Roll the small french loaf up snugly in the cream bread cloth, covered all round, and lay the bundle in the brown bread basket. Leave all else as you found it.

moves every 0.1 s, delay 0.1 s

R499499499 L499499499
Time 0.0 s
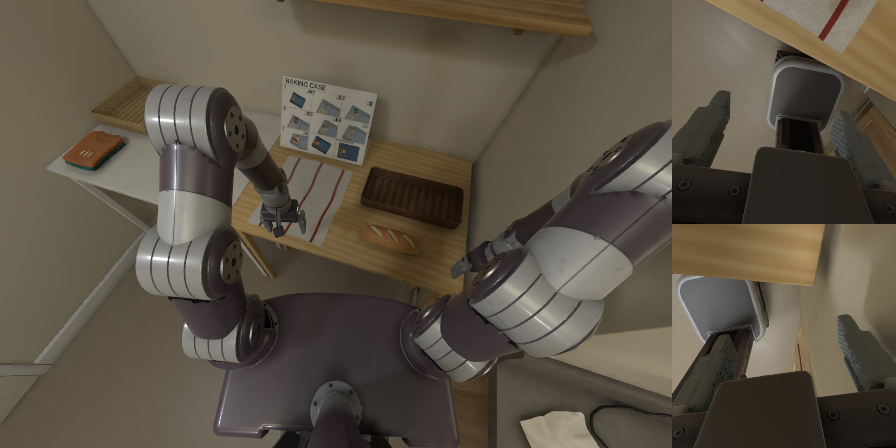C560 R591670301499600499600501495094e574547284 L458671340500600501600500496094e455551309

B501503498
B505511494
B510521489
B515531483
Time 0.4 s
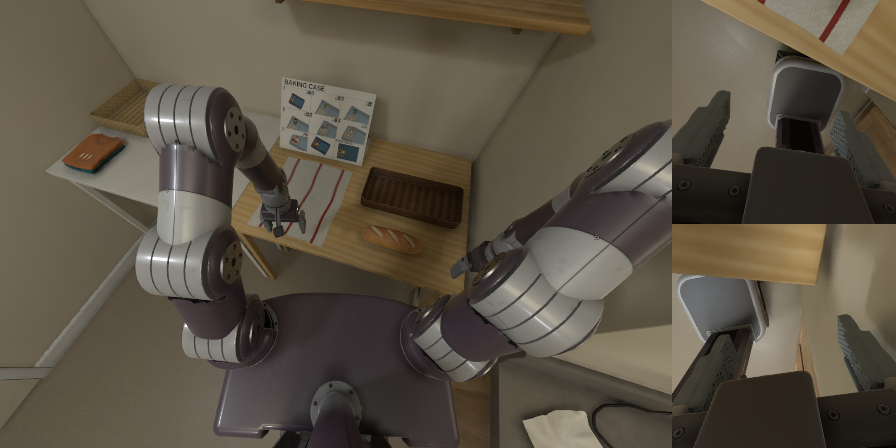C560 R590670302499600500600501495094e571547285 L457671341500600501600501496094e452551310

B519540478
B523548474
B525554471
L500500500 B527557469
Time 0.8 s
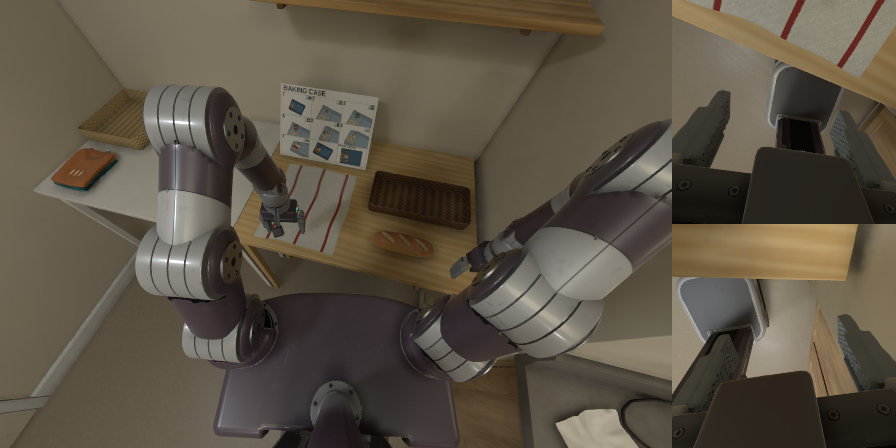C560 R591670301499600499600501495094e573547285 L457671341500600500600500496094e454551309

B528559468
B529559468
B528557469
B526553471
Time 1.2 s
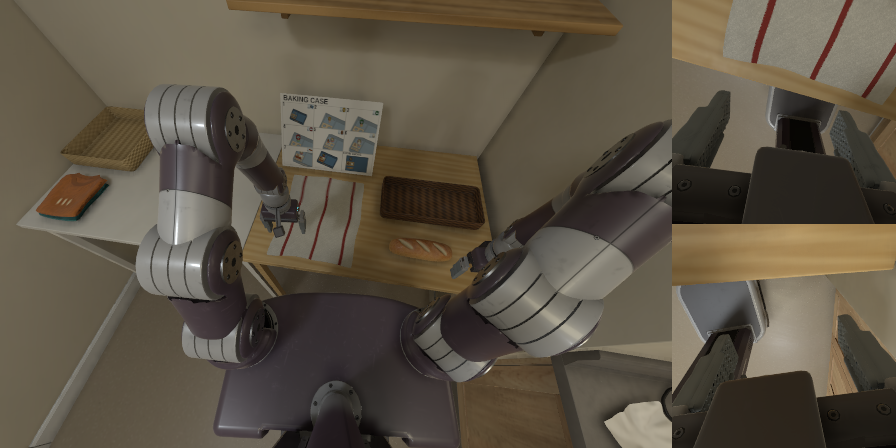C560 R592670301499600499600501495094e574547284 L458672340500600500600500496094e455551309

B522548474
B519540478
B515531483
B510522488
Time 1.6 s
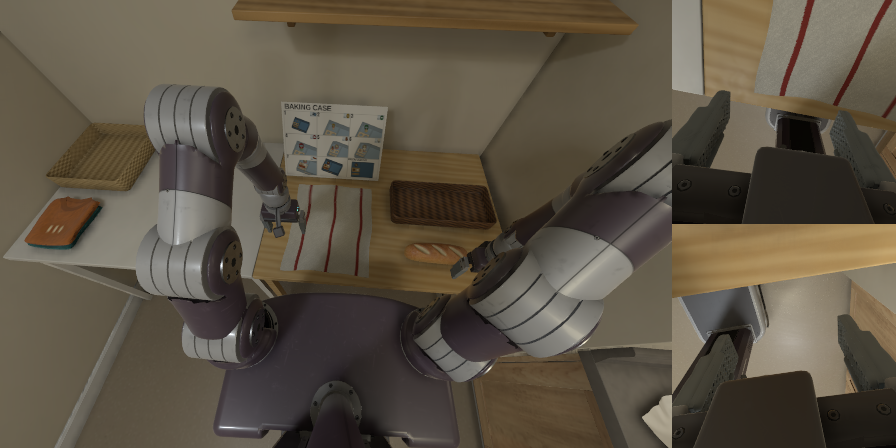C560 R592670301500600499600500495094e575547284 L459672340500600500600500496094e456551308

B505511494
hold
hold
hold
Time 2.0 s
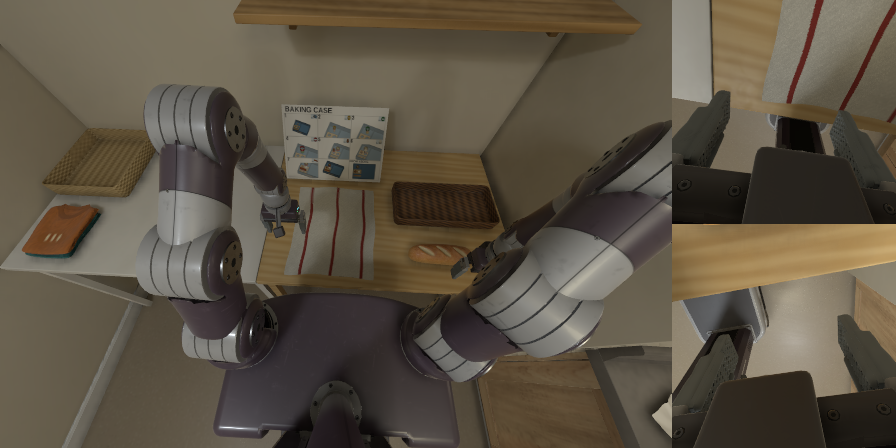C560 R591670301499600499600501495094e574547284 L458671340500600500600500495094e455551309

hold
hold
R499500502500497500500 L497501499500503500500
R500502504500492500500 L496503497500508500495
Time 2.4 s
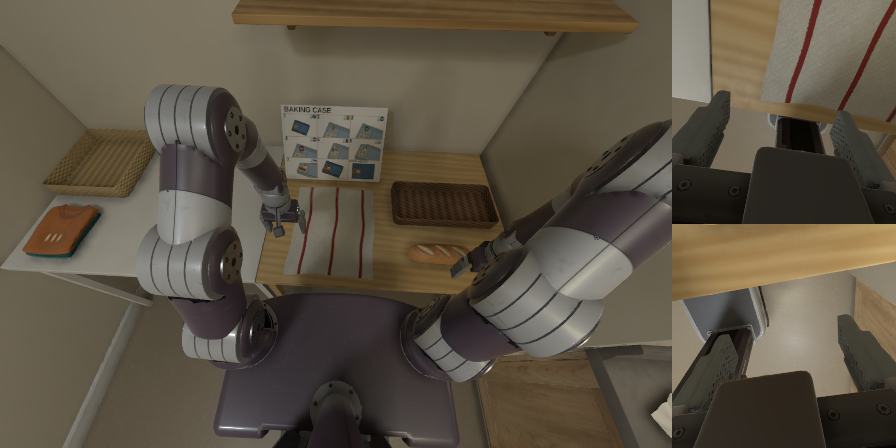C560 R592670302499600499600501497094e574548285 L458672340500600500600500494094e455551309

R501505508500487500500 L494506495500514500500
R502507513500482500500 L492508493500518500495
R503509517501476500500 L489511492500524500500
R503510520501472500500 L487513491500528500495
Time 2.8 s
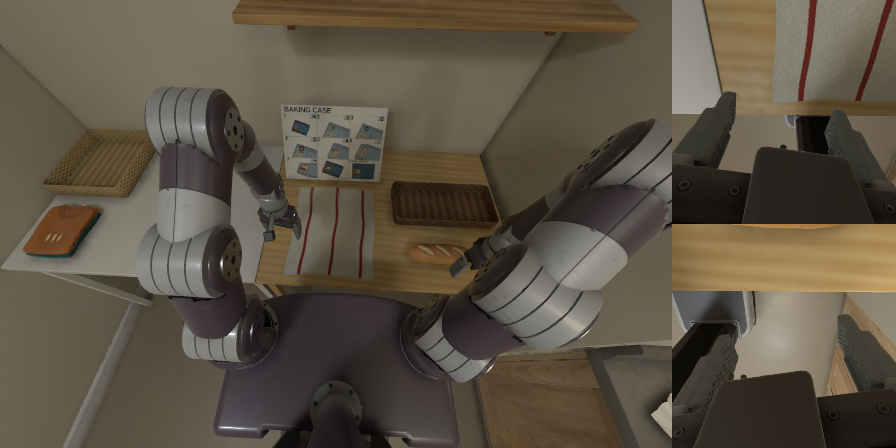C560 R593673307499600499597501524094e576551289 L454676338500600500594500467084e453553311

R503511521500471500500 L486514491500530500500
R503511521500470500500 L487514491500531500495
R503511521501470500500 L487514490500531500500
R503511522501470500500 L486514490501531500495
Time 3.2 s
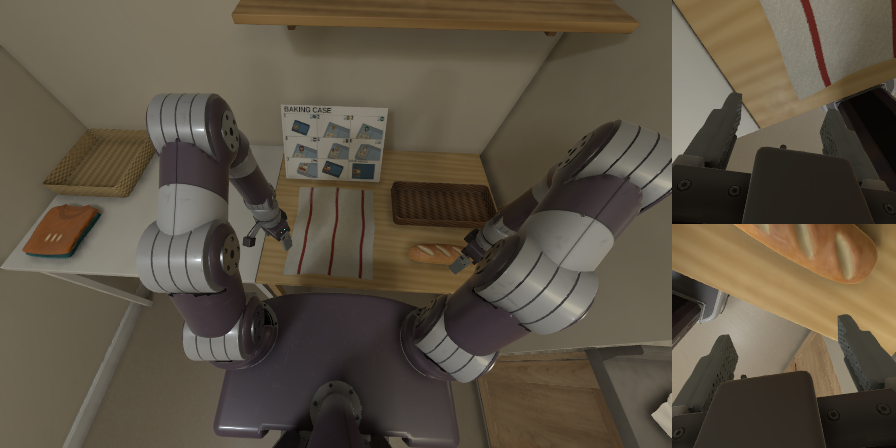C560 R594679317499600499577502564094e578557297 L449682334500600500570500429074e449557314

R503511522501470500500 L486514490501531500500
R503511521501470499500 L486514491500531500495
R503511521501471499500 L486514491500530500500
R503511521501472500500 L487513491500529500496
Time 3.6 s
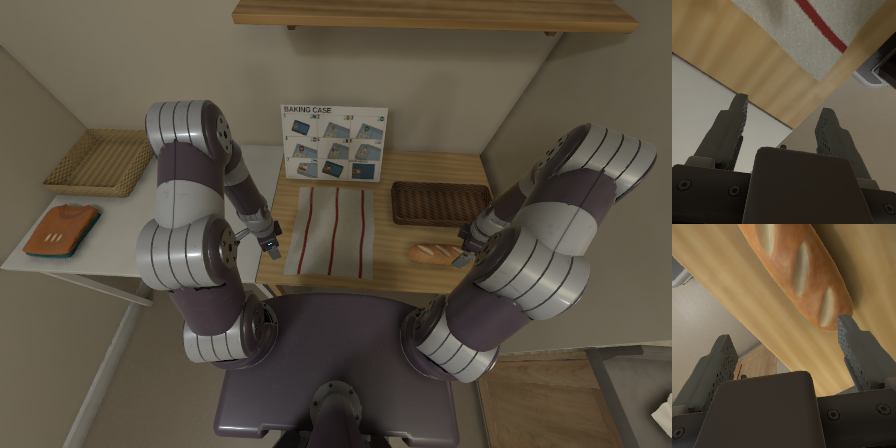C560 R596684327499600499541501591094e579563304 L443689331500600500531500405064e444562317

R503510518501475500500e502508506 L489511492500526500500e489509510
R503507514501479500500e501511509 L491509493500522500500e490508510
R501505510500485500500e501507507 L493506495501516500500e492506505
R501503506500491500500e500505505 L495504497501510500500
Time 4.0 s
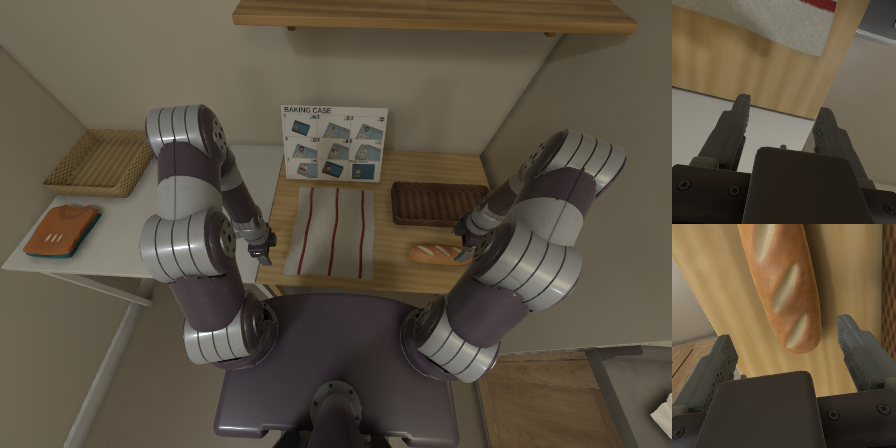C560 R597689333499600499511501599094e580569308 L439694328500600501498501400060e440566321

R501501502501495500500e500502502
R500499500 L499499499500501500500
hold
hold
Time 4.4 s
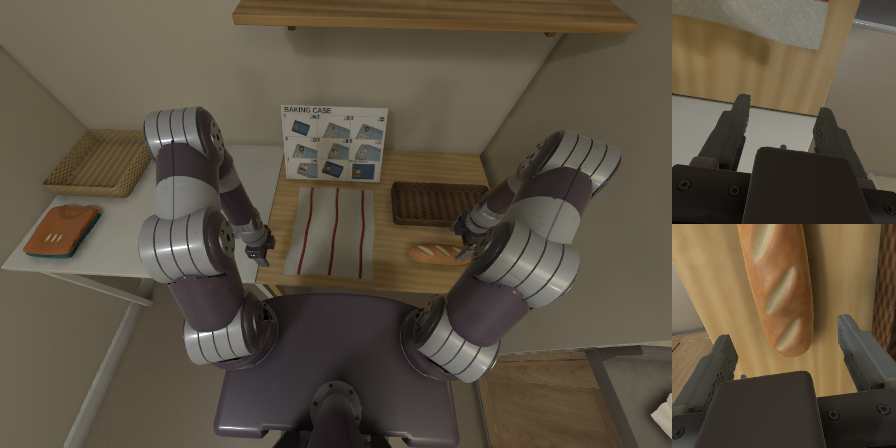C560 R597689334499600500506500600094e580569308 L438694327500600500494500400060e439567320

hold
hold
hold
R500498498
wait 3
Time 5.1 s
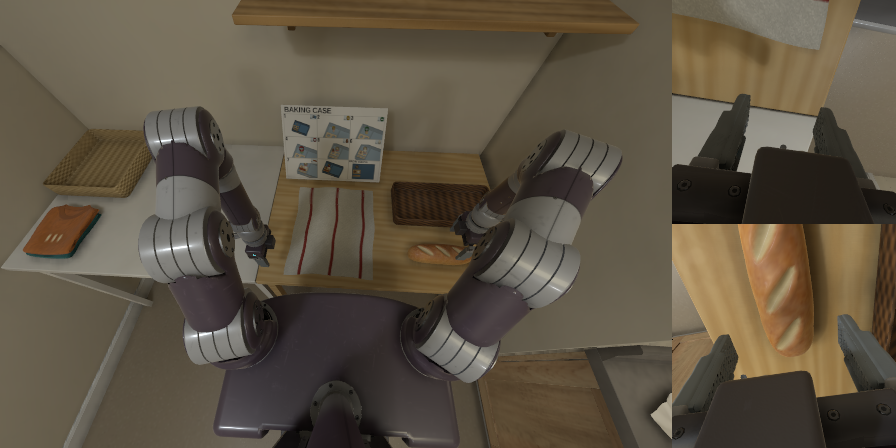C560 R597689334499600500506500600094e580569308 L438694327500600500494500400060e439567320

R495505499
R490513499500501500497
R486522499
R485528499
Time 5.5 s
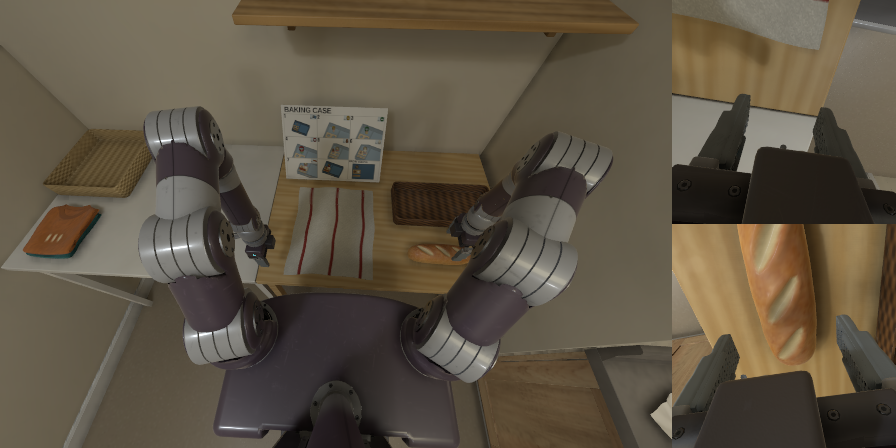C560 R594694334499600499507501600091e580573311 L438694327500600500494500400060e439567321

R489531499 L500499499
R495531499
R498529499
R499526499
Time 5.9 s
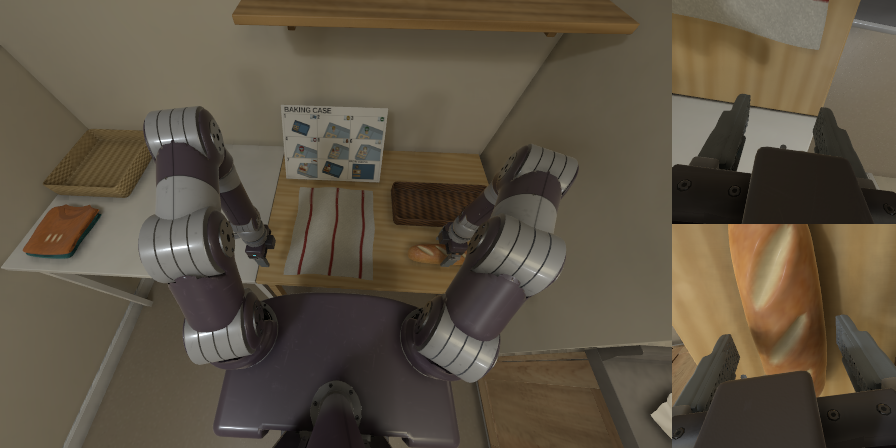C560 R591708334499600499507501600091e581584316 L438694327500600500494500400060e439566320

R500519499
R500510499
R499504499
hold
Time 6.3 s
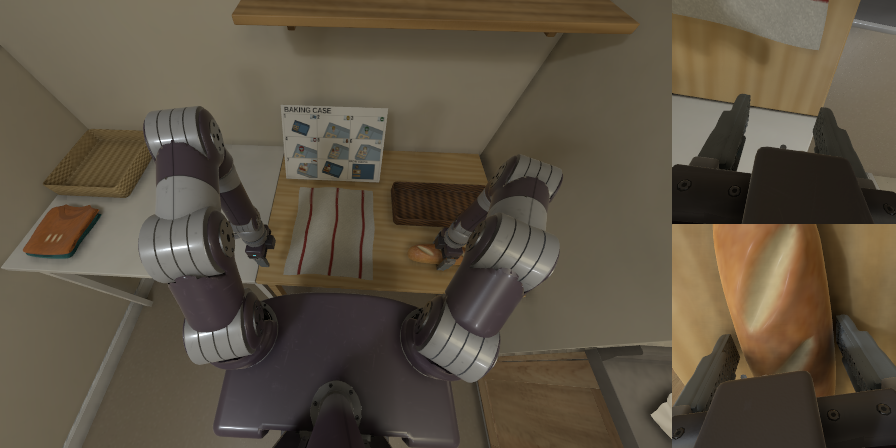C560 R591714334499600499507501600091e581589317 L438694327500600500494500400060e439566320

hold
R500499499500500500497
hold
R500499500500500500497
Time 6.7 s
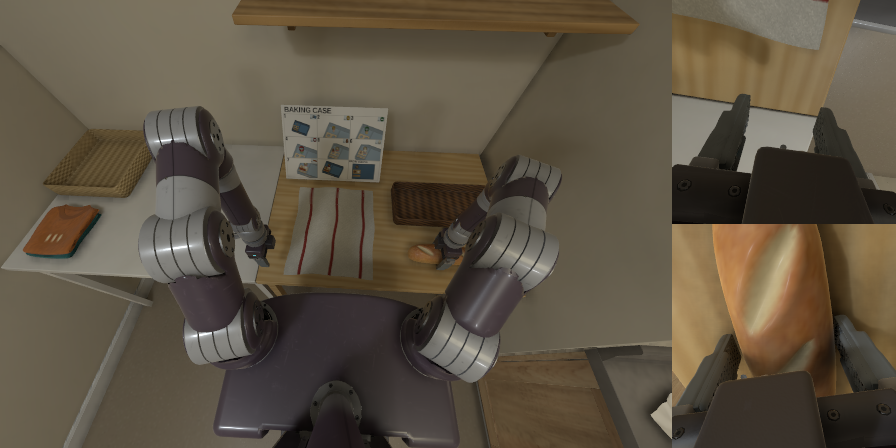C560 R591714334499600499507501600088e582589317 L438694327500600500494500400060e439566320

hold
R500499499500500499497
hold
R499498499500500500497
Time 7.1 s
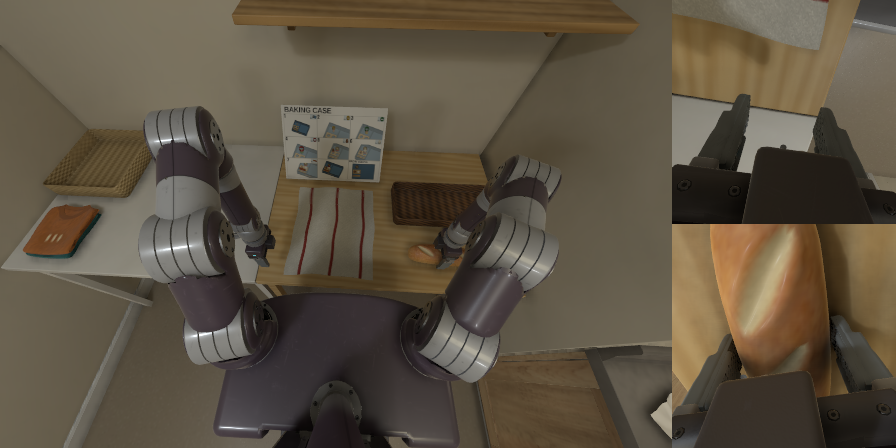C560 R591714334500600499507501600082e581589317 L438694327500600500494500400060e439566320

hold
R500499500501500500497
hold
R500499499500500500497
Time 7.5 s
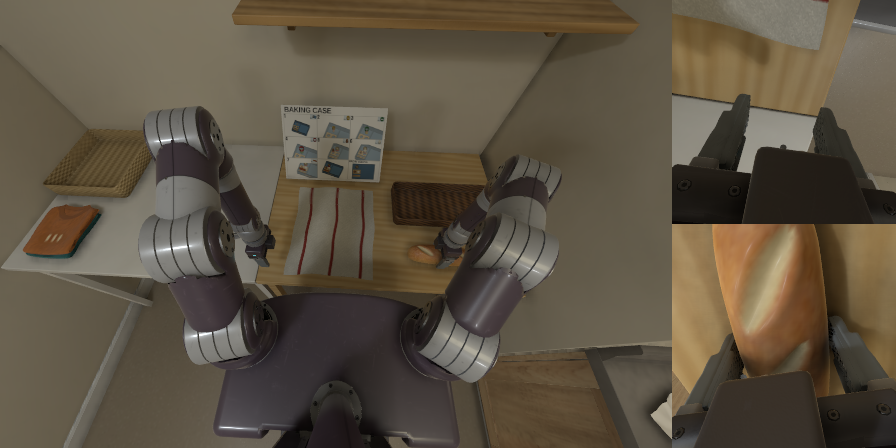C560 R591714334499600500507500600077e581589317 L438694327500600500494500400060e439566320

hold
R500499499500500500497
hold
R500499499500500500497
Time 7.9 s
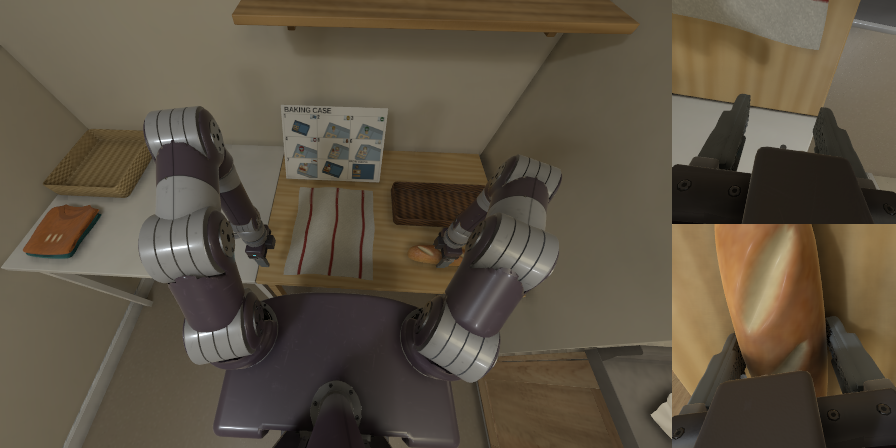C560 R591714334499600499507501600074e581589317 L438694327500600500494500400060e439566320

hold
R500499499500500500497
hold
R499499499500500500497
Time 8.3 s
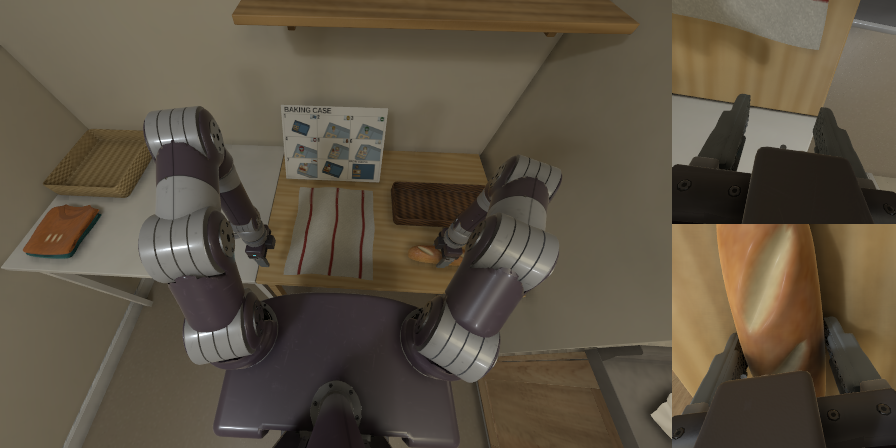C560 R591714334499600499507501600070e582589317 L438694327500600500494500400060e439566320

hold
R500499500500500500497
R500499500
R500498499
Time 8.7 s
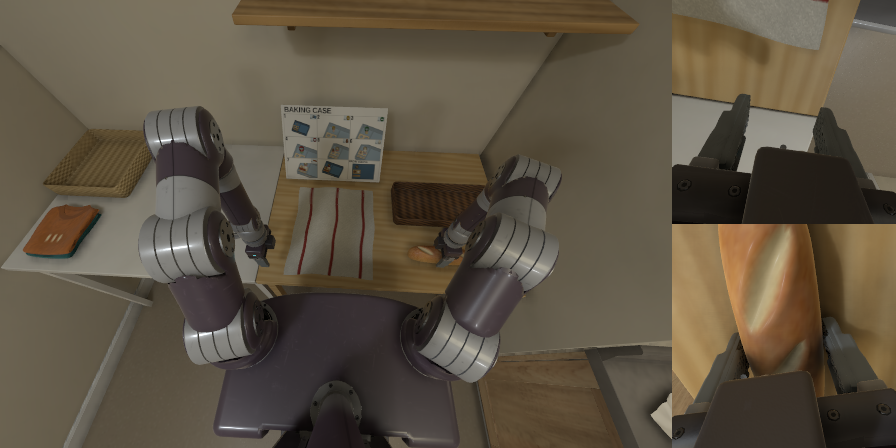C560 R591714334499600499507501600068e581589317 L438694327500600500494500400060e439566320

R499495499
R499489499
R495479501501500500497
R487471502500500500508
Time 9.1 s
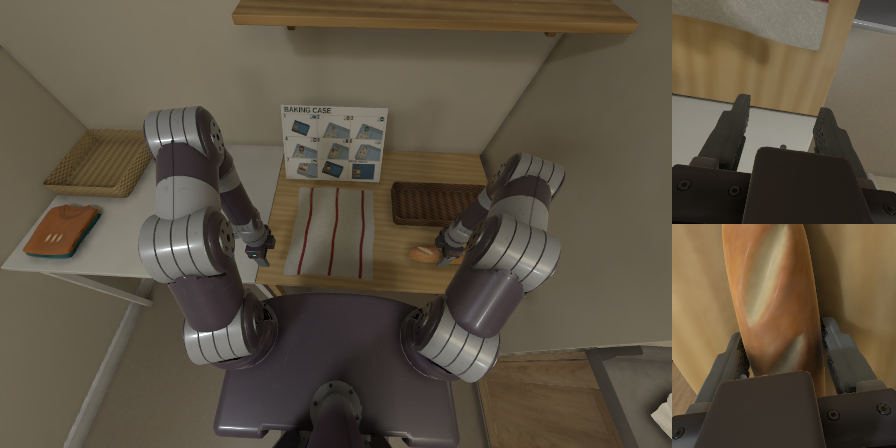C560 R590709334499600500507500600066e580585316 L438694327500600500494500400060e439566320

R473474506
R459481510500500500508
R451490513
R447496513
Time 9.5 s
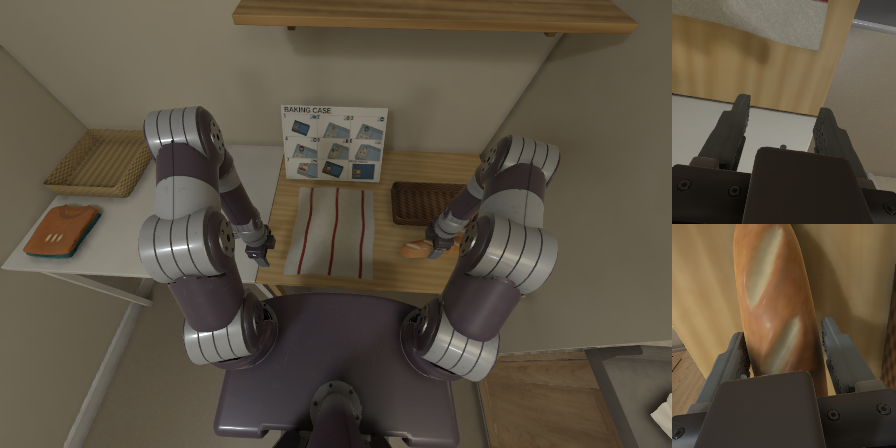C560 R575701338500600500508500600066e568577318 L438694327500600500494500400060e439566320

R446499513
R446500513
R446500513
R446499513
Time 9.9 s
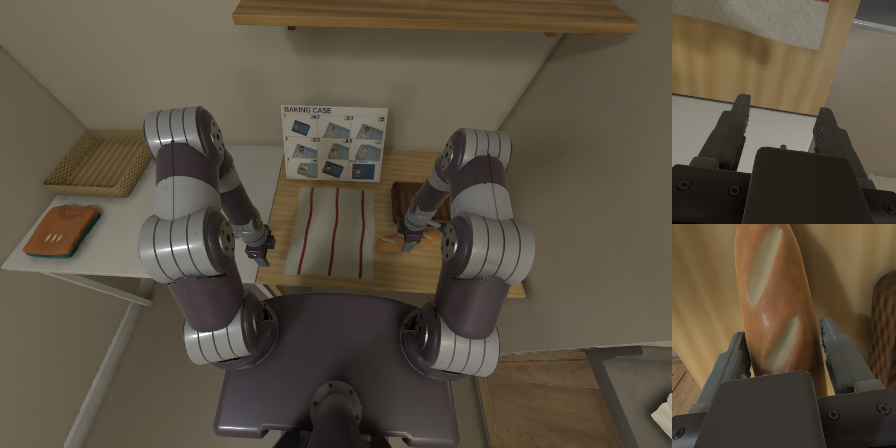C560 R552701344501600499507501600065e550577322 L439694327500600500494500400060e439566320

R446499513
R446499513
R446499513
R446499513
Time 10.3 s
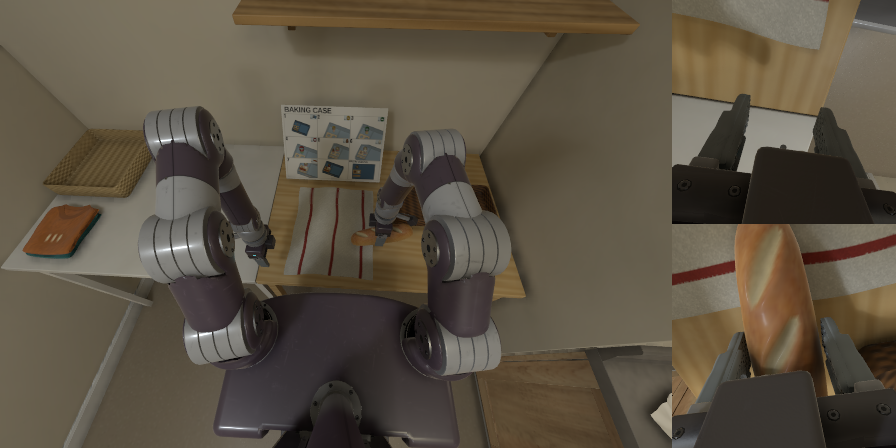C560 R530701350501600499507501600065e534579323 L439694327500600500494500400060e440566320

R446500513500501502500
R446500513
R447501513
R449502512
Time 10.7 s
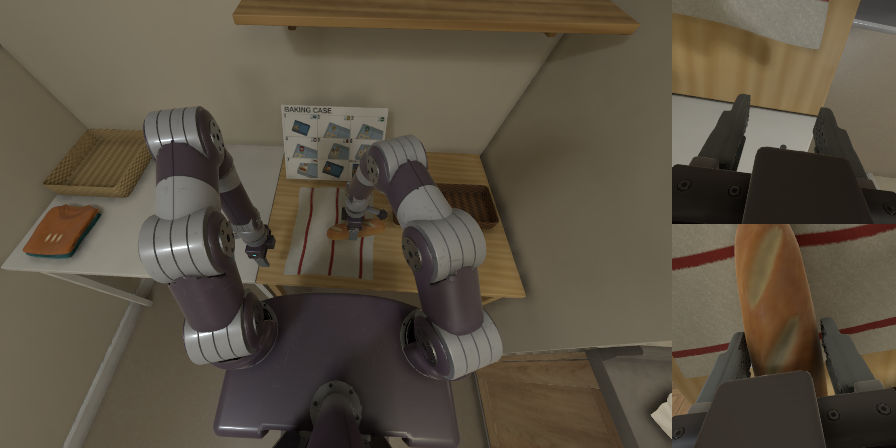C560 R507702356500600499508501600065e520584323 L439694327500600500494500400060e440566320

R458503510
R470504507
R485502503
R496500501
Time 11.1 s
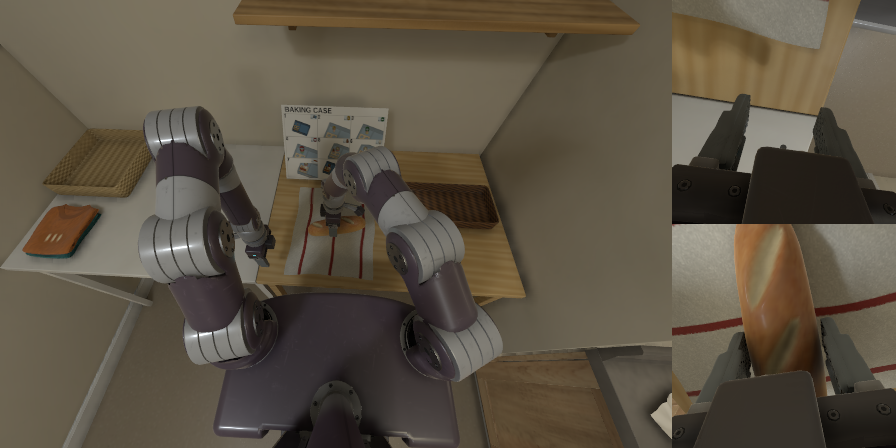C560 R494703359499600499508501600065e513589323 L439694327500600500494500400060e440566320

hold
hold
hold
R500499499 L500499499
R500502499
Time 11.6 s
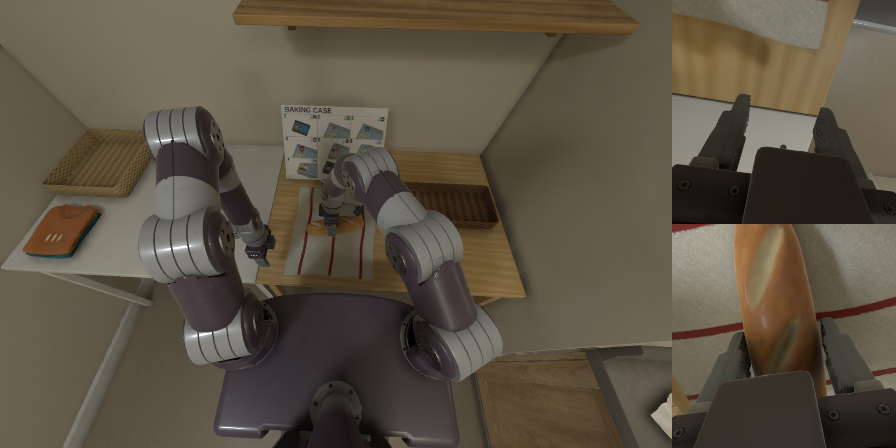C560 R493703359499600499508501600065e512590323 L439694327500600500494500400060e440566320

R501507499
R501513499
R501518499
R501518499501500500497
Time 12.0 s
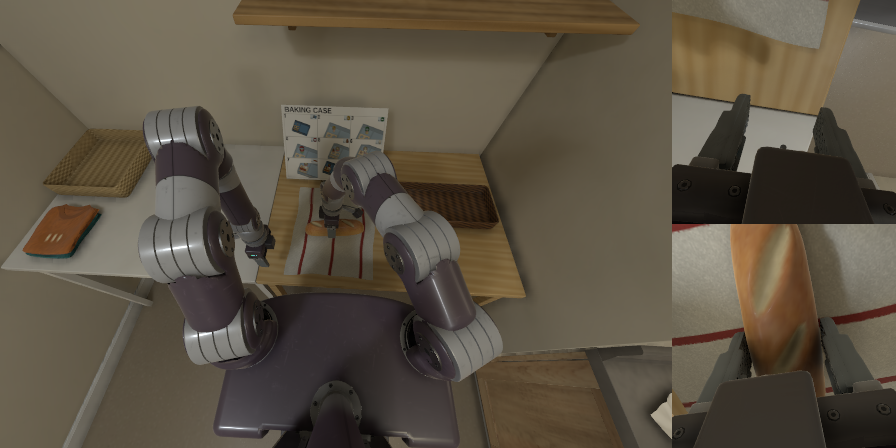C560 R493709359499600499508501600065e512594324 L439694327500600500494500400060e440566320

R501513499
R500507499500500500525
hold
hold
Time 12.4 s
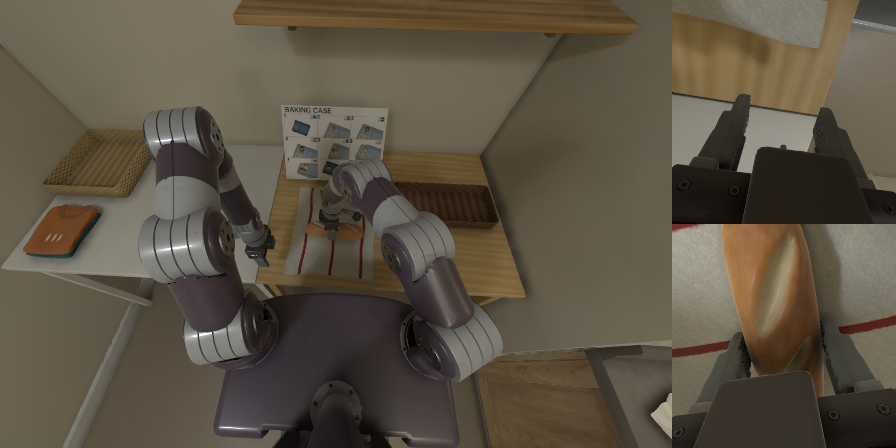C560 R493713359500600499508501600090e511598324 L439694327500600500494500400060e440567320

hold
hold
hold
hold
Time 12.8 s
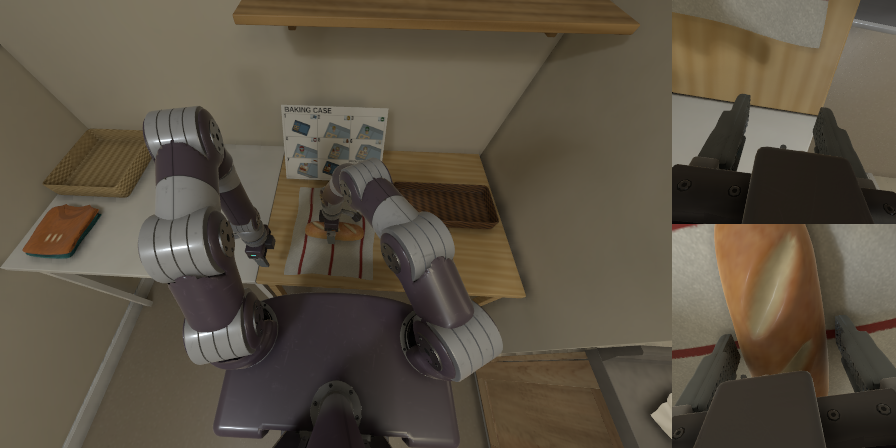C560 R493713359499600499508501600090e511598324 L439694327500600500494500400060e440566320

R501499499
R502499499
hold
hold
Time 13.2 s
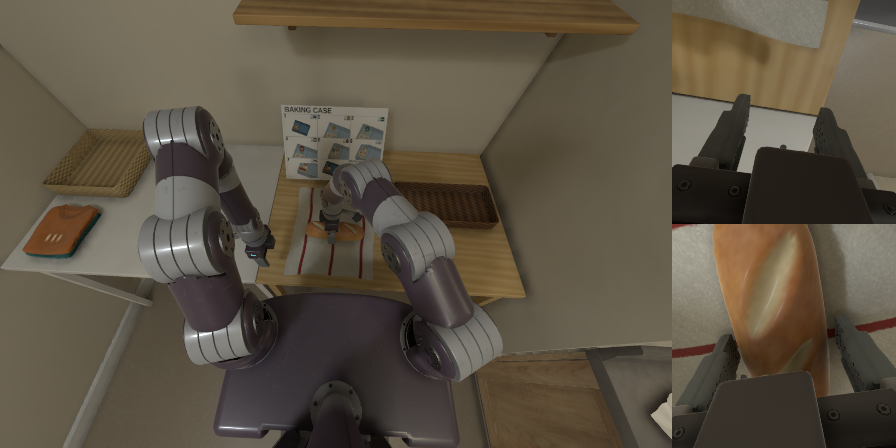C560 R494713359499600499508501600090e511598324 L439694327500600500494500400060e440566320

hold
R501489500
R501478499
R502467496 L502499499
R504462491500500500497 L505500498
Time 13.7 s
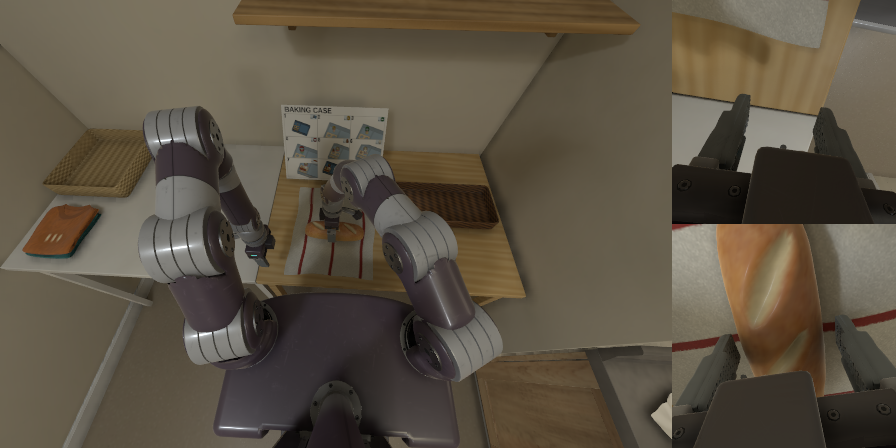C560 R494707359499600500508500600090e512590323 L439694327500600500494500400060e440566320

R509469479 L513504496
R514481466499500500491 L521507494500500500497
R517492457 L529510492
R518499453499500500490 L533512491500501500500
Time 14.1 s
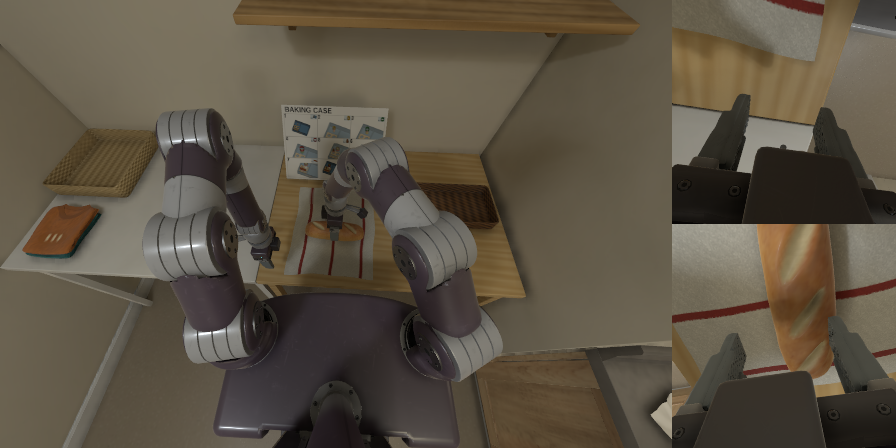C560 R498696349499600500508500600078e515577317 L445696326500600500494500400057e447569323

R519506453 L535513490
R518512454499500500490e498497495 L535512491501501500500e519508502
R517517454 L535512491
R515519457500500500496 L534512491500501500497e539514504
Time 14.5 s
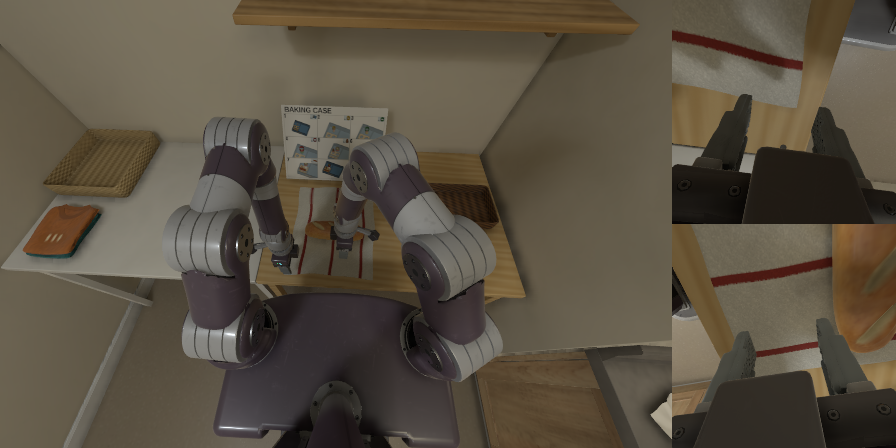C560 R505699329499600500508501600058e514575313 L460702322500600501493501400057e462575323

R513516466e502509491 L527510492e530511504
R510511476 L519507494
R507506485 L509503497
Re501502498 L503500498
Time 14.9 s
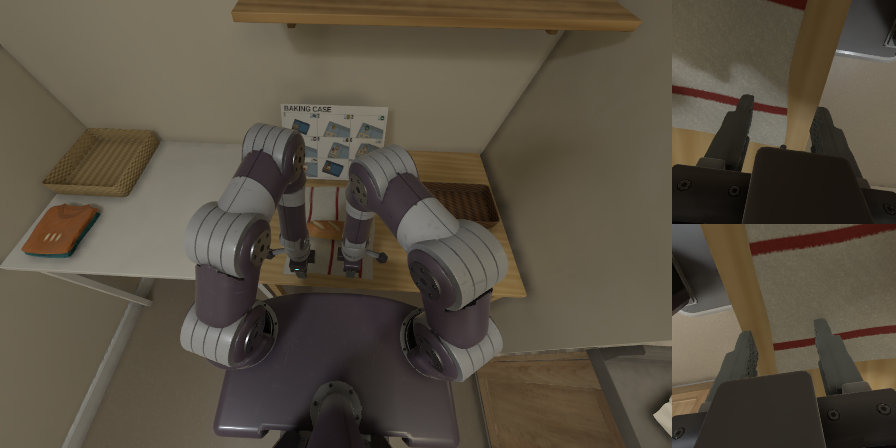C560 R510704317499600500509500600054e515578308 L470705320500600500492500400054e472577324

Re499499503
Re500500498
R500499499e500501498
Re500500498
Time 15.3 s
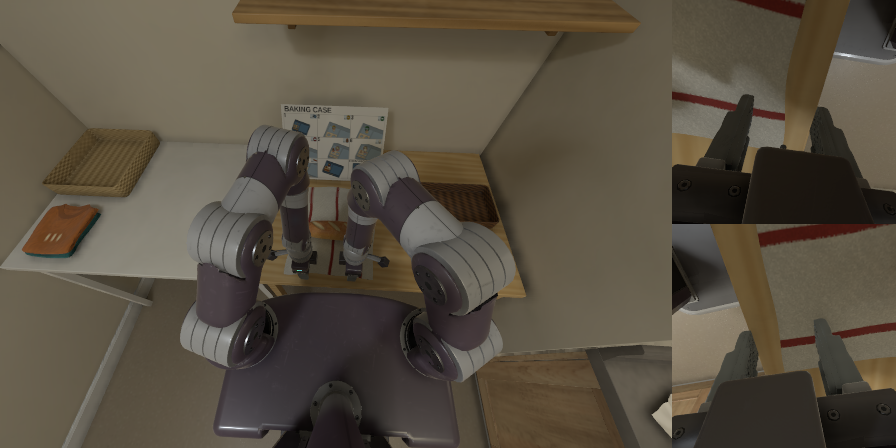C560 R510705316499600500508500600054e516578308 L470705319500600500492500400054e472578324

Re499501499 L500499499
Re499500502
Re499501500
Re499501499
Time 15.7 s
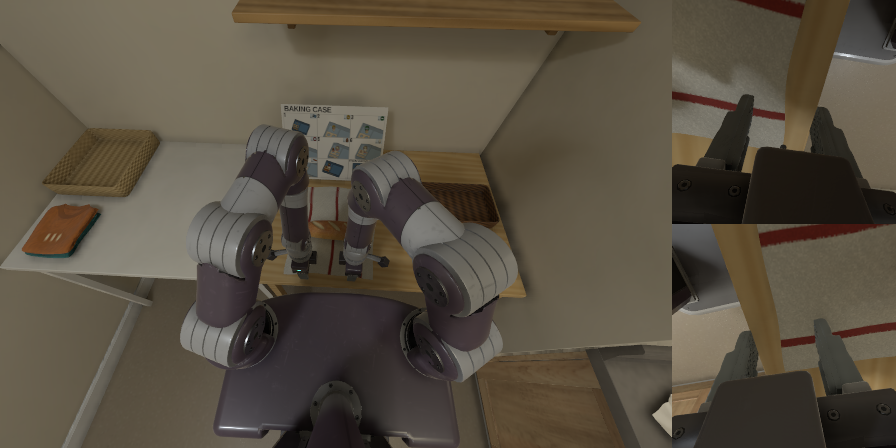C560 R510705316499600500508500600054e516578308 L470705320500600500492500400054e472578324

Re499500501
Re499501500
R500500499e500501499
Re499500501
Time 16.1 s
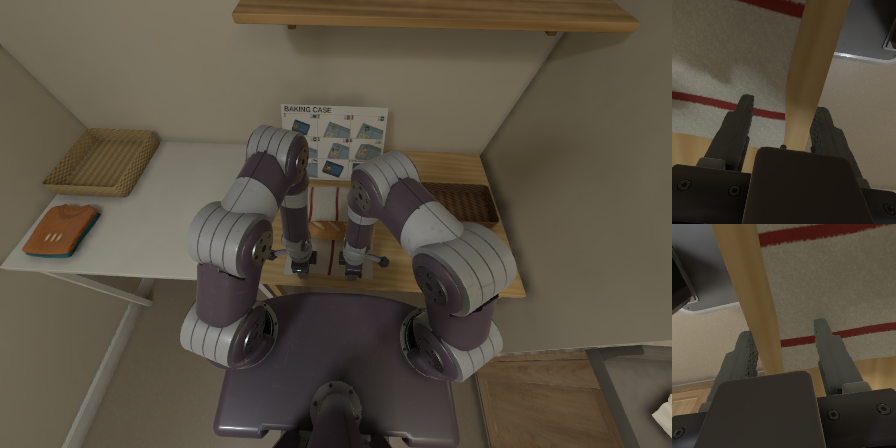C560 R510705316499600500508500600054e516578308 L470705320500600500492500400054e472578324

Re499500500
Re500501499
Re499500501
Re499500500
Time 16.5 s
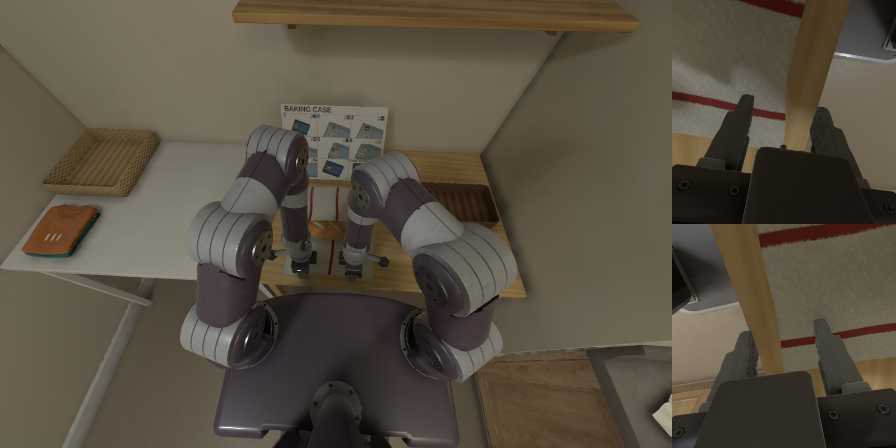C560 R510705316499600500508500600054e516578308 L470705320500600500492500400054e472578324

Re500501500
Re500501499
Re499499501
Re499500500
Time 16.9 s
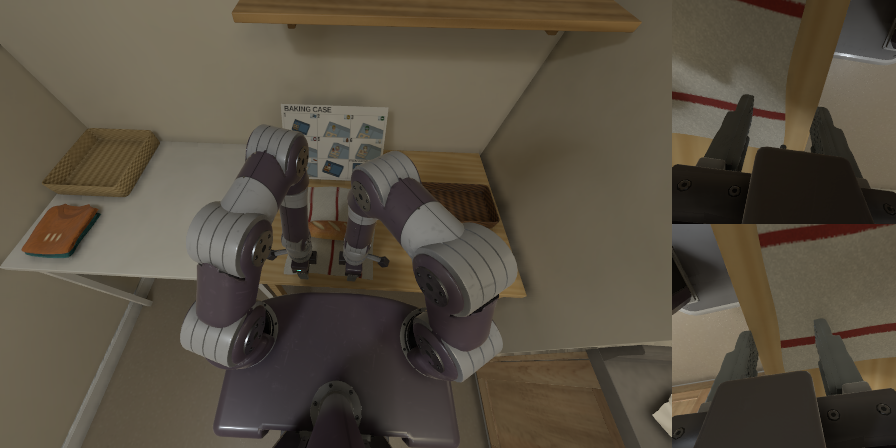C560 R510705316499600500508500600054e516578308 L470705320500600500492500400054e472578324

Re500501500
Re500501500
Re499500500
hold
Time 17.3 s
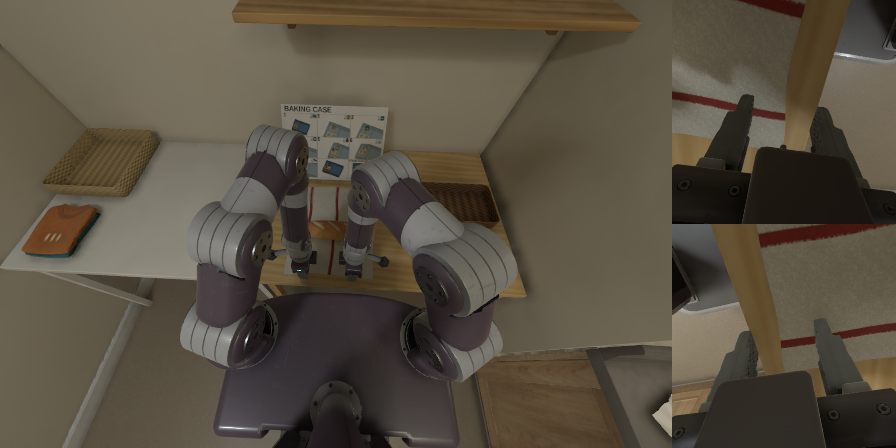C560 R510705316499600500508500600054e516578308 L470705320500600500492500400054e472578324

hold
R500503498500500500497 L500503499500500500497
R500508497500500500489 L500508500500500500488
R500514496 L501513501
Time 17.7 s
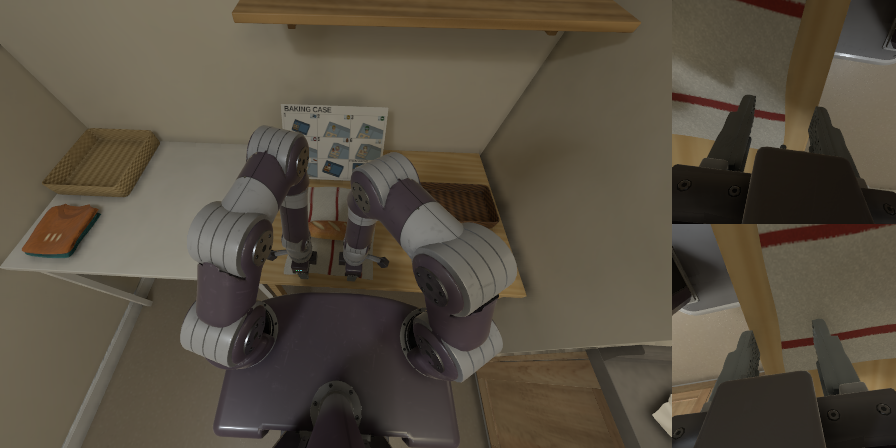C560 R510706316499600500508501600043e515580308 L470707320500600500492500400042e472580325

R500517496 L501516500
R500517497 L501516500
R500514498 L500514500
R500509499 L500510500
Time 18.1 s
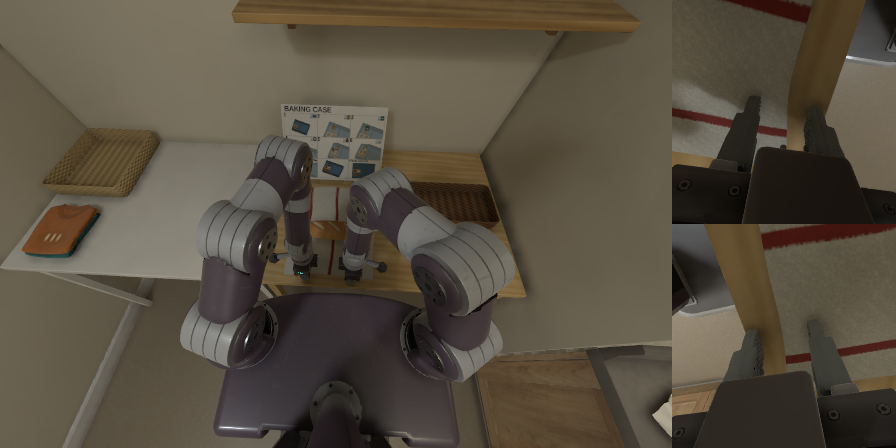C560 R510714315499600499508501600043e515587307 L470714320500600500492500400042e473587327

R500505499 L500506499
hold
R500502499
hold
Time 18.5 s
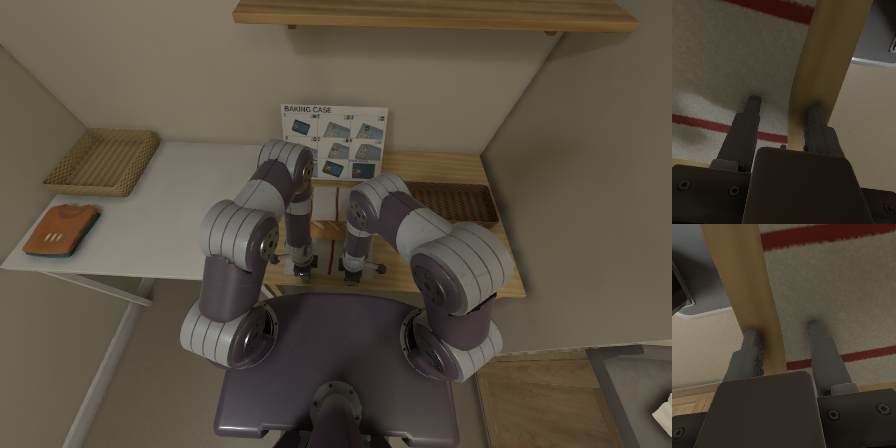C560 R510715315499600500508500600043e515588307 L470715321500600501492501400042e473588328

hold
R500502499499500500460 L500502499500500500460
R500502499499500500460 L500502499500500500460
R500502499499500500460 L500502498499500500466
R501502497499500500494
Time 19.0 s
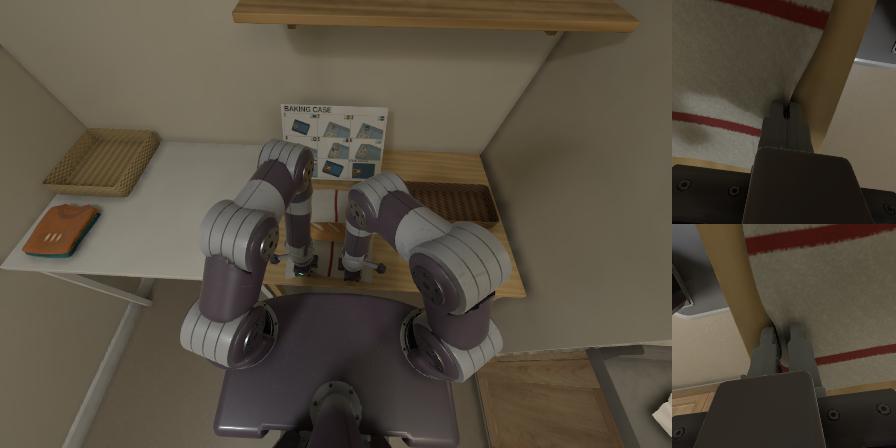C560 R510715315500600500509500600002e515588307 L471715321500600501492501400002e473588328

R501502497499500500495
hold
hold
hold
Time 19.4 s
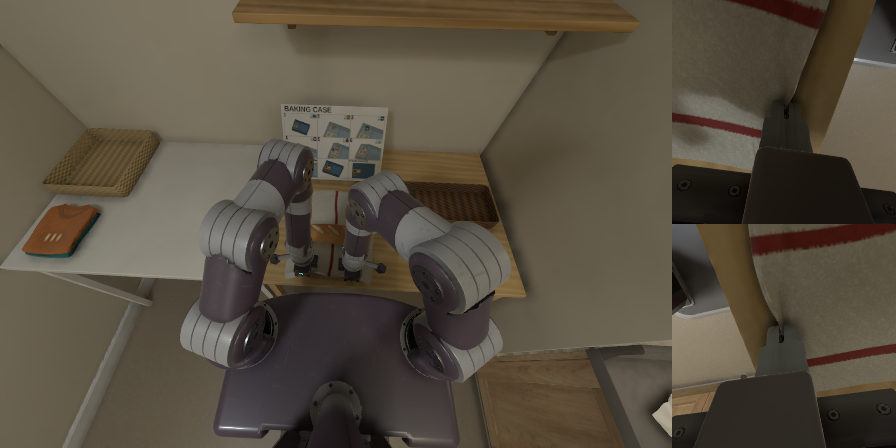C560 R510715315500600500508500600002e515588307 L471715321500600501492501400002e473588328

R501501497 L500500497
R501497495 L499497495
R500493489 L499493490
R499489482 L499489483
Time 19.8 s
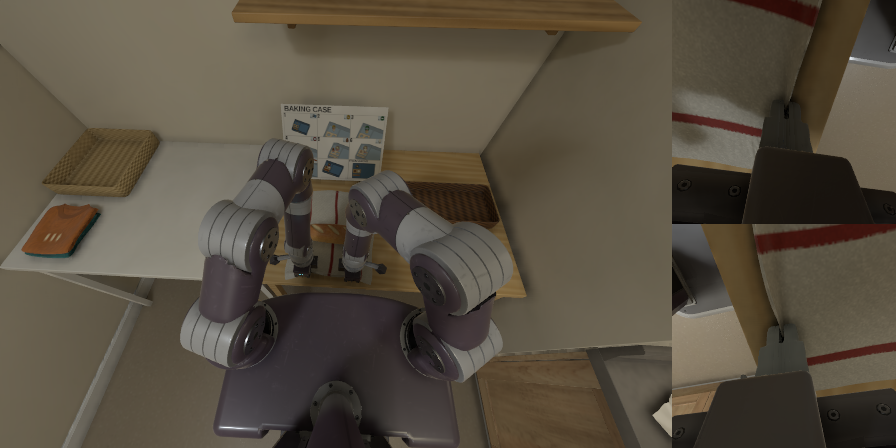C560 R510713313500600500509500600002e515587305 L470714318501600501492501400002e473587326

R498488474 L498489473
R497490466 L497491466
R497494466 L498494466
R498496473 L498496473
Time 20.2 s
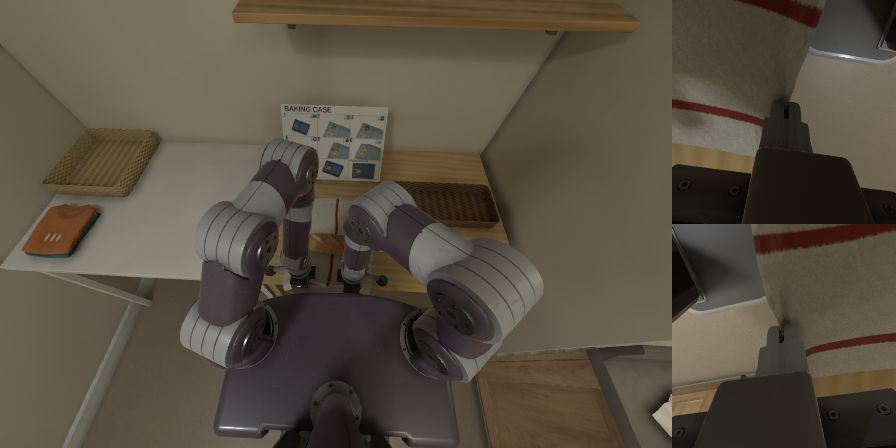C560 R509710301500600500509500600002e515583294 L469710306500600501492501400002e477586324

R499497484 L499498484
R500499493
hold
hold
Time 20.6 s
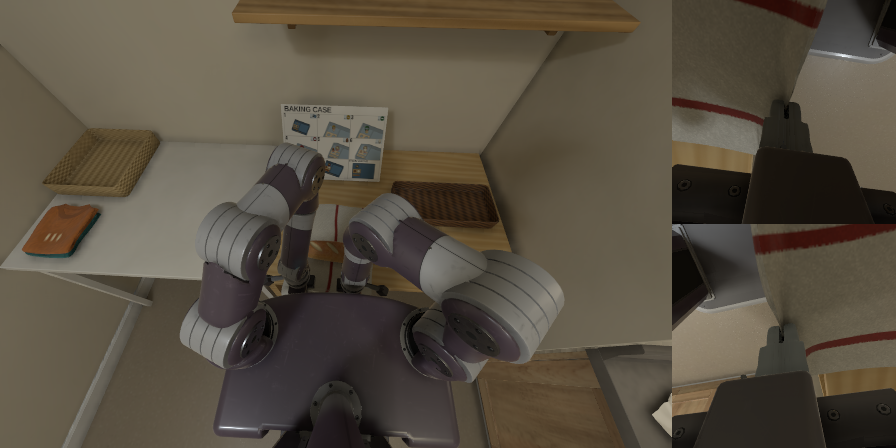C560 R509709297500600500509500600002e515583290 L469710302500600501492501400002e478586322

L500499499
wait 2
R499500499
L500500499
hold
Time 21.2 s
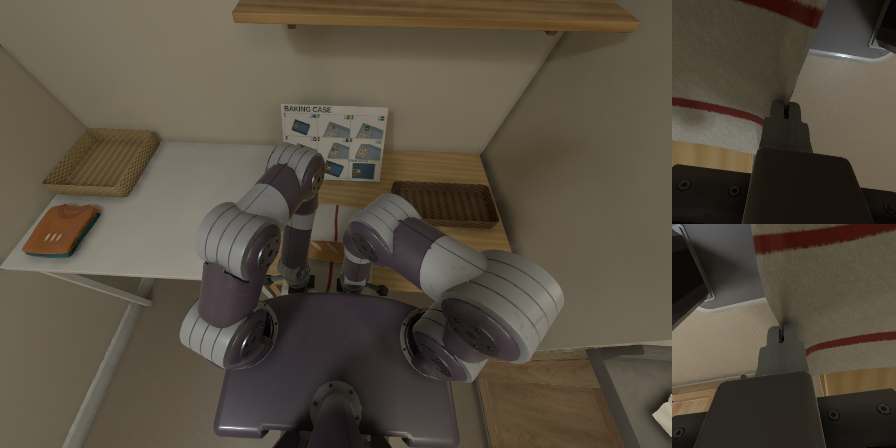C560 R508709297500600500509500600002e515583290 L469710302500600501492501400002e478586322

hold
hold
R501490503 L501490502
R501480509 L501480507
R502470516 L501470515
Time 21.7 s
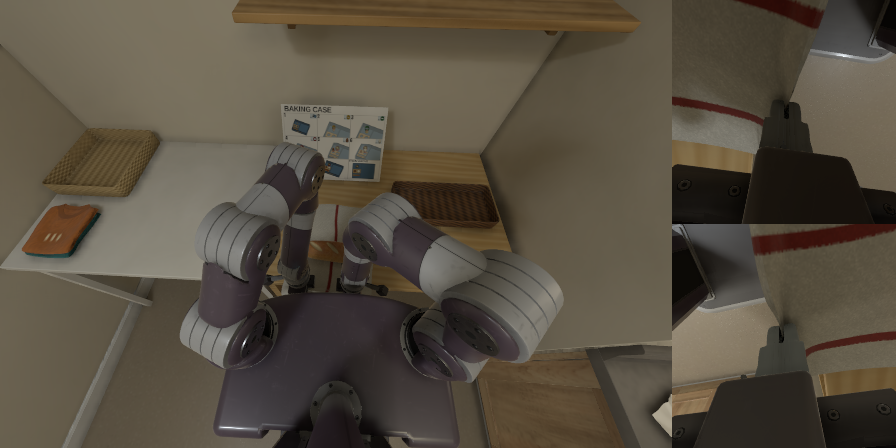C560 R508706298499600500508500600002e515578292 L469707303500600501492501400002e477581321

R503465522 L502464522
R503466527 L502466527
R503471530 L502471530
R503480527 L502479526
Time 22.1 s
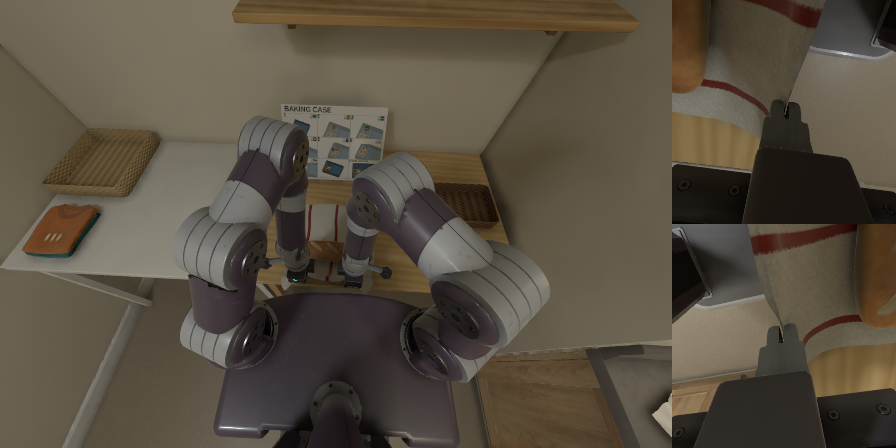C560 R509692308499600499508501600002e515564302 L470693313501600501492501400002e470564316

R502490519 L502488519
R502494514 L502493514
R502494513 L502494512
R501495513 L502495513
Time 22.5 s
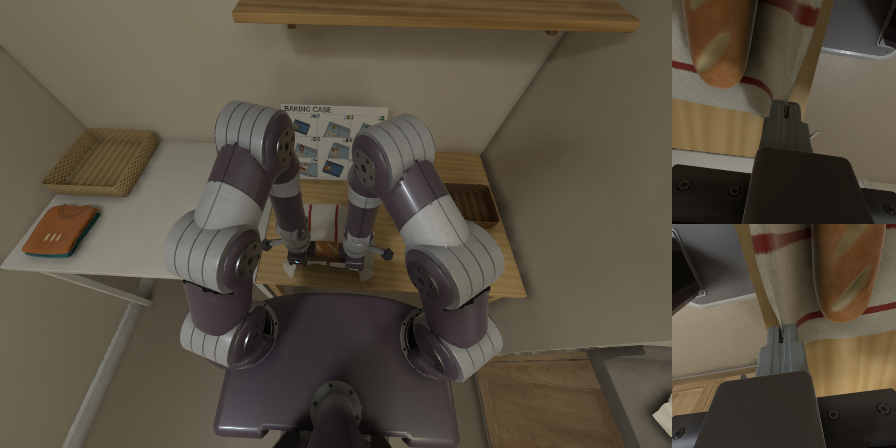C560 R510687317499600499509501600002e516561309 L471688321500600501492501400002e468560314

R501496512 L501495513
R501496513 L501495514
R503498524 L502498524
R505503538 L503503537
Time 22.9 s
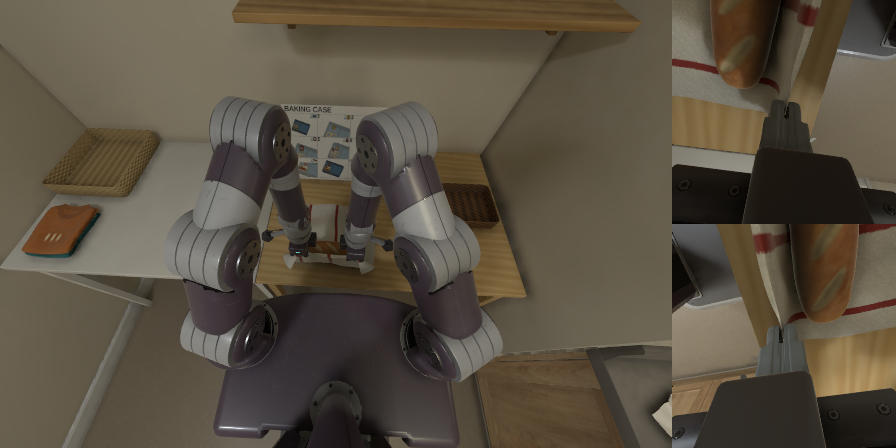C560 R510686323498600499508501600002e518560313 L471686328500600501492501400002e467560316

R505512544 L504512544
R504521542 L504520543
R503527537 L503526537
R503530531 L502529530
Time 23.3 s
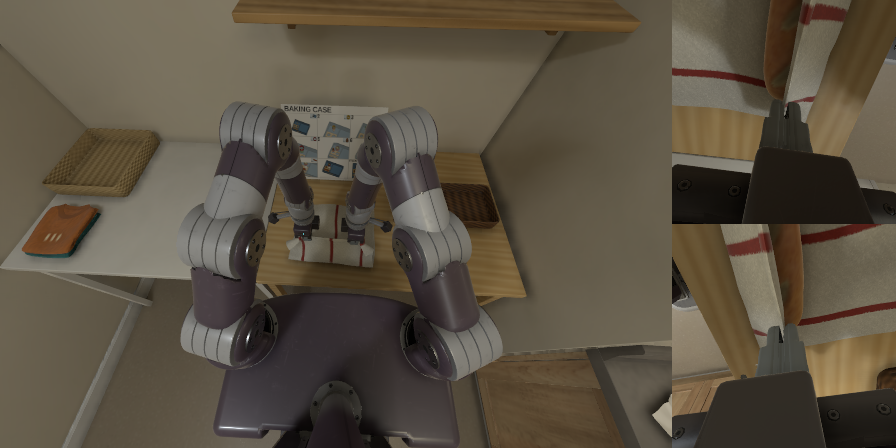C560 R512693341499600498509502600002e521571322 L473693346500600500492500400002e467571325

R502525521 L502525520
R501517511501499500518 L501518511501500500518
R500509503 L500509504
R500503500501500500500
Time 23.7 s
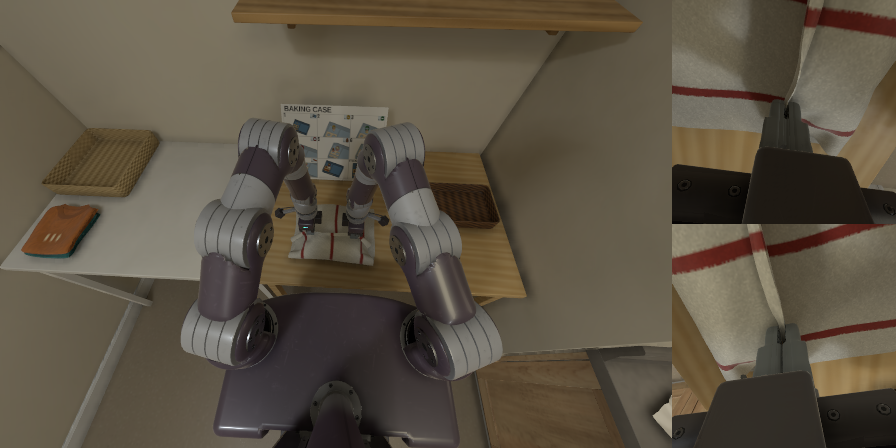C560 R513703349499600499508501600020e521580326 L473703354500600500492500400019e467580329

hold
hold
hold
hold
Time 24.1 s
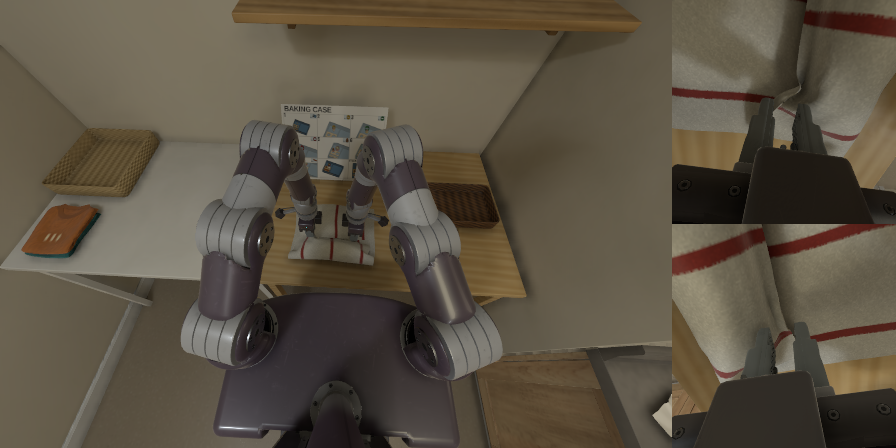C560 R513703349499600499508501600020e521580326 L473703354500600500492500400020e467580330

R501494508 L501495508
R502490519500500500511 L502490519500500500511
R503491532 L503490532
R504495542500500500516 L504494543500500500516
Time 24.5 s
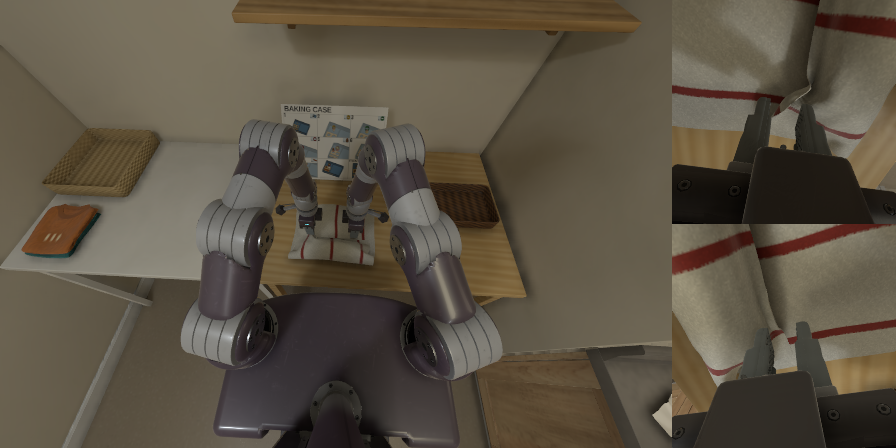C560 R513701355499600499508501600031e523581328 L474700360500600500492500400031e467580331

R505500548 L504500549
R505505550501500500507 L504505550501500500507
R504509547 L504508547
R504510542 L503509543
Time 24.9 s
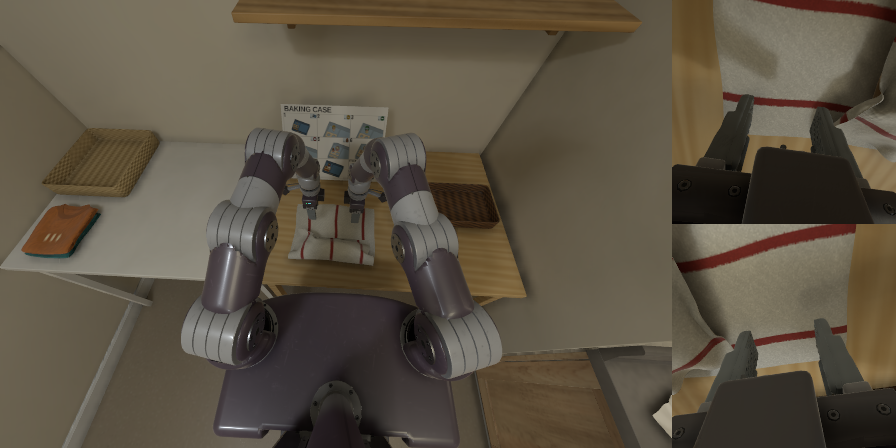C560 R515702376499600499508501600054e527594332 L476701381500600500492500400054e466593336

R503509532 L503509533
R502507522 L502507522
R501504510 L501503511
hold
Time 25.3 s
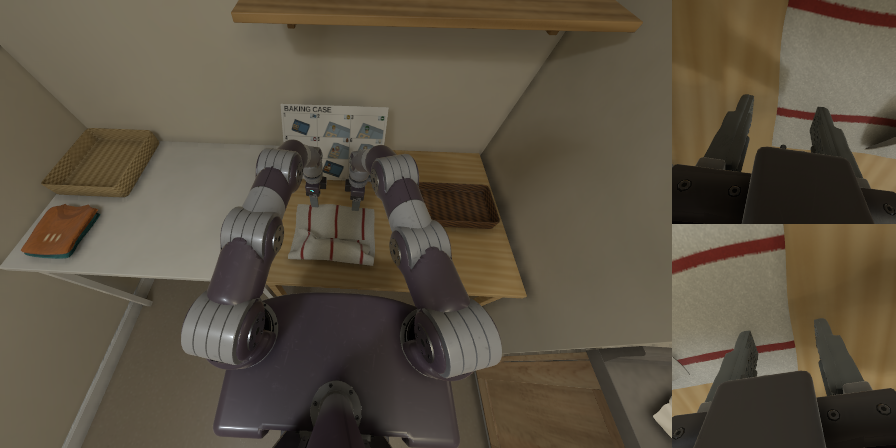C560 R516706388499600499508501600054e528606334 L476705393500600500492500400054e466606338

hold
hold
R501504498500501500495 L501505498500500500495
R502509496500501500488 L502511497500500501488
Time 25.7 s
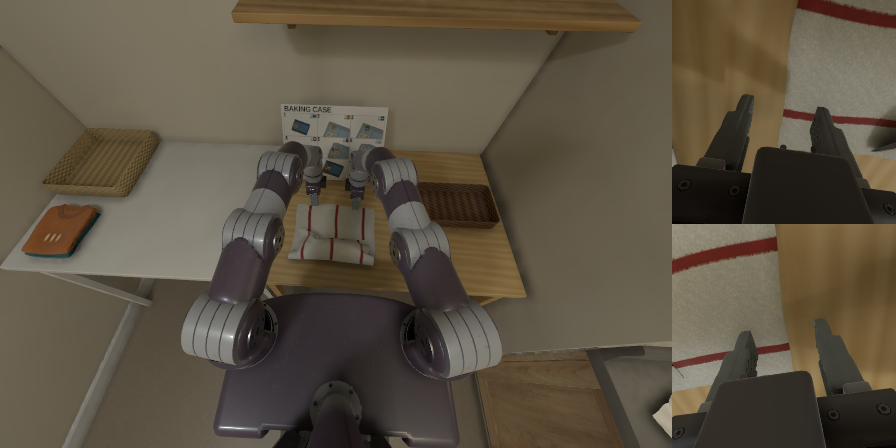C560 R516706389499600500508500600054e528607334 L477705394501600501492501400052e466606339

R503514495 L503516496
R503516495 L503518496500501500500
R502516496 L502517496
R500512497 L501512498
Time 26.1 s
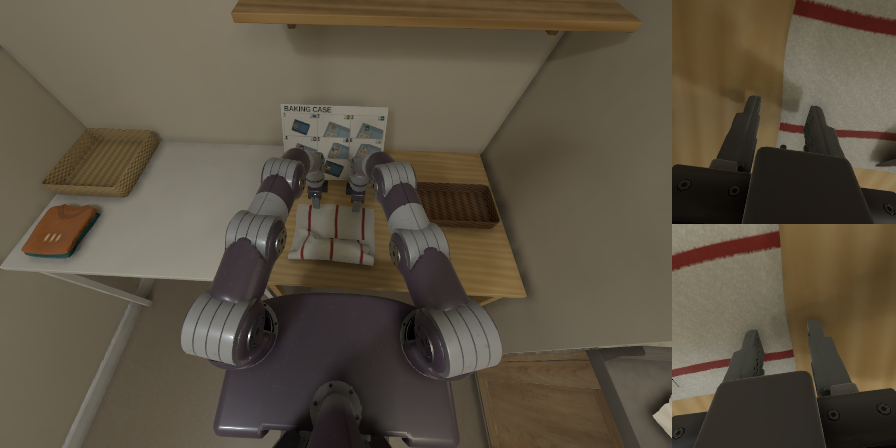C560 R517713387499600499509501600042e528612335 L478713393500600500491500400042e467613338

R500507498 L500507499
hold
R500500499
R500500499500500500460 L500501499500500500460
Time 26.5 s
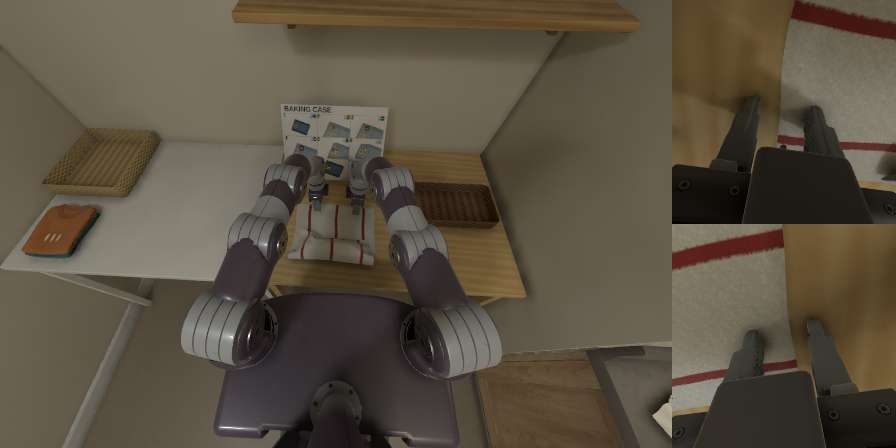C560 R517715387499600499509501600042e529614335 L478715393500600500491500400042e467615339

R500500499500500500460 L500501498500500500460
R500500499500500500460 L500501498501500500469
hold
hold
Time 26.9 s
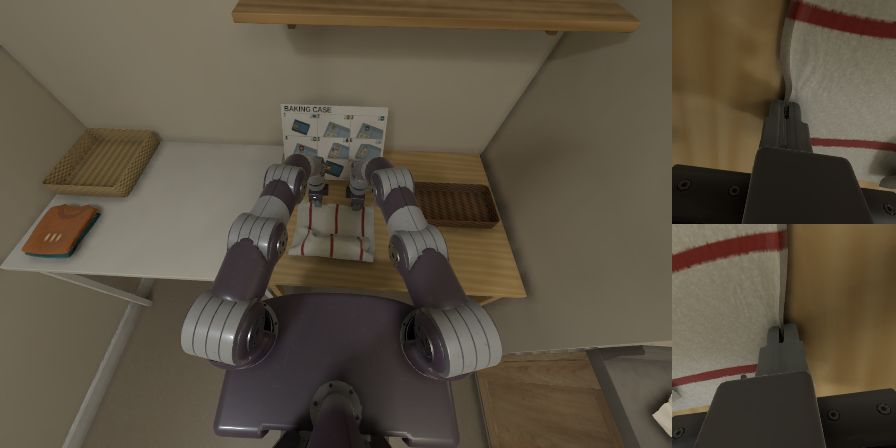C560 R517715387499600499509501600002e528614335 L478715393500600501491501400002e467615339

hold
hold
hold
R500494498 L499495498
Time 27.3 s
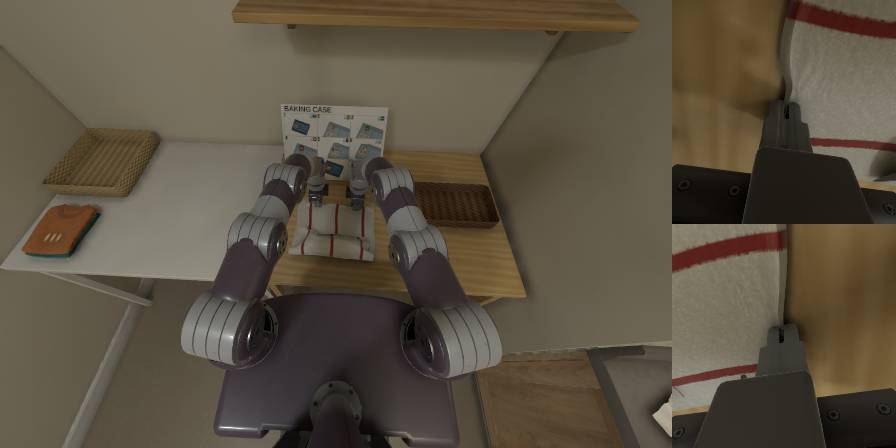C560 R517715387499600499509501600002e528614335 L478715393500600501491501400002e467615339

R500486497 L499487497
R500472494 L499473494
R500461489 L499461488
R499454482 L499454481
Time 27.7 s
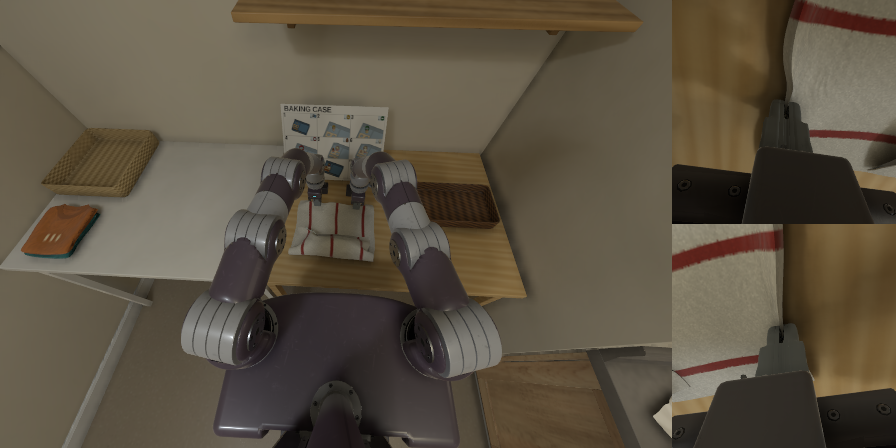C560 R517707385499600500509500600002e528600333 L478708391500600501491501400002e467602337

R498453476 L498453475
R498455470 L497455470
R498460466 L497460465
R497466460 L497466459
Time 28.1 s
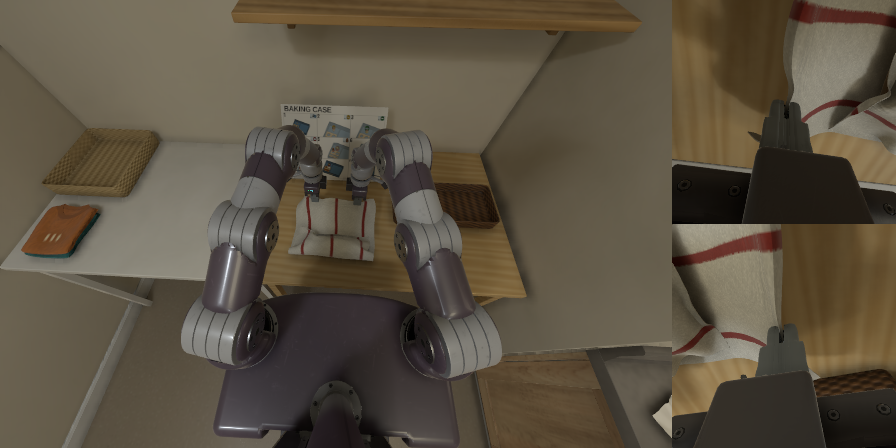C560 R516688375499600500509500600002e528577327 L477689381500600502491502400002e466578330

R496472455 L496472455
R496479451 L495480451
R495487449 L496488448
R495496448 L496497448
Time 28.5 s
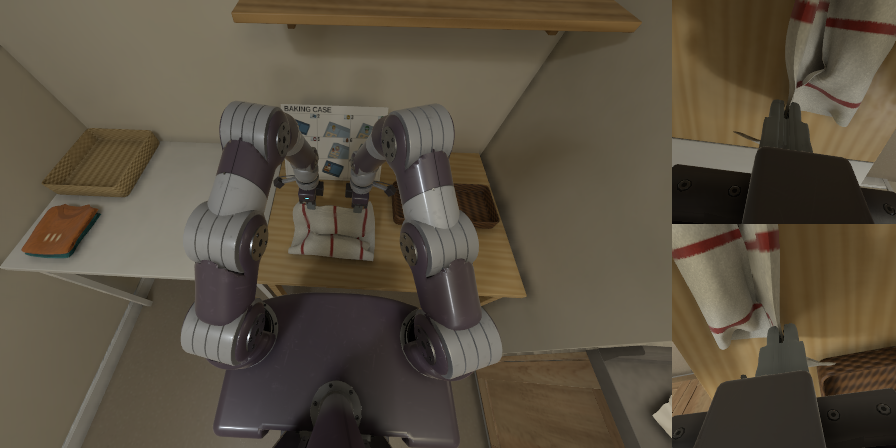C560 R514678356499600500509500600002e526561317 L475679362500600502491502400002e465562320

R495505448 L495505448
R496515451 L496515451
R496523455 L496523455
R496528463 L497528463
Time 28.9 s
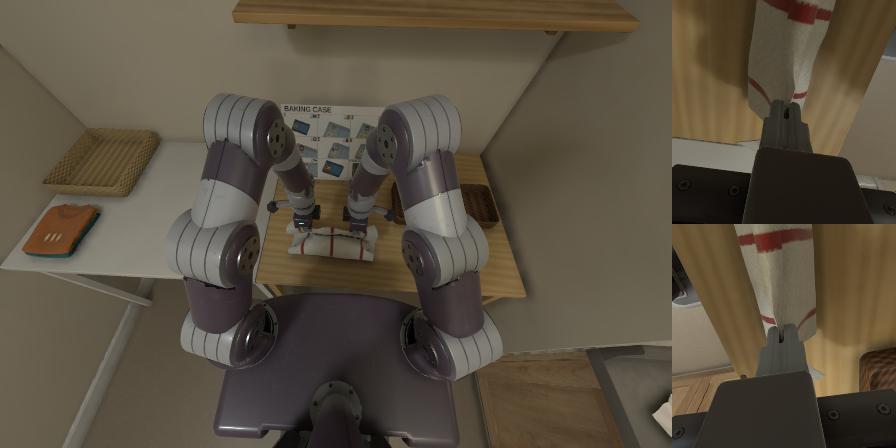C560 R513682336500600500509500600002e521559313 L473683341500600501491501400002e467560316

R496531470 L498530470
R497532476 L499532477e510525520
R499533483 L499534483e510529523
R499533489 L499534489
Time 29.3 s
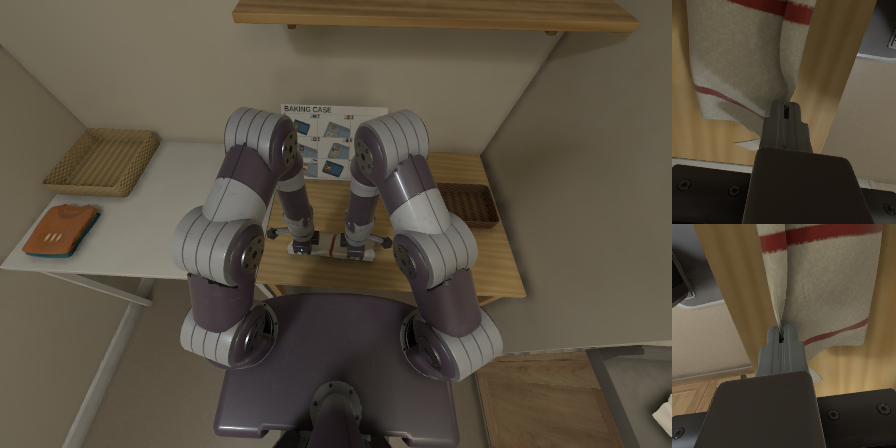C560 R511696323500600499509501600002e514571318 L472697329500600500491500400002e471572323

R500533497 L500533498
R501530505 L501529506
R501523509 L501522509
R501514507500500500518 L501514507500500500518
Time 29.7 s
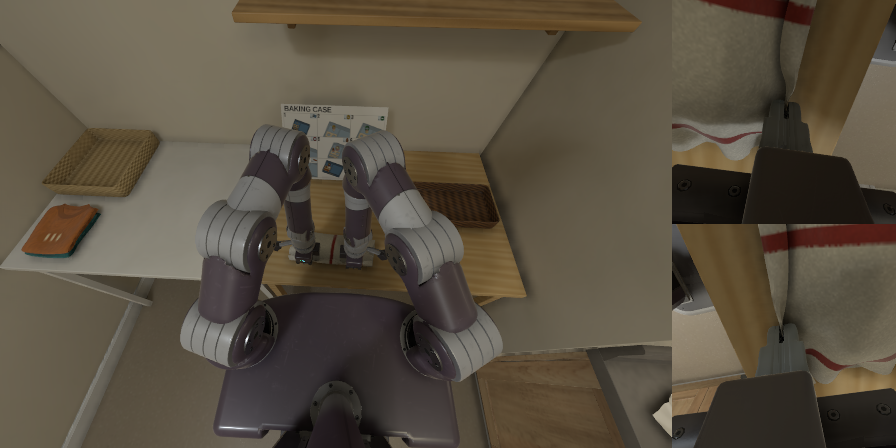C560 R511709323500600499509501600002e512583323 L472710329500600500491500400002e472584329

R500505499 L500505500
R500499493501500500524 L499499493501500500521
R500498493e515502465
Re517503466 L500499497500500500500e500500500
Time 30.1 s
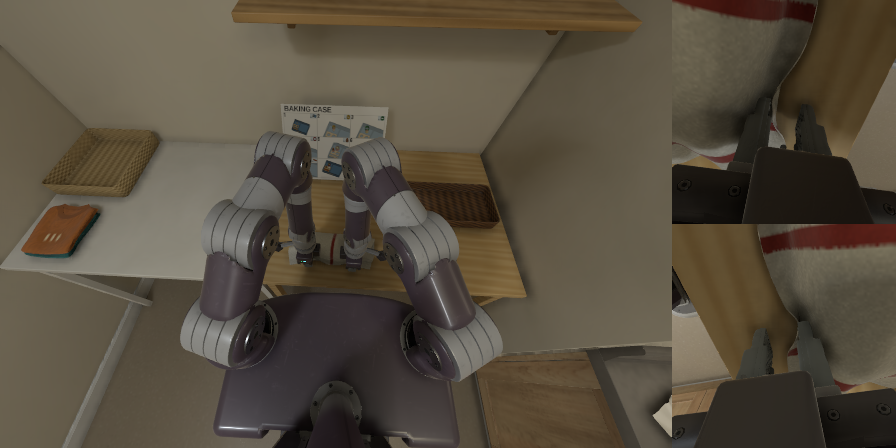C560 R511711323500600499509501600026e512585321 L472712329500600501491501400026e472585328

R502496496e513499475 Le501500503
Re506499493
Re502501501
Re502501500
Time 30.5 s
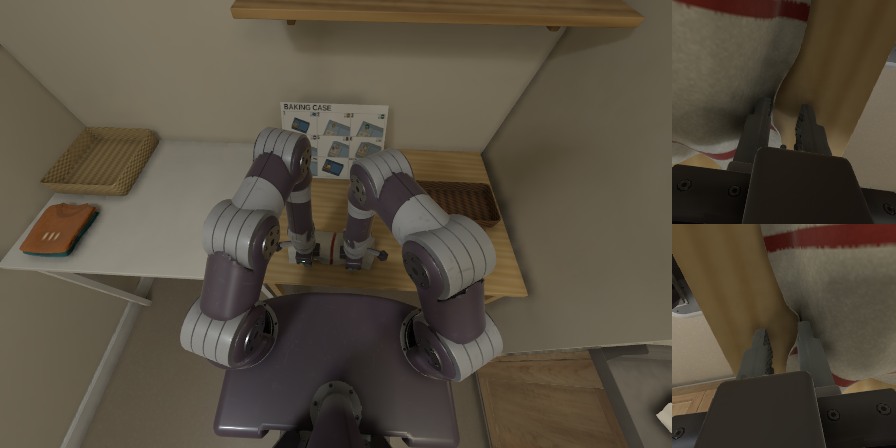C560 R511710323500600500509500600026e515583315 L472711329500600500491500400026e472583330

Re502500500
Re502500500
hold
R501499498 L500499499
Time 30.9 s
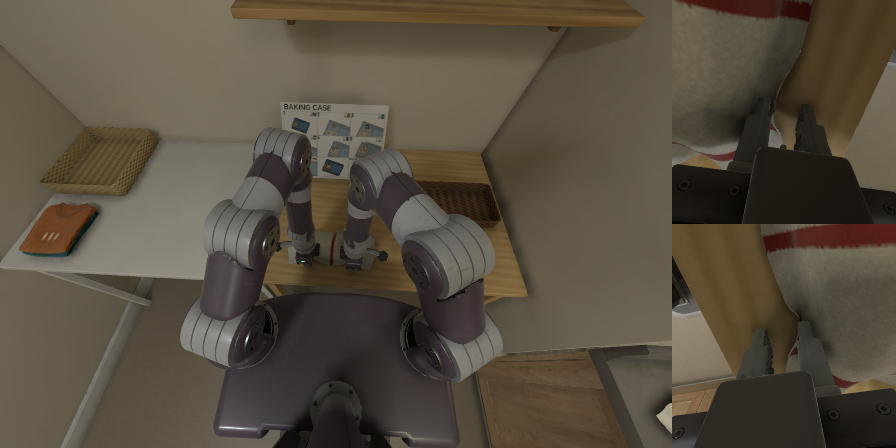C560 R511710323500600500509500600026e515583315 L472711329500600500491500400026e472583329

hold
R500499499
Re503501498
Re503501497
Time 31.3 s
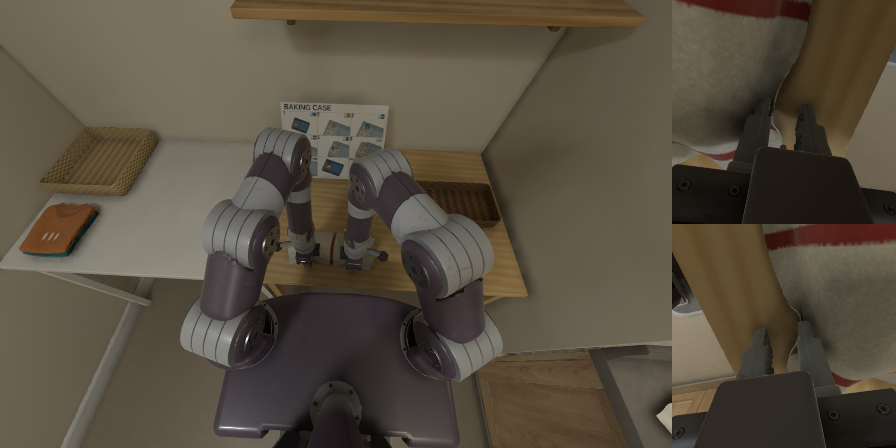C560 R511709323500600500509500600026e515583315 L472711329500600500491500400026e472583329

R500499499500500500500
hold
R500494499 L500494499
R500483498 L500484498
R499473499501500499505e508478479 L497473498500500500504e499488497
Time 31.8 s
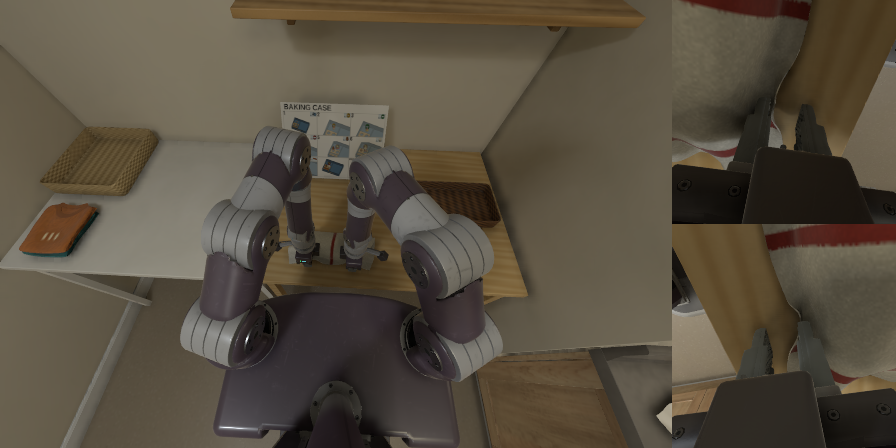C560 R511706322500600500509500600026e515579314 L472708328500600500491500400026e472580328

R497465501e507487483 L492464498e489466491
R493467508500500500521e504475488 L482466501500500500521
R487477517e501486495 L468476505
R483485524500500500522 L459484510500500500518
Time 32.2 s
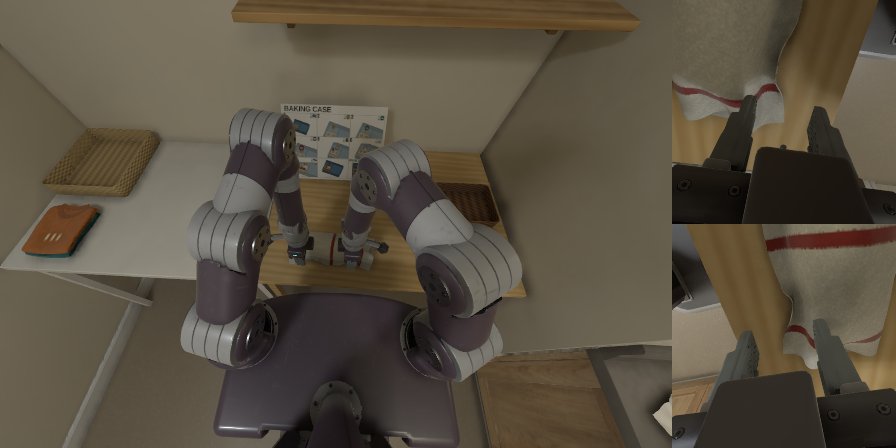C560 R508695327500600500509499600052e517572308 L464696330500600501491501400049e463569326

R482490526 L455488511
R483490526500500500520 L454488510500500500518
R485490523 L455488509
R489492517 L460489509500499500509
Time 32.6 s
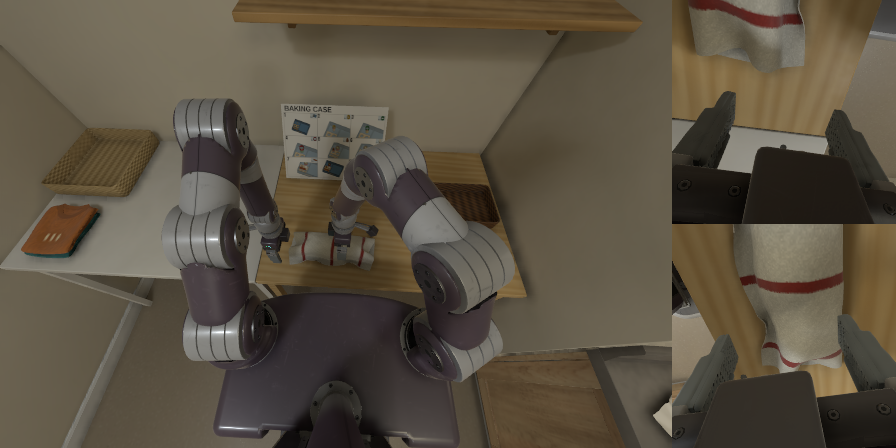C560 R501691338501600500509500600094e516572309 L445691334500600501490501400085e446564323

R494496509 L469491508
R498498503 L481494505500500500500
L492497501
hold
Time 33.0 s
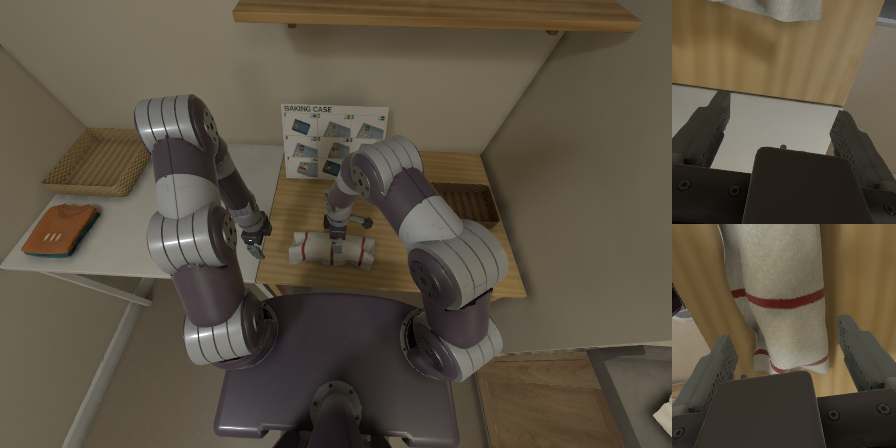C560 R499690340501600500509500600094e516572310 L435689337500600500491500400094e438563322

hold
hold
hold
R497505501
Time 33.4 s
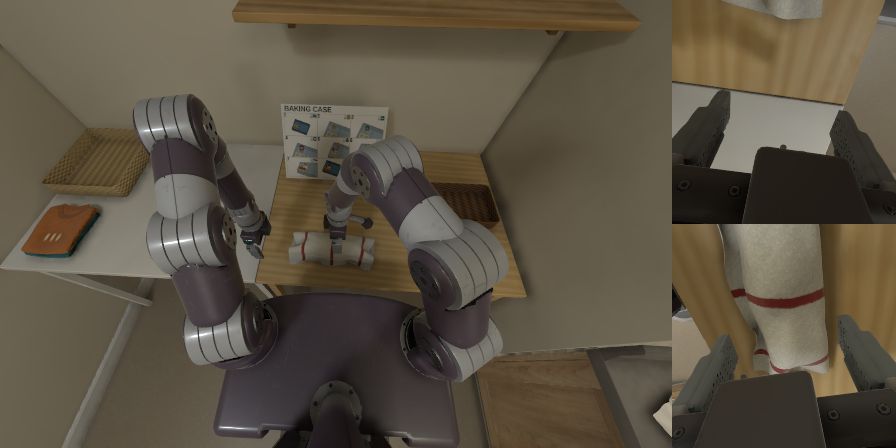C560 R499690340501600500509500600094e516572310 L435689337500600500491500400094e438563322

R493510502
R489516503
R488521504
R492524502
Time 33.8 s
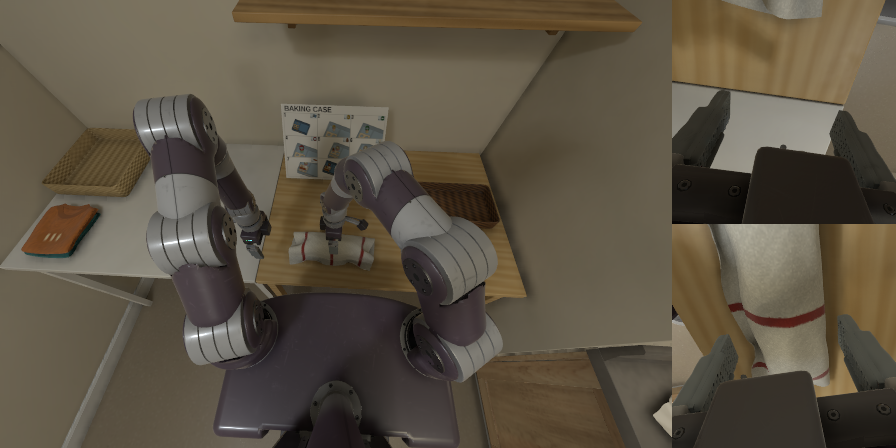C560 R495697342501600500509500600094e512579313 L435689337500600501491501400094e438563322

R497525500
R500525500
R501523499
R501519499
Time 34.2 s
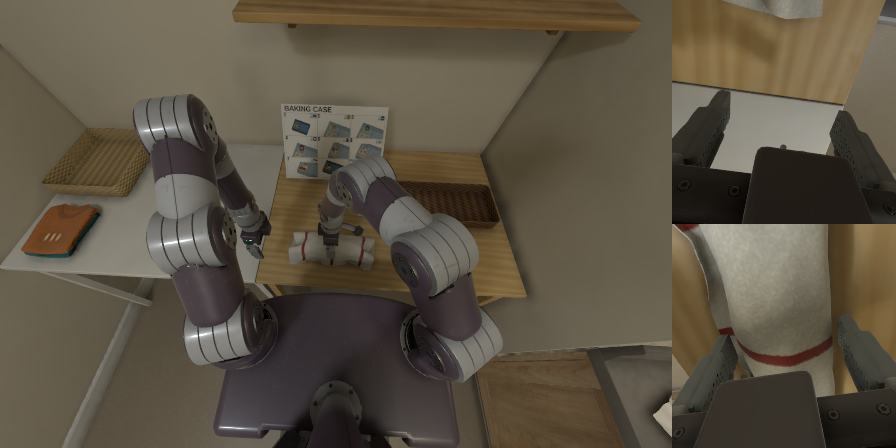C560 R494708342501600500509500600094e510589315 L435689337500600501491501400094e438563322

R500513499
R501506499
hold
hold
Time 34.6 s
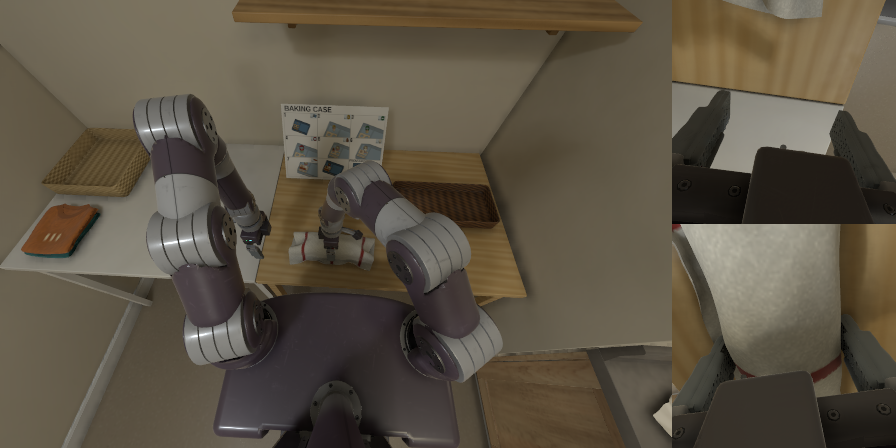C560 R494712342501600500509500600094e509592316 L435689337500600501491501400094e438563322

R500499499500500500497
hold
R501499500500500500497
R501499499
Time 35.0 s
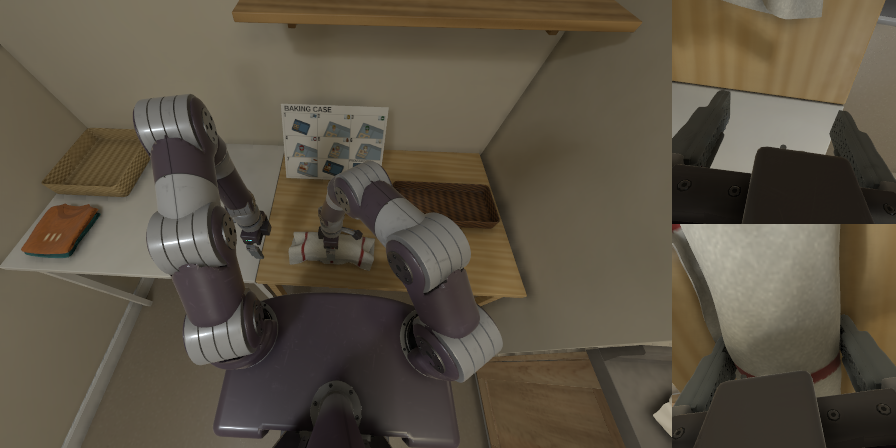C560 R494712343501600500509500600088e509592316 L435689337500600500491500400094e438563322

R501499499500500500497
hold
R501499499501500500497
hold
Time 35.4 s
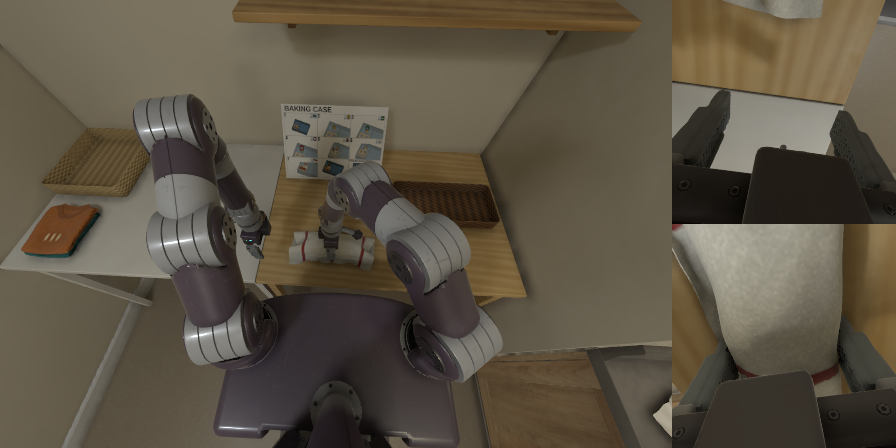C560 R494712342501600500509500600083e509592316 L435689337500600500491500400094e438563322

R500499499500500500497
hold
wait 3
R501499500
hold
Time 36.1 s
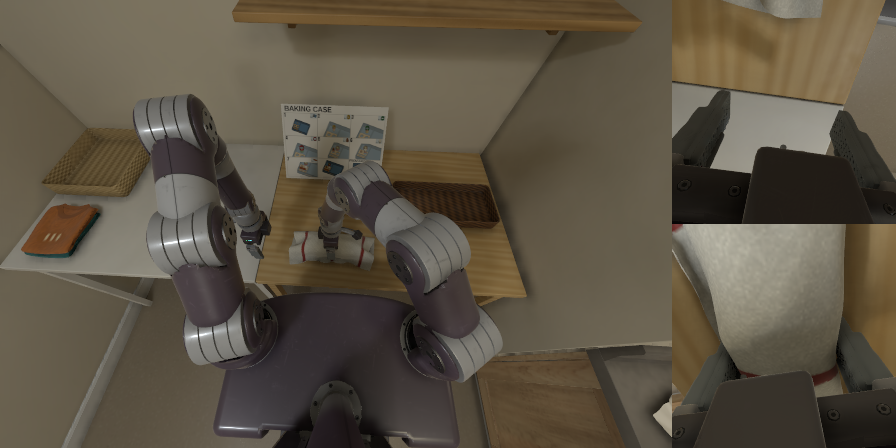C560 R494712342501600500509500600082e509592316 L435689337500600500491500400094e438563322

R501499500
hold
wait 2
R501494499
R502487500
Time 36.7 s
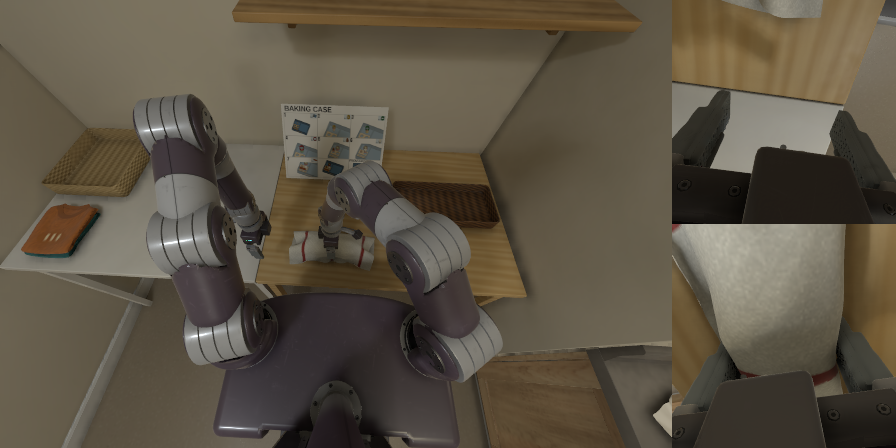C560 R494712343501600500509500600082e509591316 L435689337500600500491500400094e438563322

R505474502
R510463503501500500500
R520459508502500500500
R530462512
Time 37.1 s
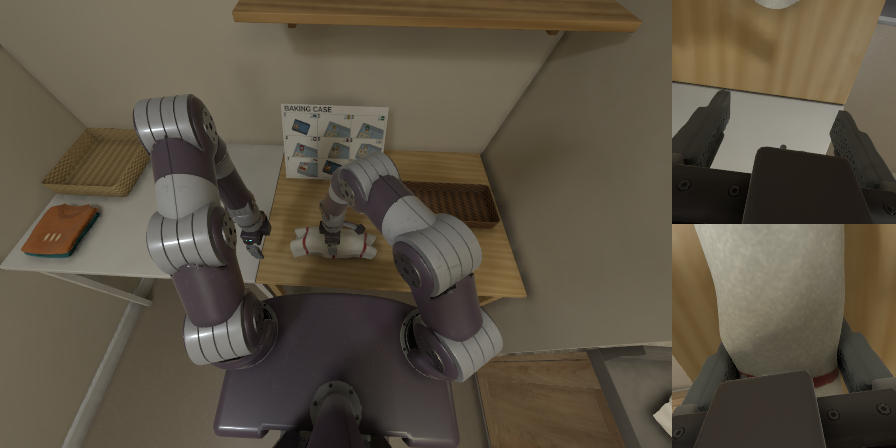C560 R497700344501600501509499600082e514579314 L435689337500600500491500400094e438563322

R539471517501499500500
R545480520502499499500
R549489521
R551495521502500499500
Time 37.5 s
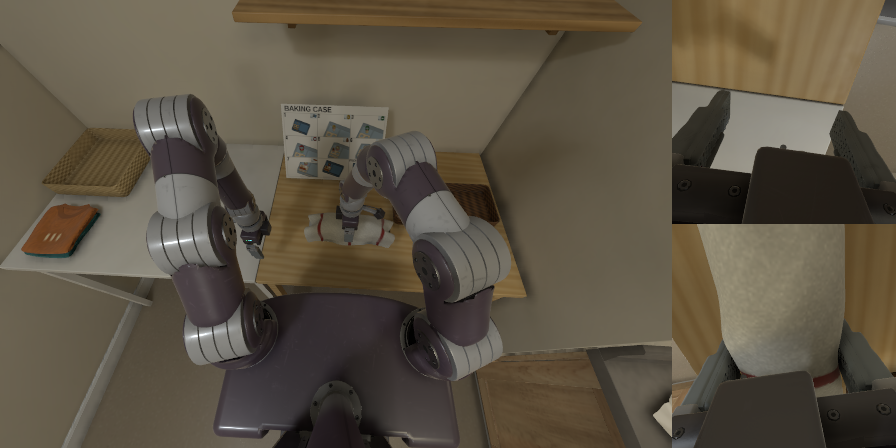C560 R513689352501600504508496600082e527572315 L435689337500600500491500400094e438563322

R552498522
R552499522502499499500
R552499522502499499500
R552498523502499499500
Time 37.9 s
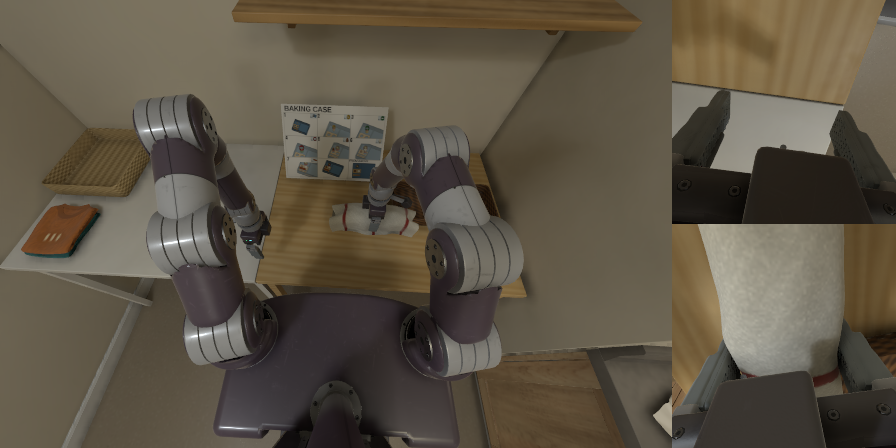C560 R535689361500600506507494600082e540574319 L435689337500600501491501400094e438563321

R552498523502500499500
R552499522502500499500
R551499522502499499500
R551498522502499499500
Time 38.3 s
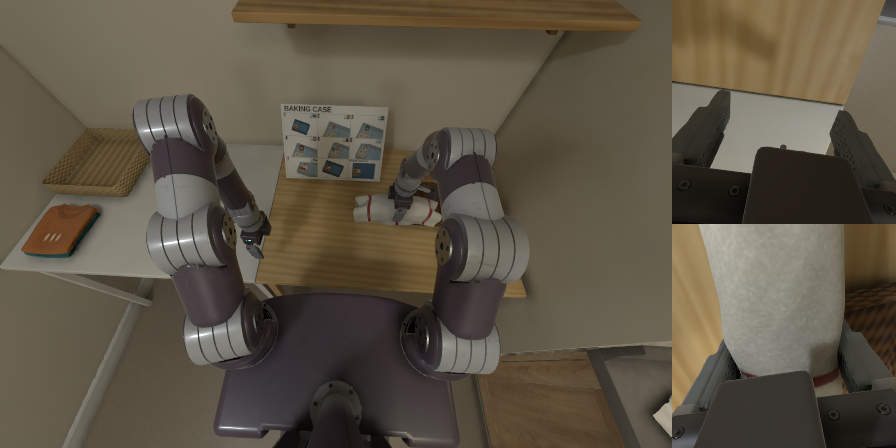C560 R556689371500600508506492599082e553578323 L435689336500600501491501400094e438563321

R551498522503500499500
R551499522503500499500
R551498522
R551498522502499499500
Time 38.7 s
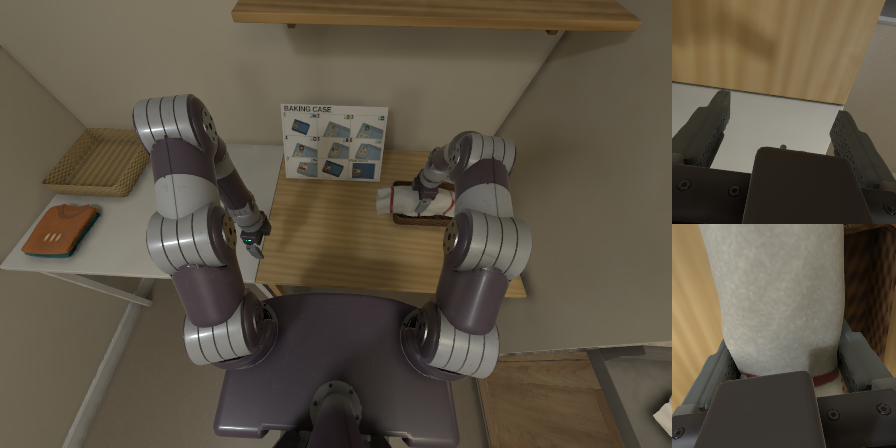C560 R577688381500599511506489599082e565586325 L435689336500600501491501400094e438563321

R551499522
R550499521502500499500
R540498517503500499500
R529498512
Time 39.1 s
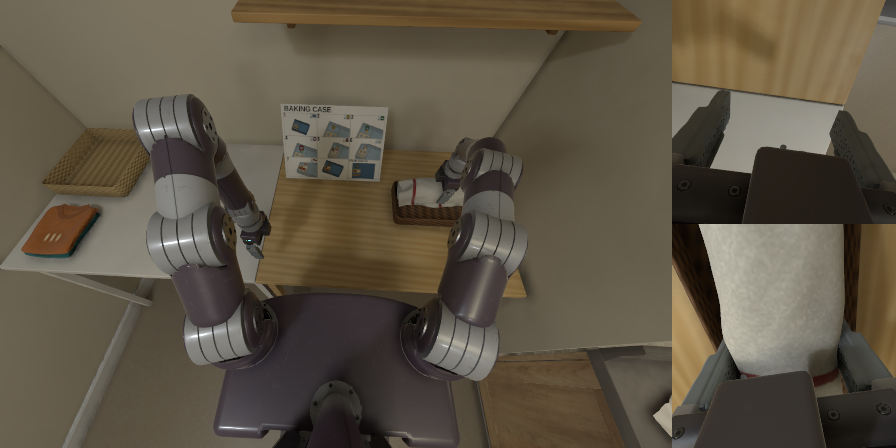C560 R598688391500599512505488599082e575599327 L435689336500600501491501400094e438563321

R515498506
R504499501
hold
hold
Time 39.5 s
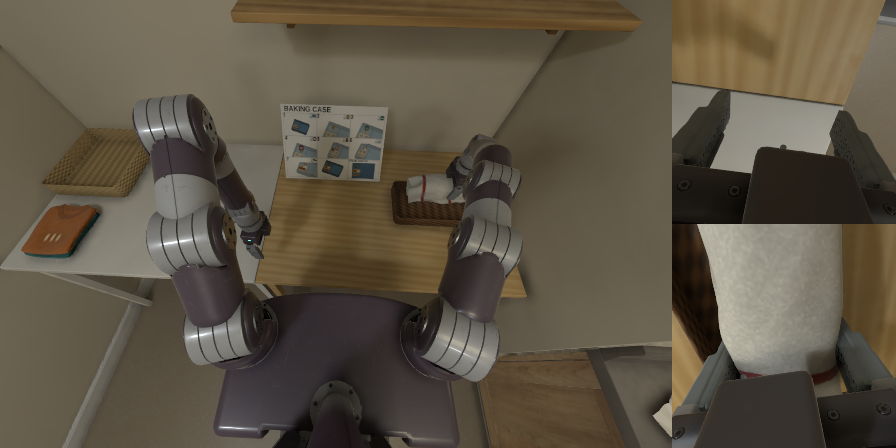C560 R604688393501599514504486599082e577603327 L435689336500600501491501400094e438563321

hold
hold
hold
R498498498
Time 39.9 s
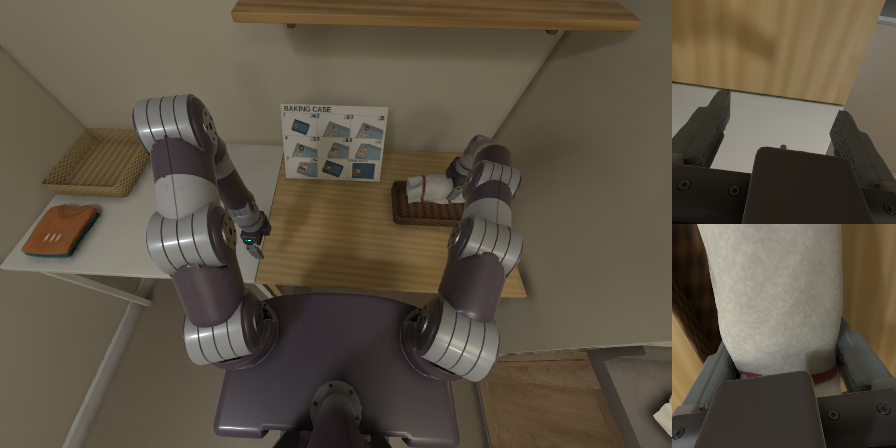C560 R604688393501599514504486599082e577603327 L435689336500600500491500400094e438563321

hold
R499498499
hold
hold
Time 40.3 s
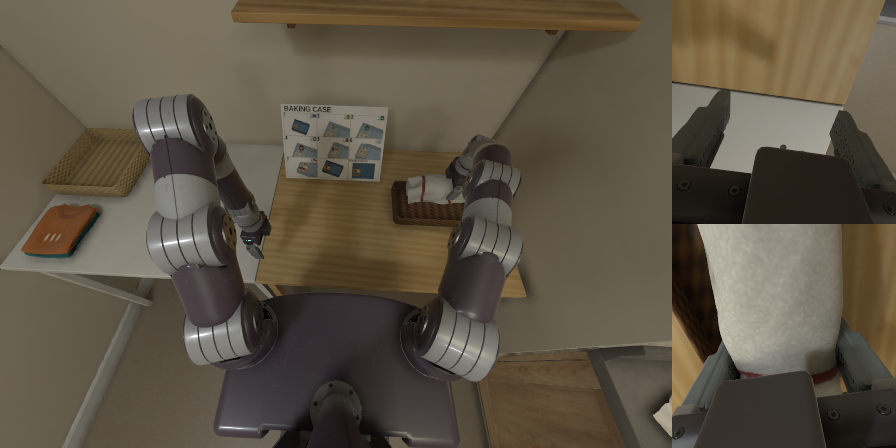C560 R604688393501599514504486599082e577602327 L435689336500600500491500400094e438563321

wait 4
R499499499
R499505500
R500513501
R500523501
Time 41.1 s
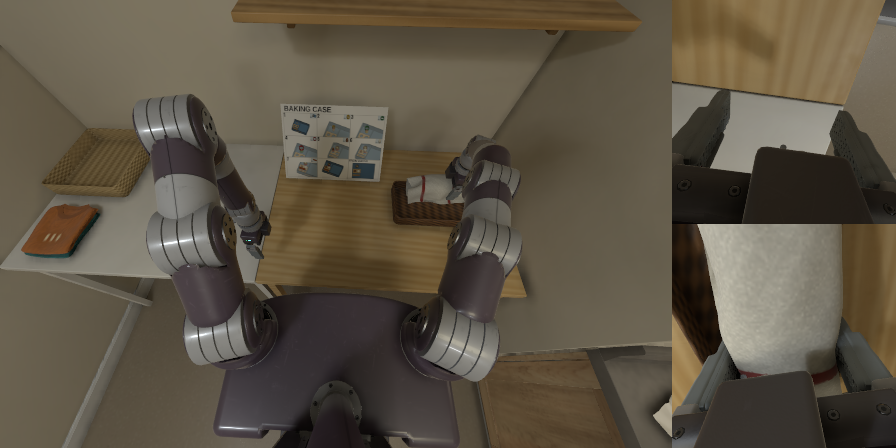C560 R604690394501599514504486599082e577606328 L435689336500600501491501400094e438563321

R500529501
R499527498
R499522494
R499517491
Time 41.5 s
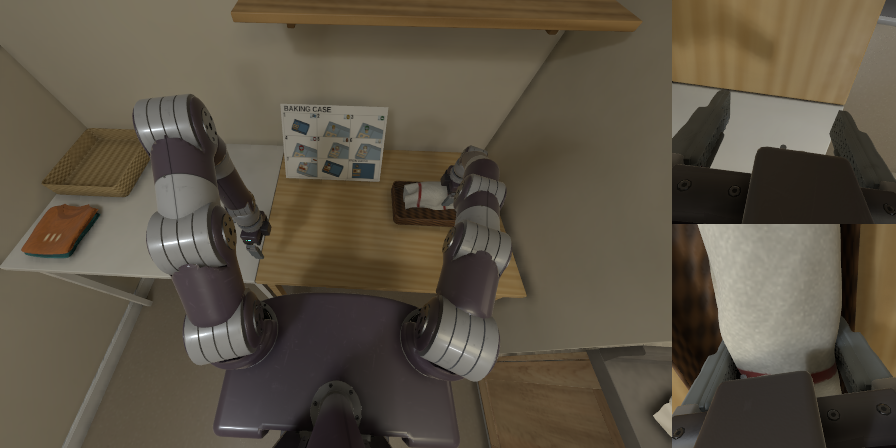C560 R604702393501599514504486599082e577616328 L435689336500600500491500400094e438563321

R499515490
R499510492
R500506494
R500502496
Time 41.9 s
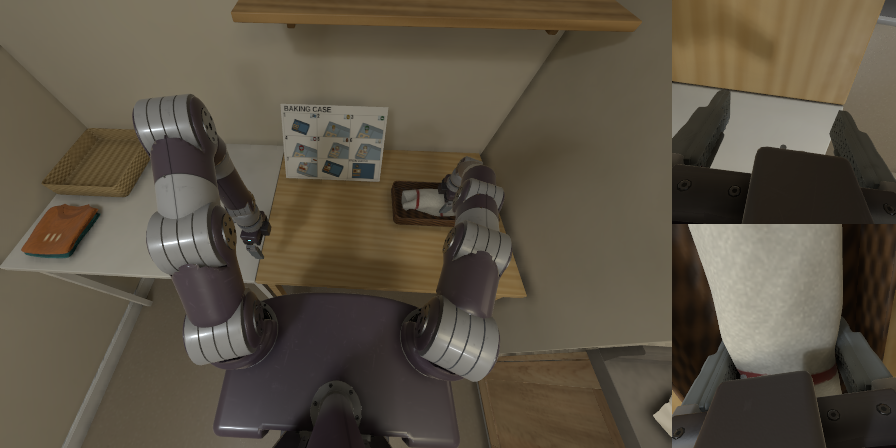C560 R604708391501599514505486599082e578617327 L435689336500600501491500400094e438563321

hold
hold
hold
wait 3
R499498499500500500512
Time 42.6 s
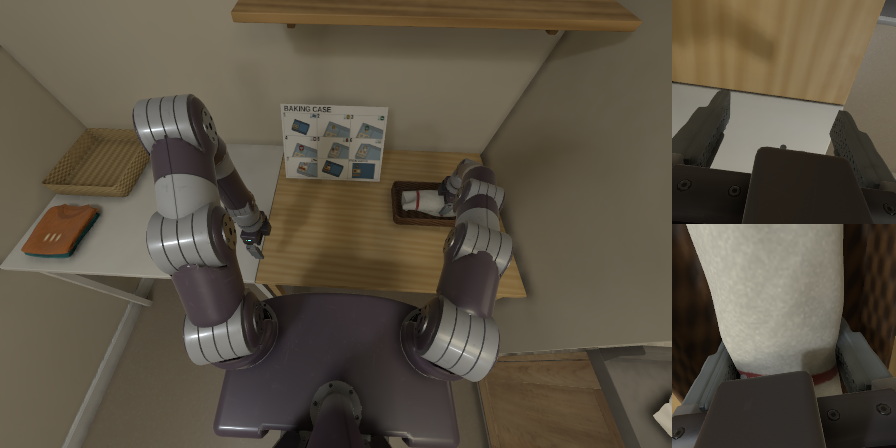C560 R604709390501599514505486599082e578617327 L435689336500600500491500400094e438563321

hold
hold
R500499498
R500496498
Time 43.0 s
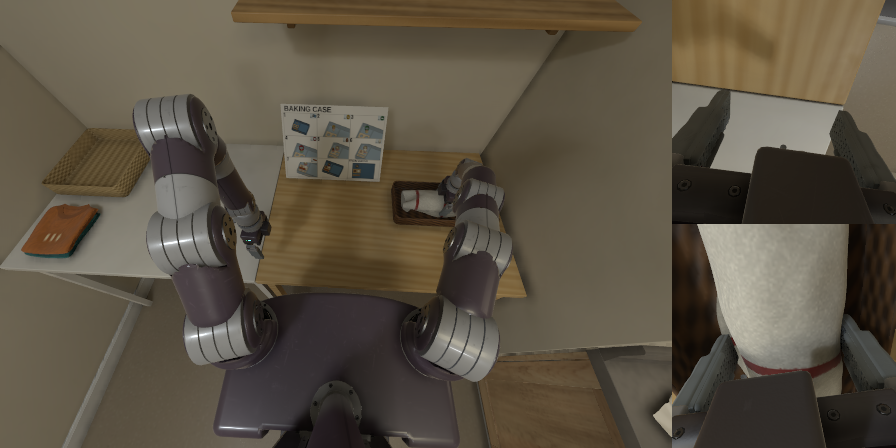C560 R604709390501599514505486599094e578617327 L435689336500600500491500400094e438563321

R499487497
R499475495
R499461493
R499454488
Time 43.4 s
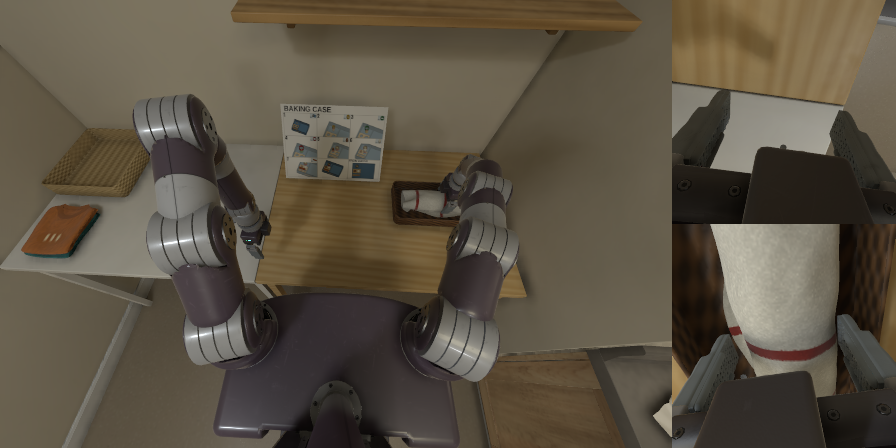C560 R604699389501599514505485599094e578605326 L435689336500600500491500400094e438563321

R498458479
R498467468
R498477458
R497484454
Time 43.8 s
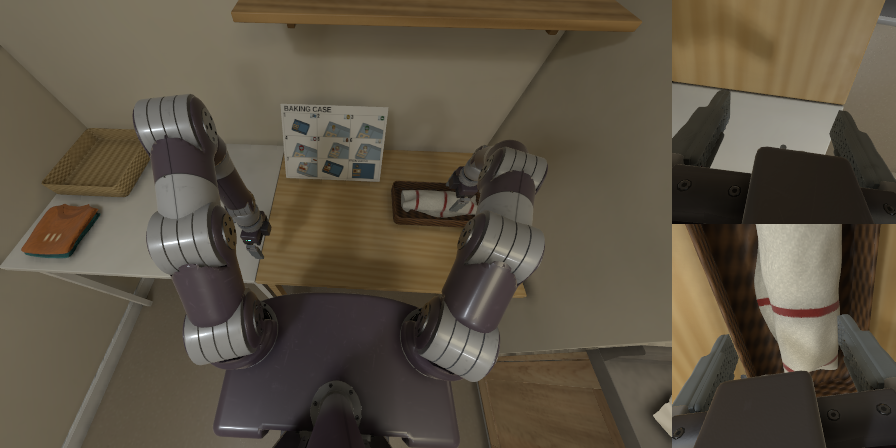C560 R603685376501599515505485599094e577584319 L435689336500600500491500400094e438563321

R497489461
R498492473
R499496486
hold
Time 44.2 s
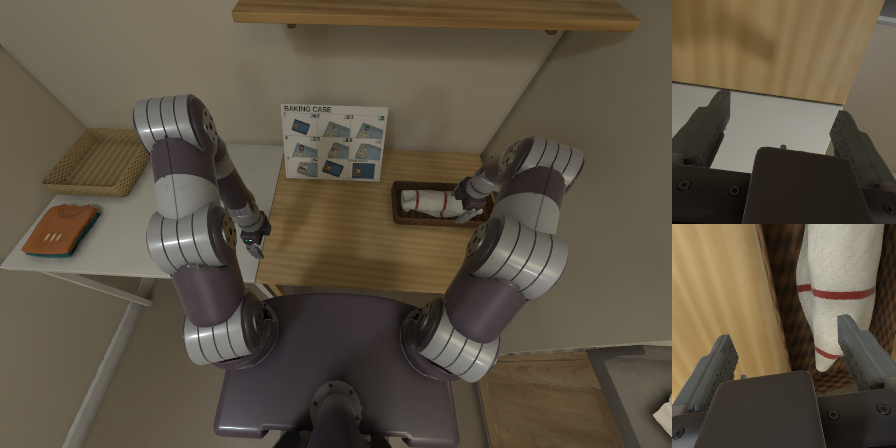C560 R602681365501599515505485599094e577575313 L435689337500600501491501400094e438563322

hold
hold
hold
R500499498
hold
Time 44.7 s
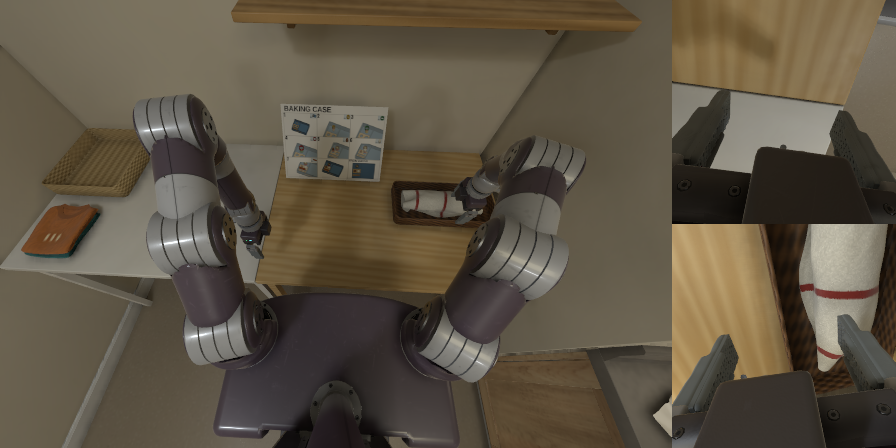C560 R602682365501599514505486599094e577576313 L435689337500600500491500400094e438563322

hold
hold
hold
hold
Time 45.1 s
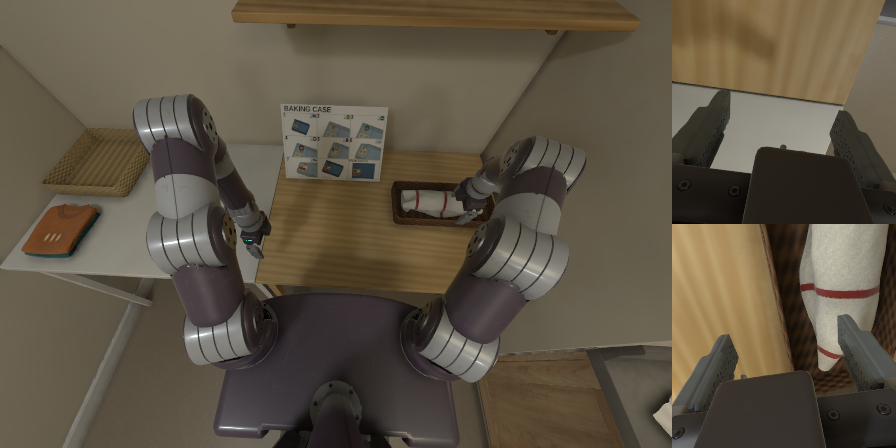C560 R602682365501599514505486599094e577576313 L435689337500600500491500400094e438563322

hold
hold
hold
hold
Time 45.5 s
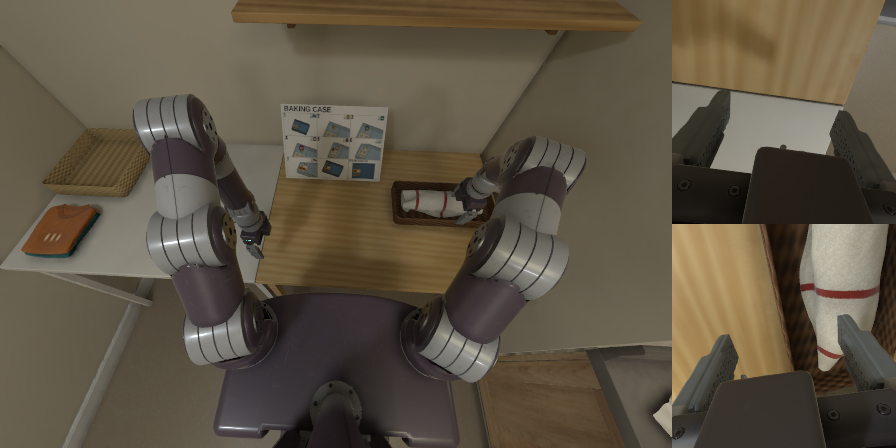C560 R602682365501599514505486599094e577576313 L435689337500600500491500400094e438563322

done
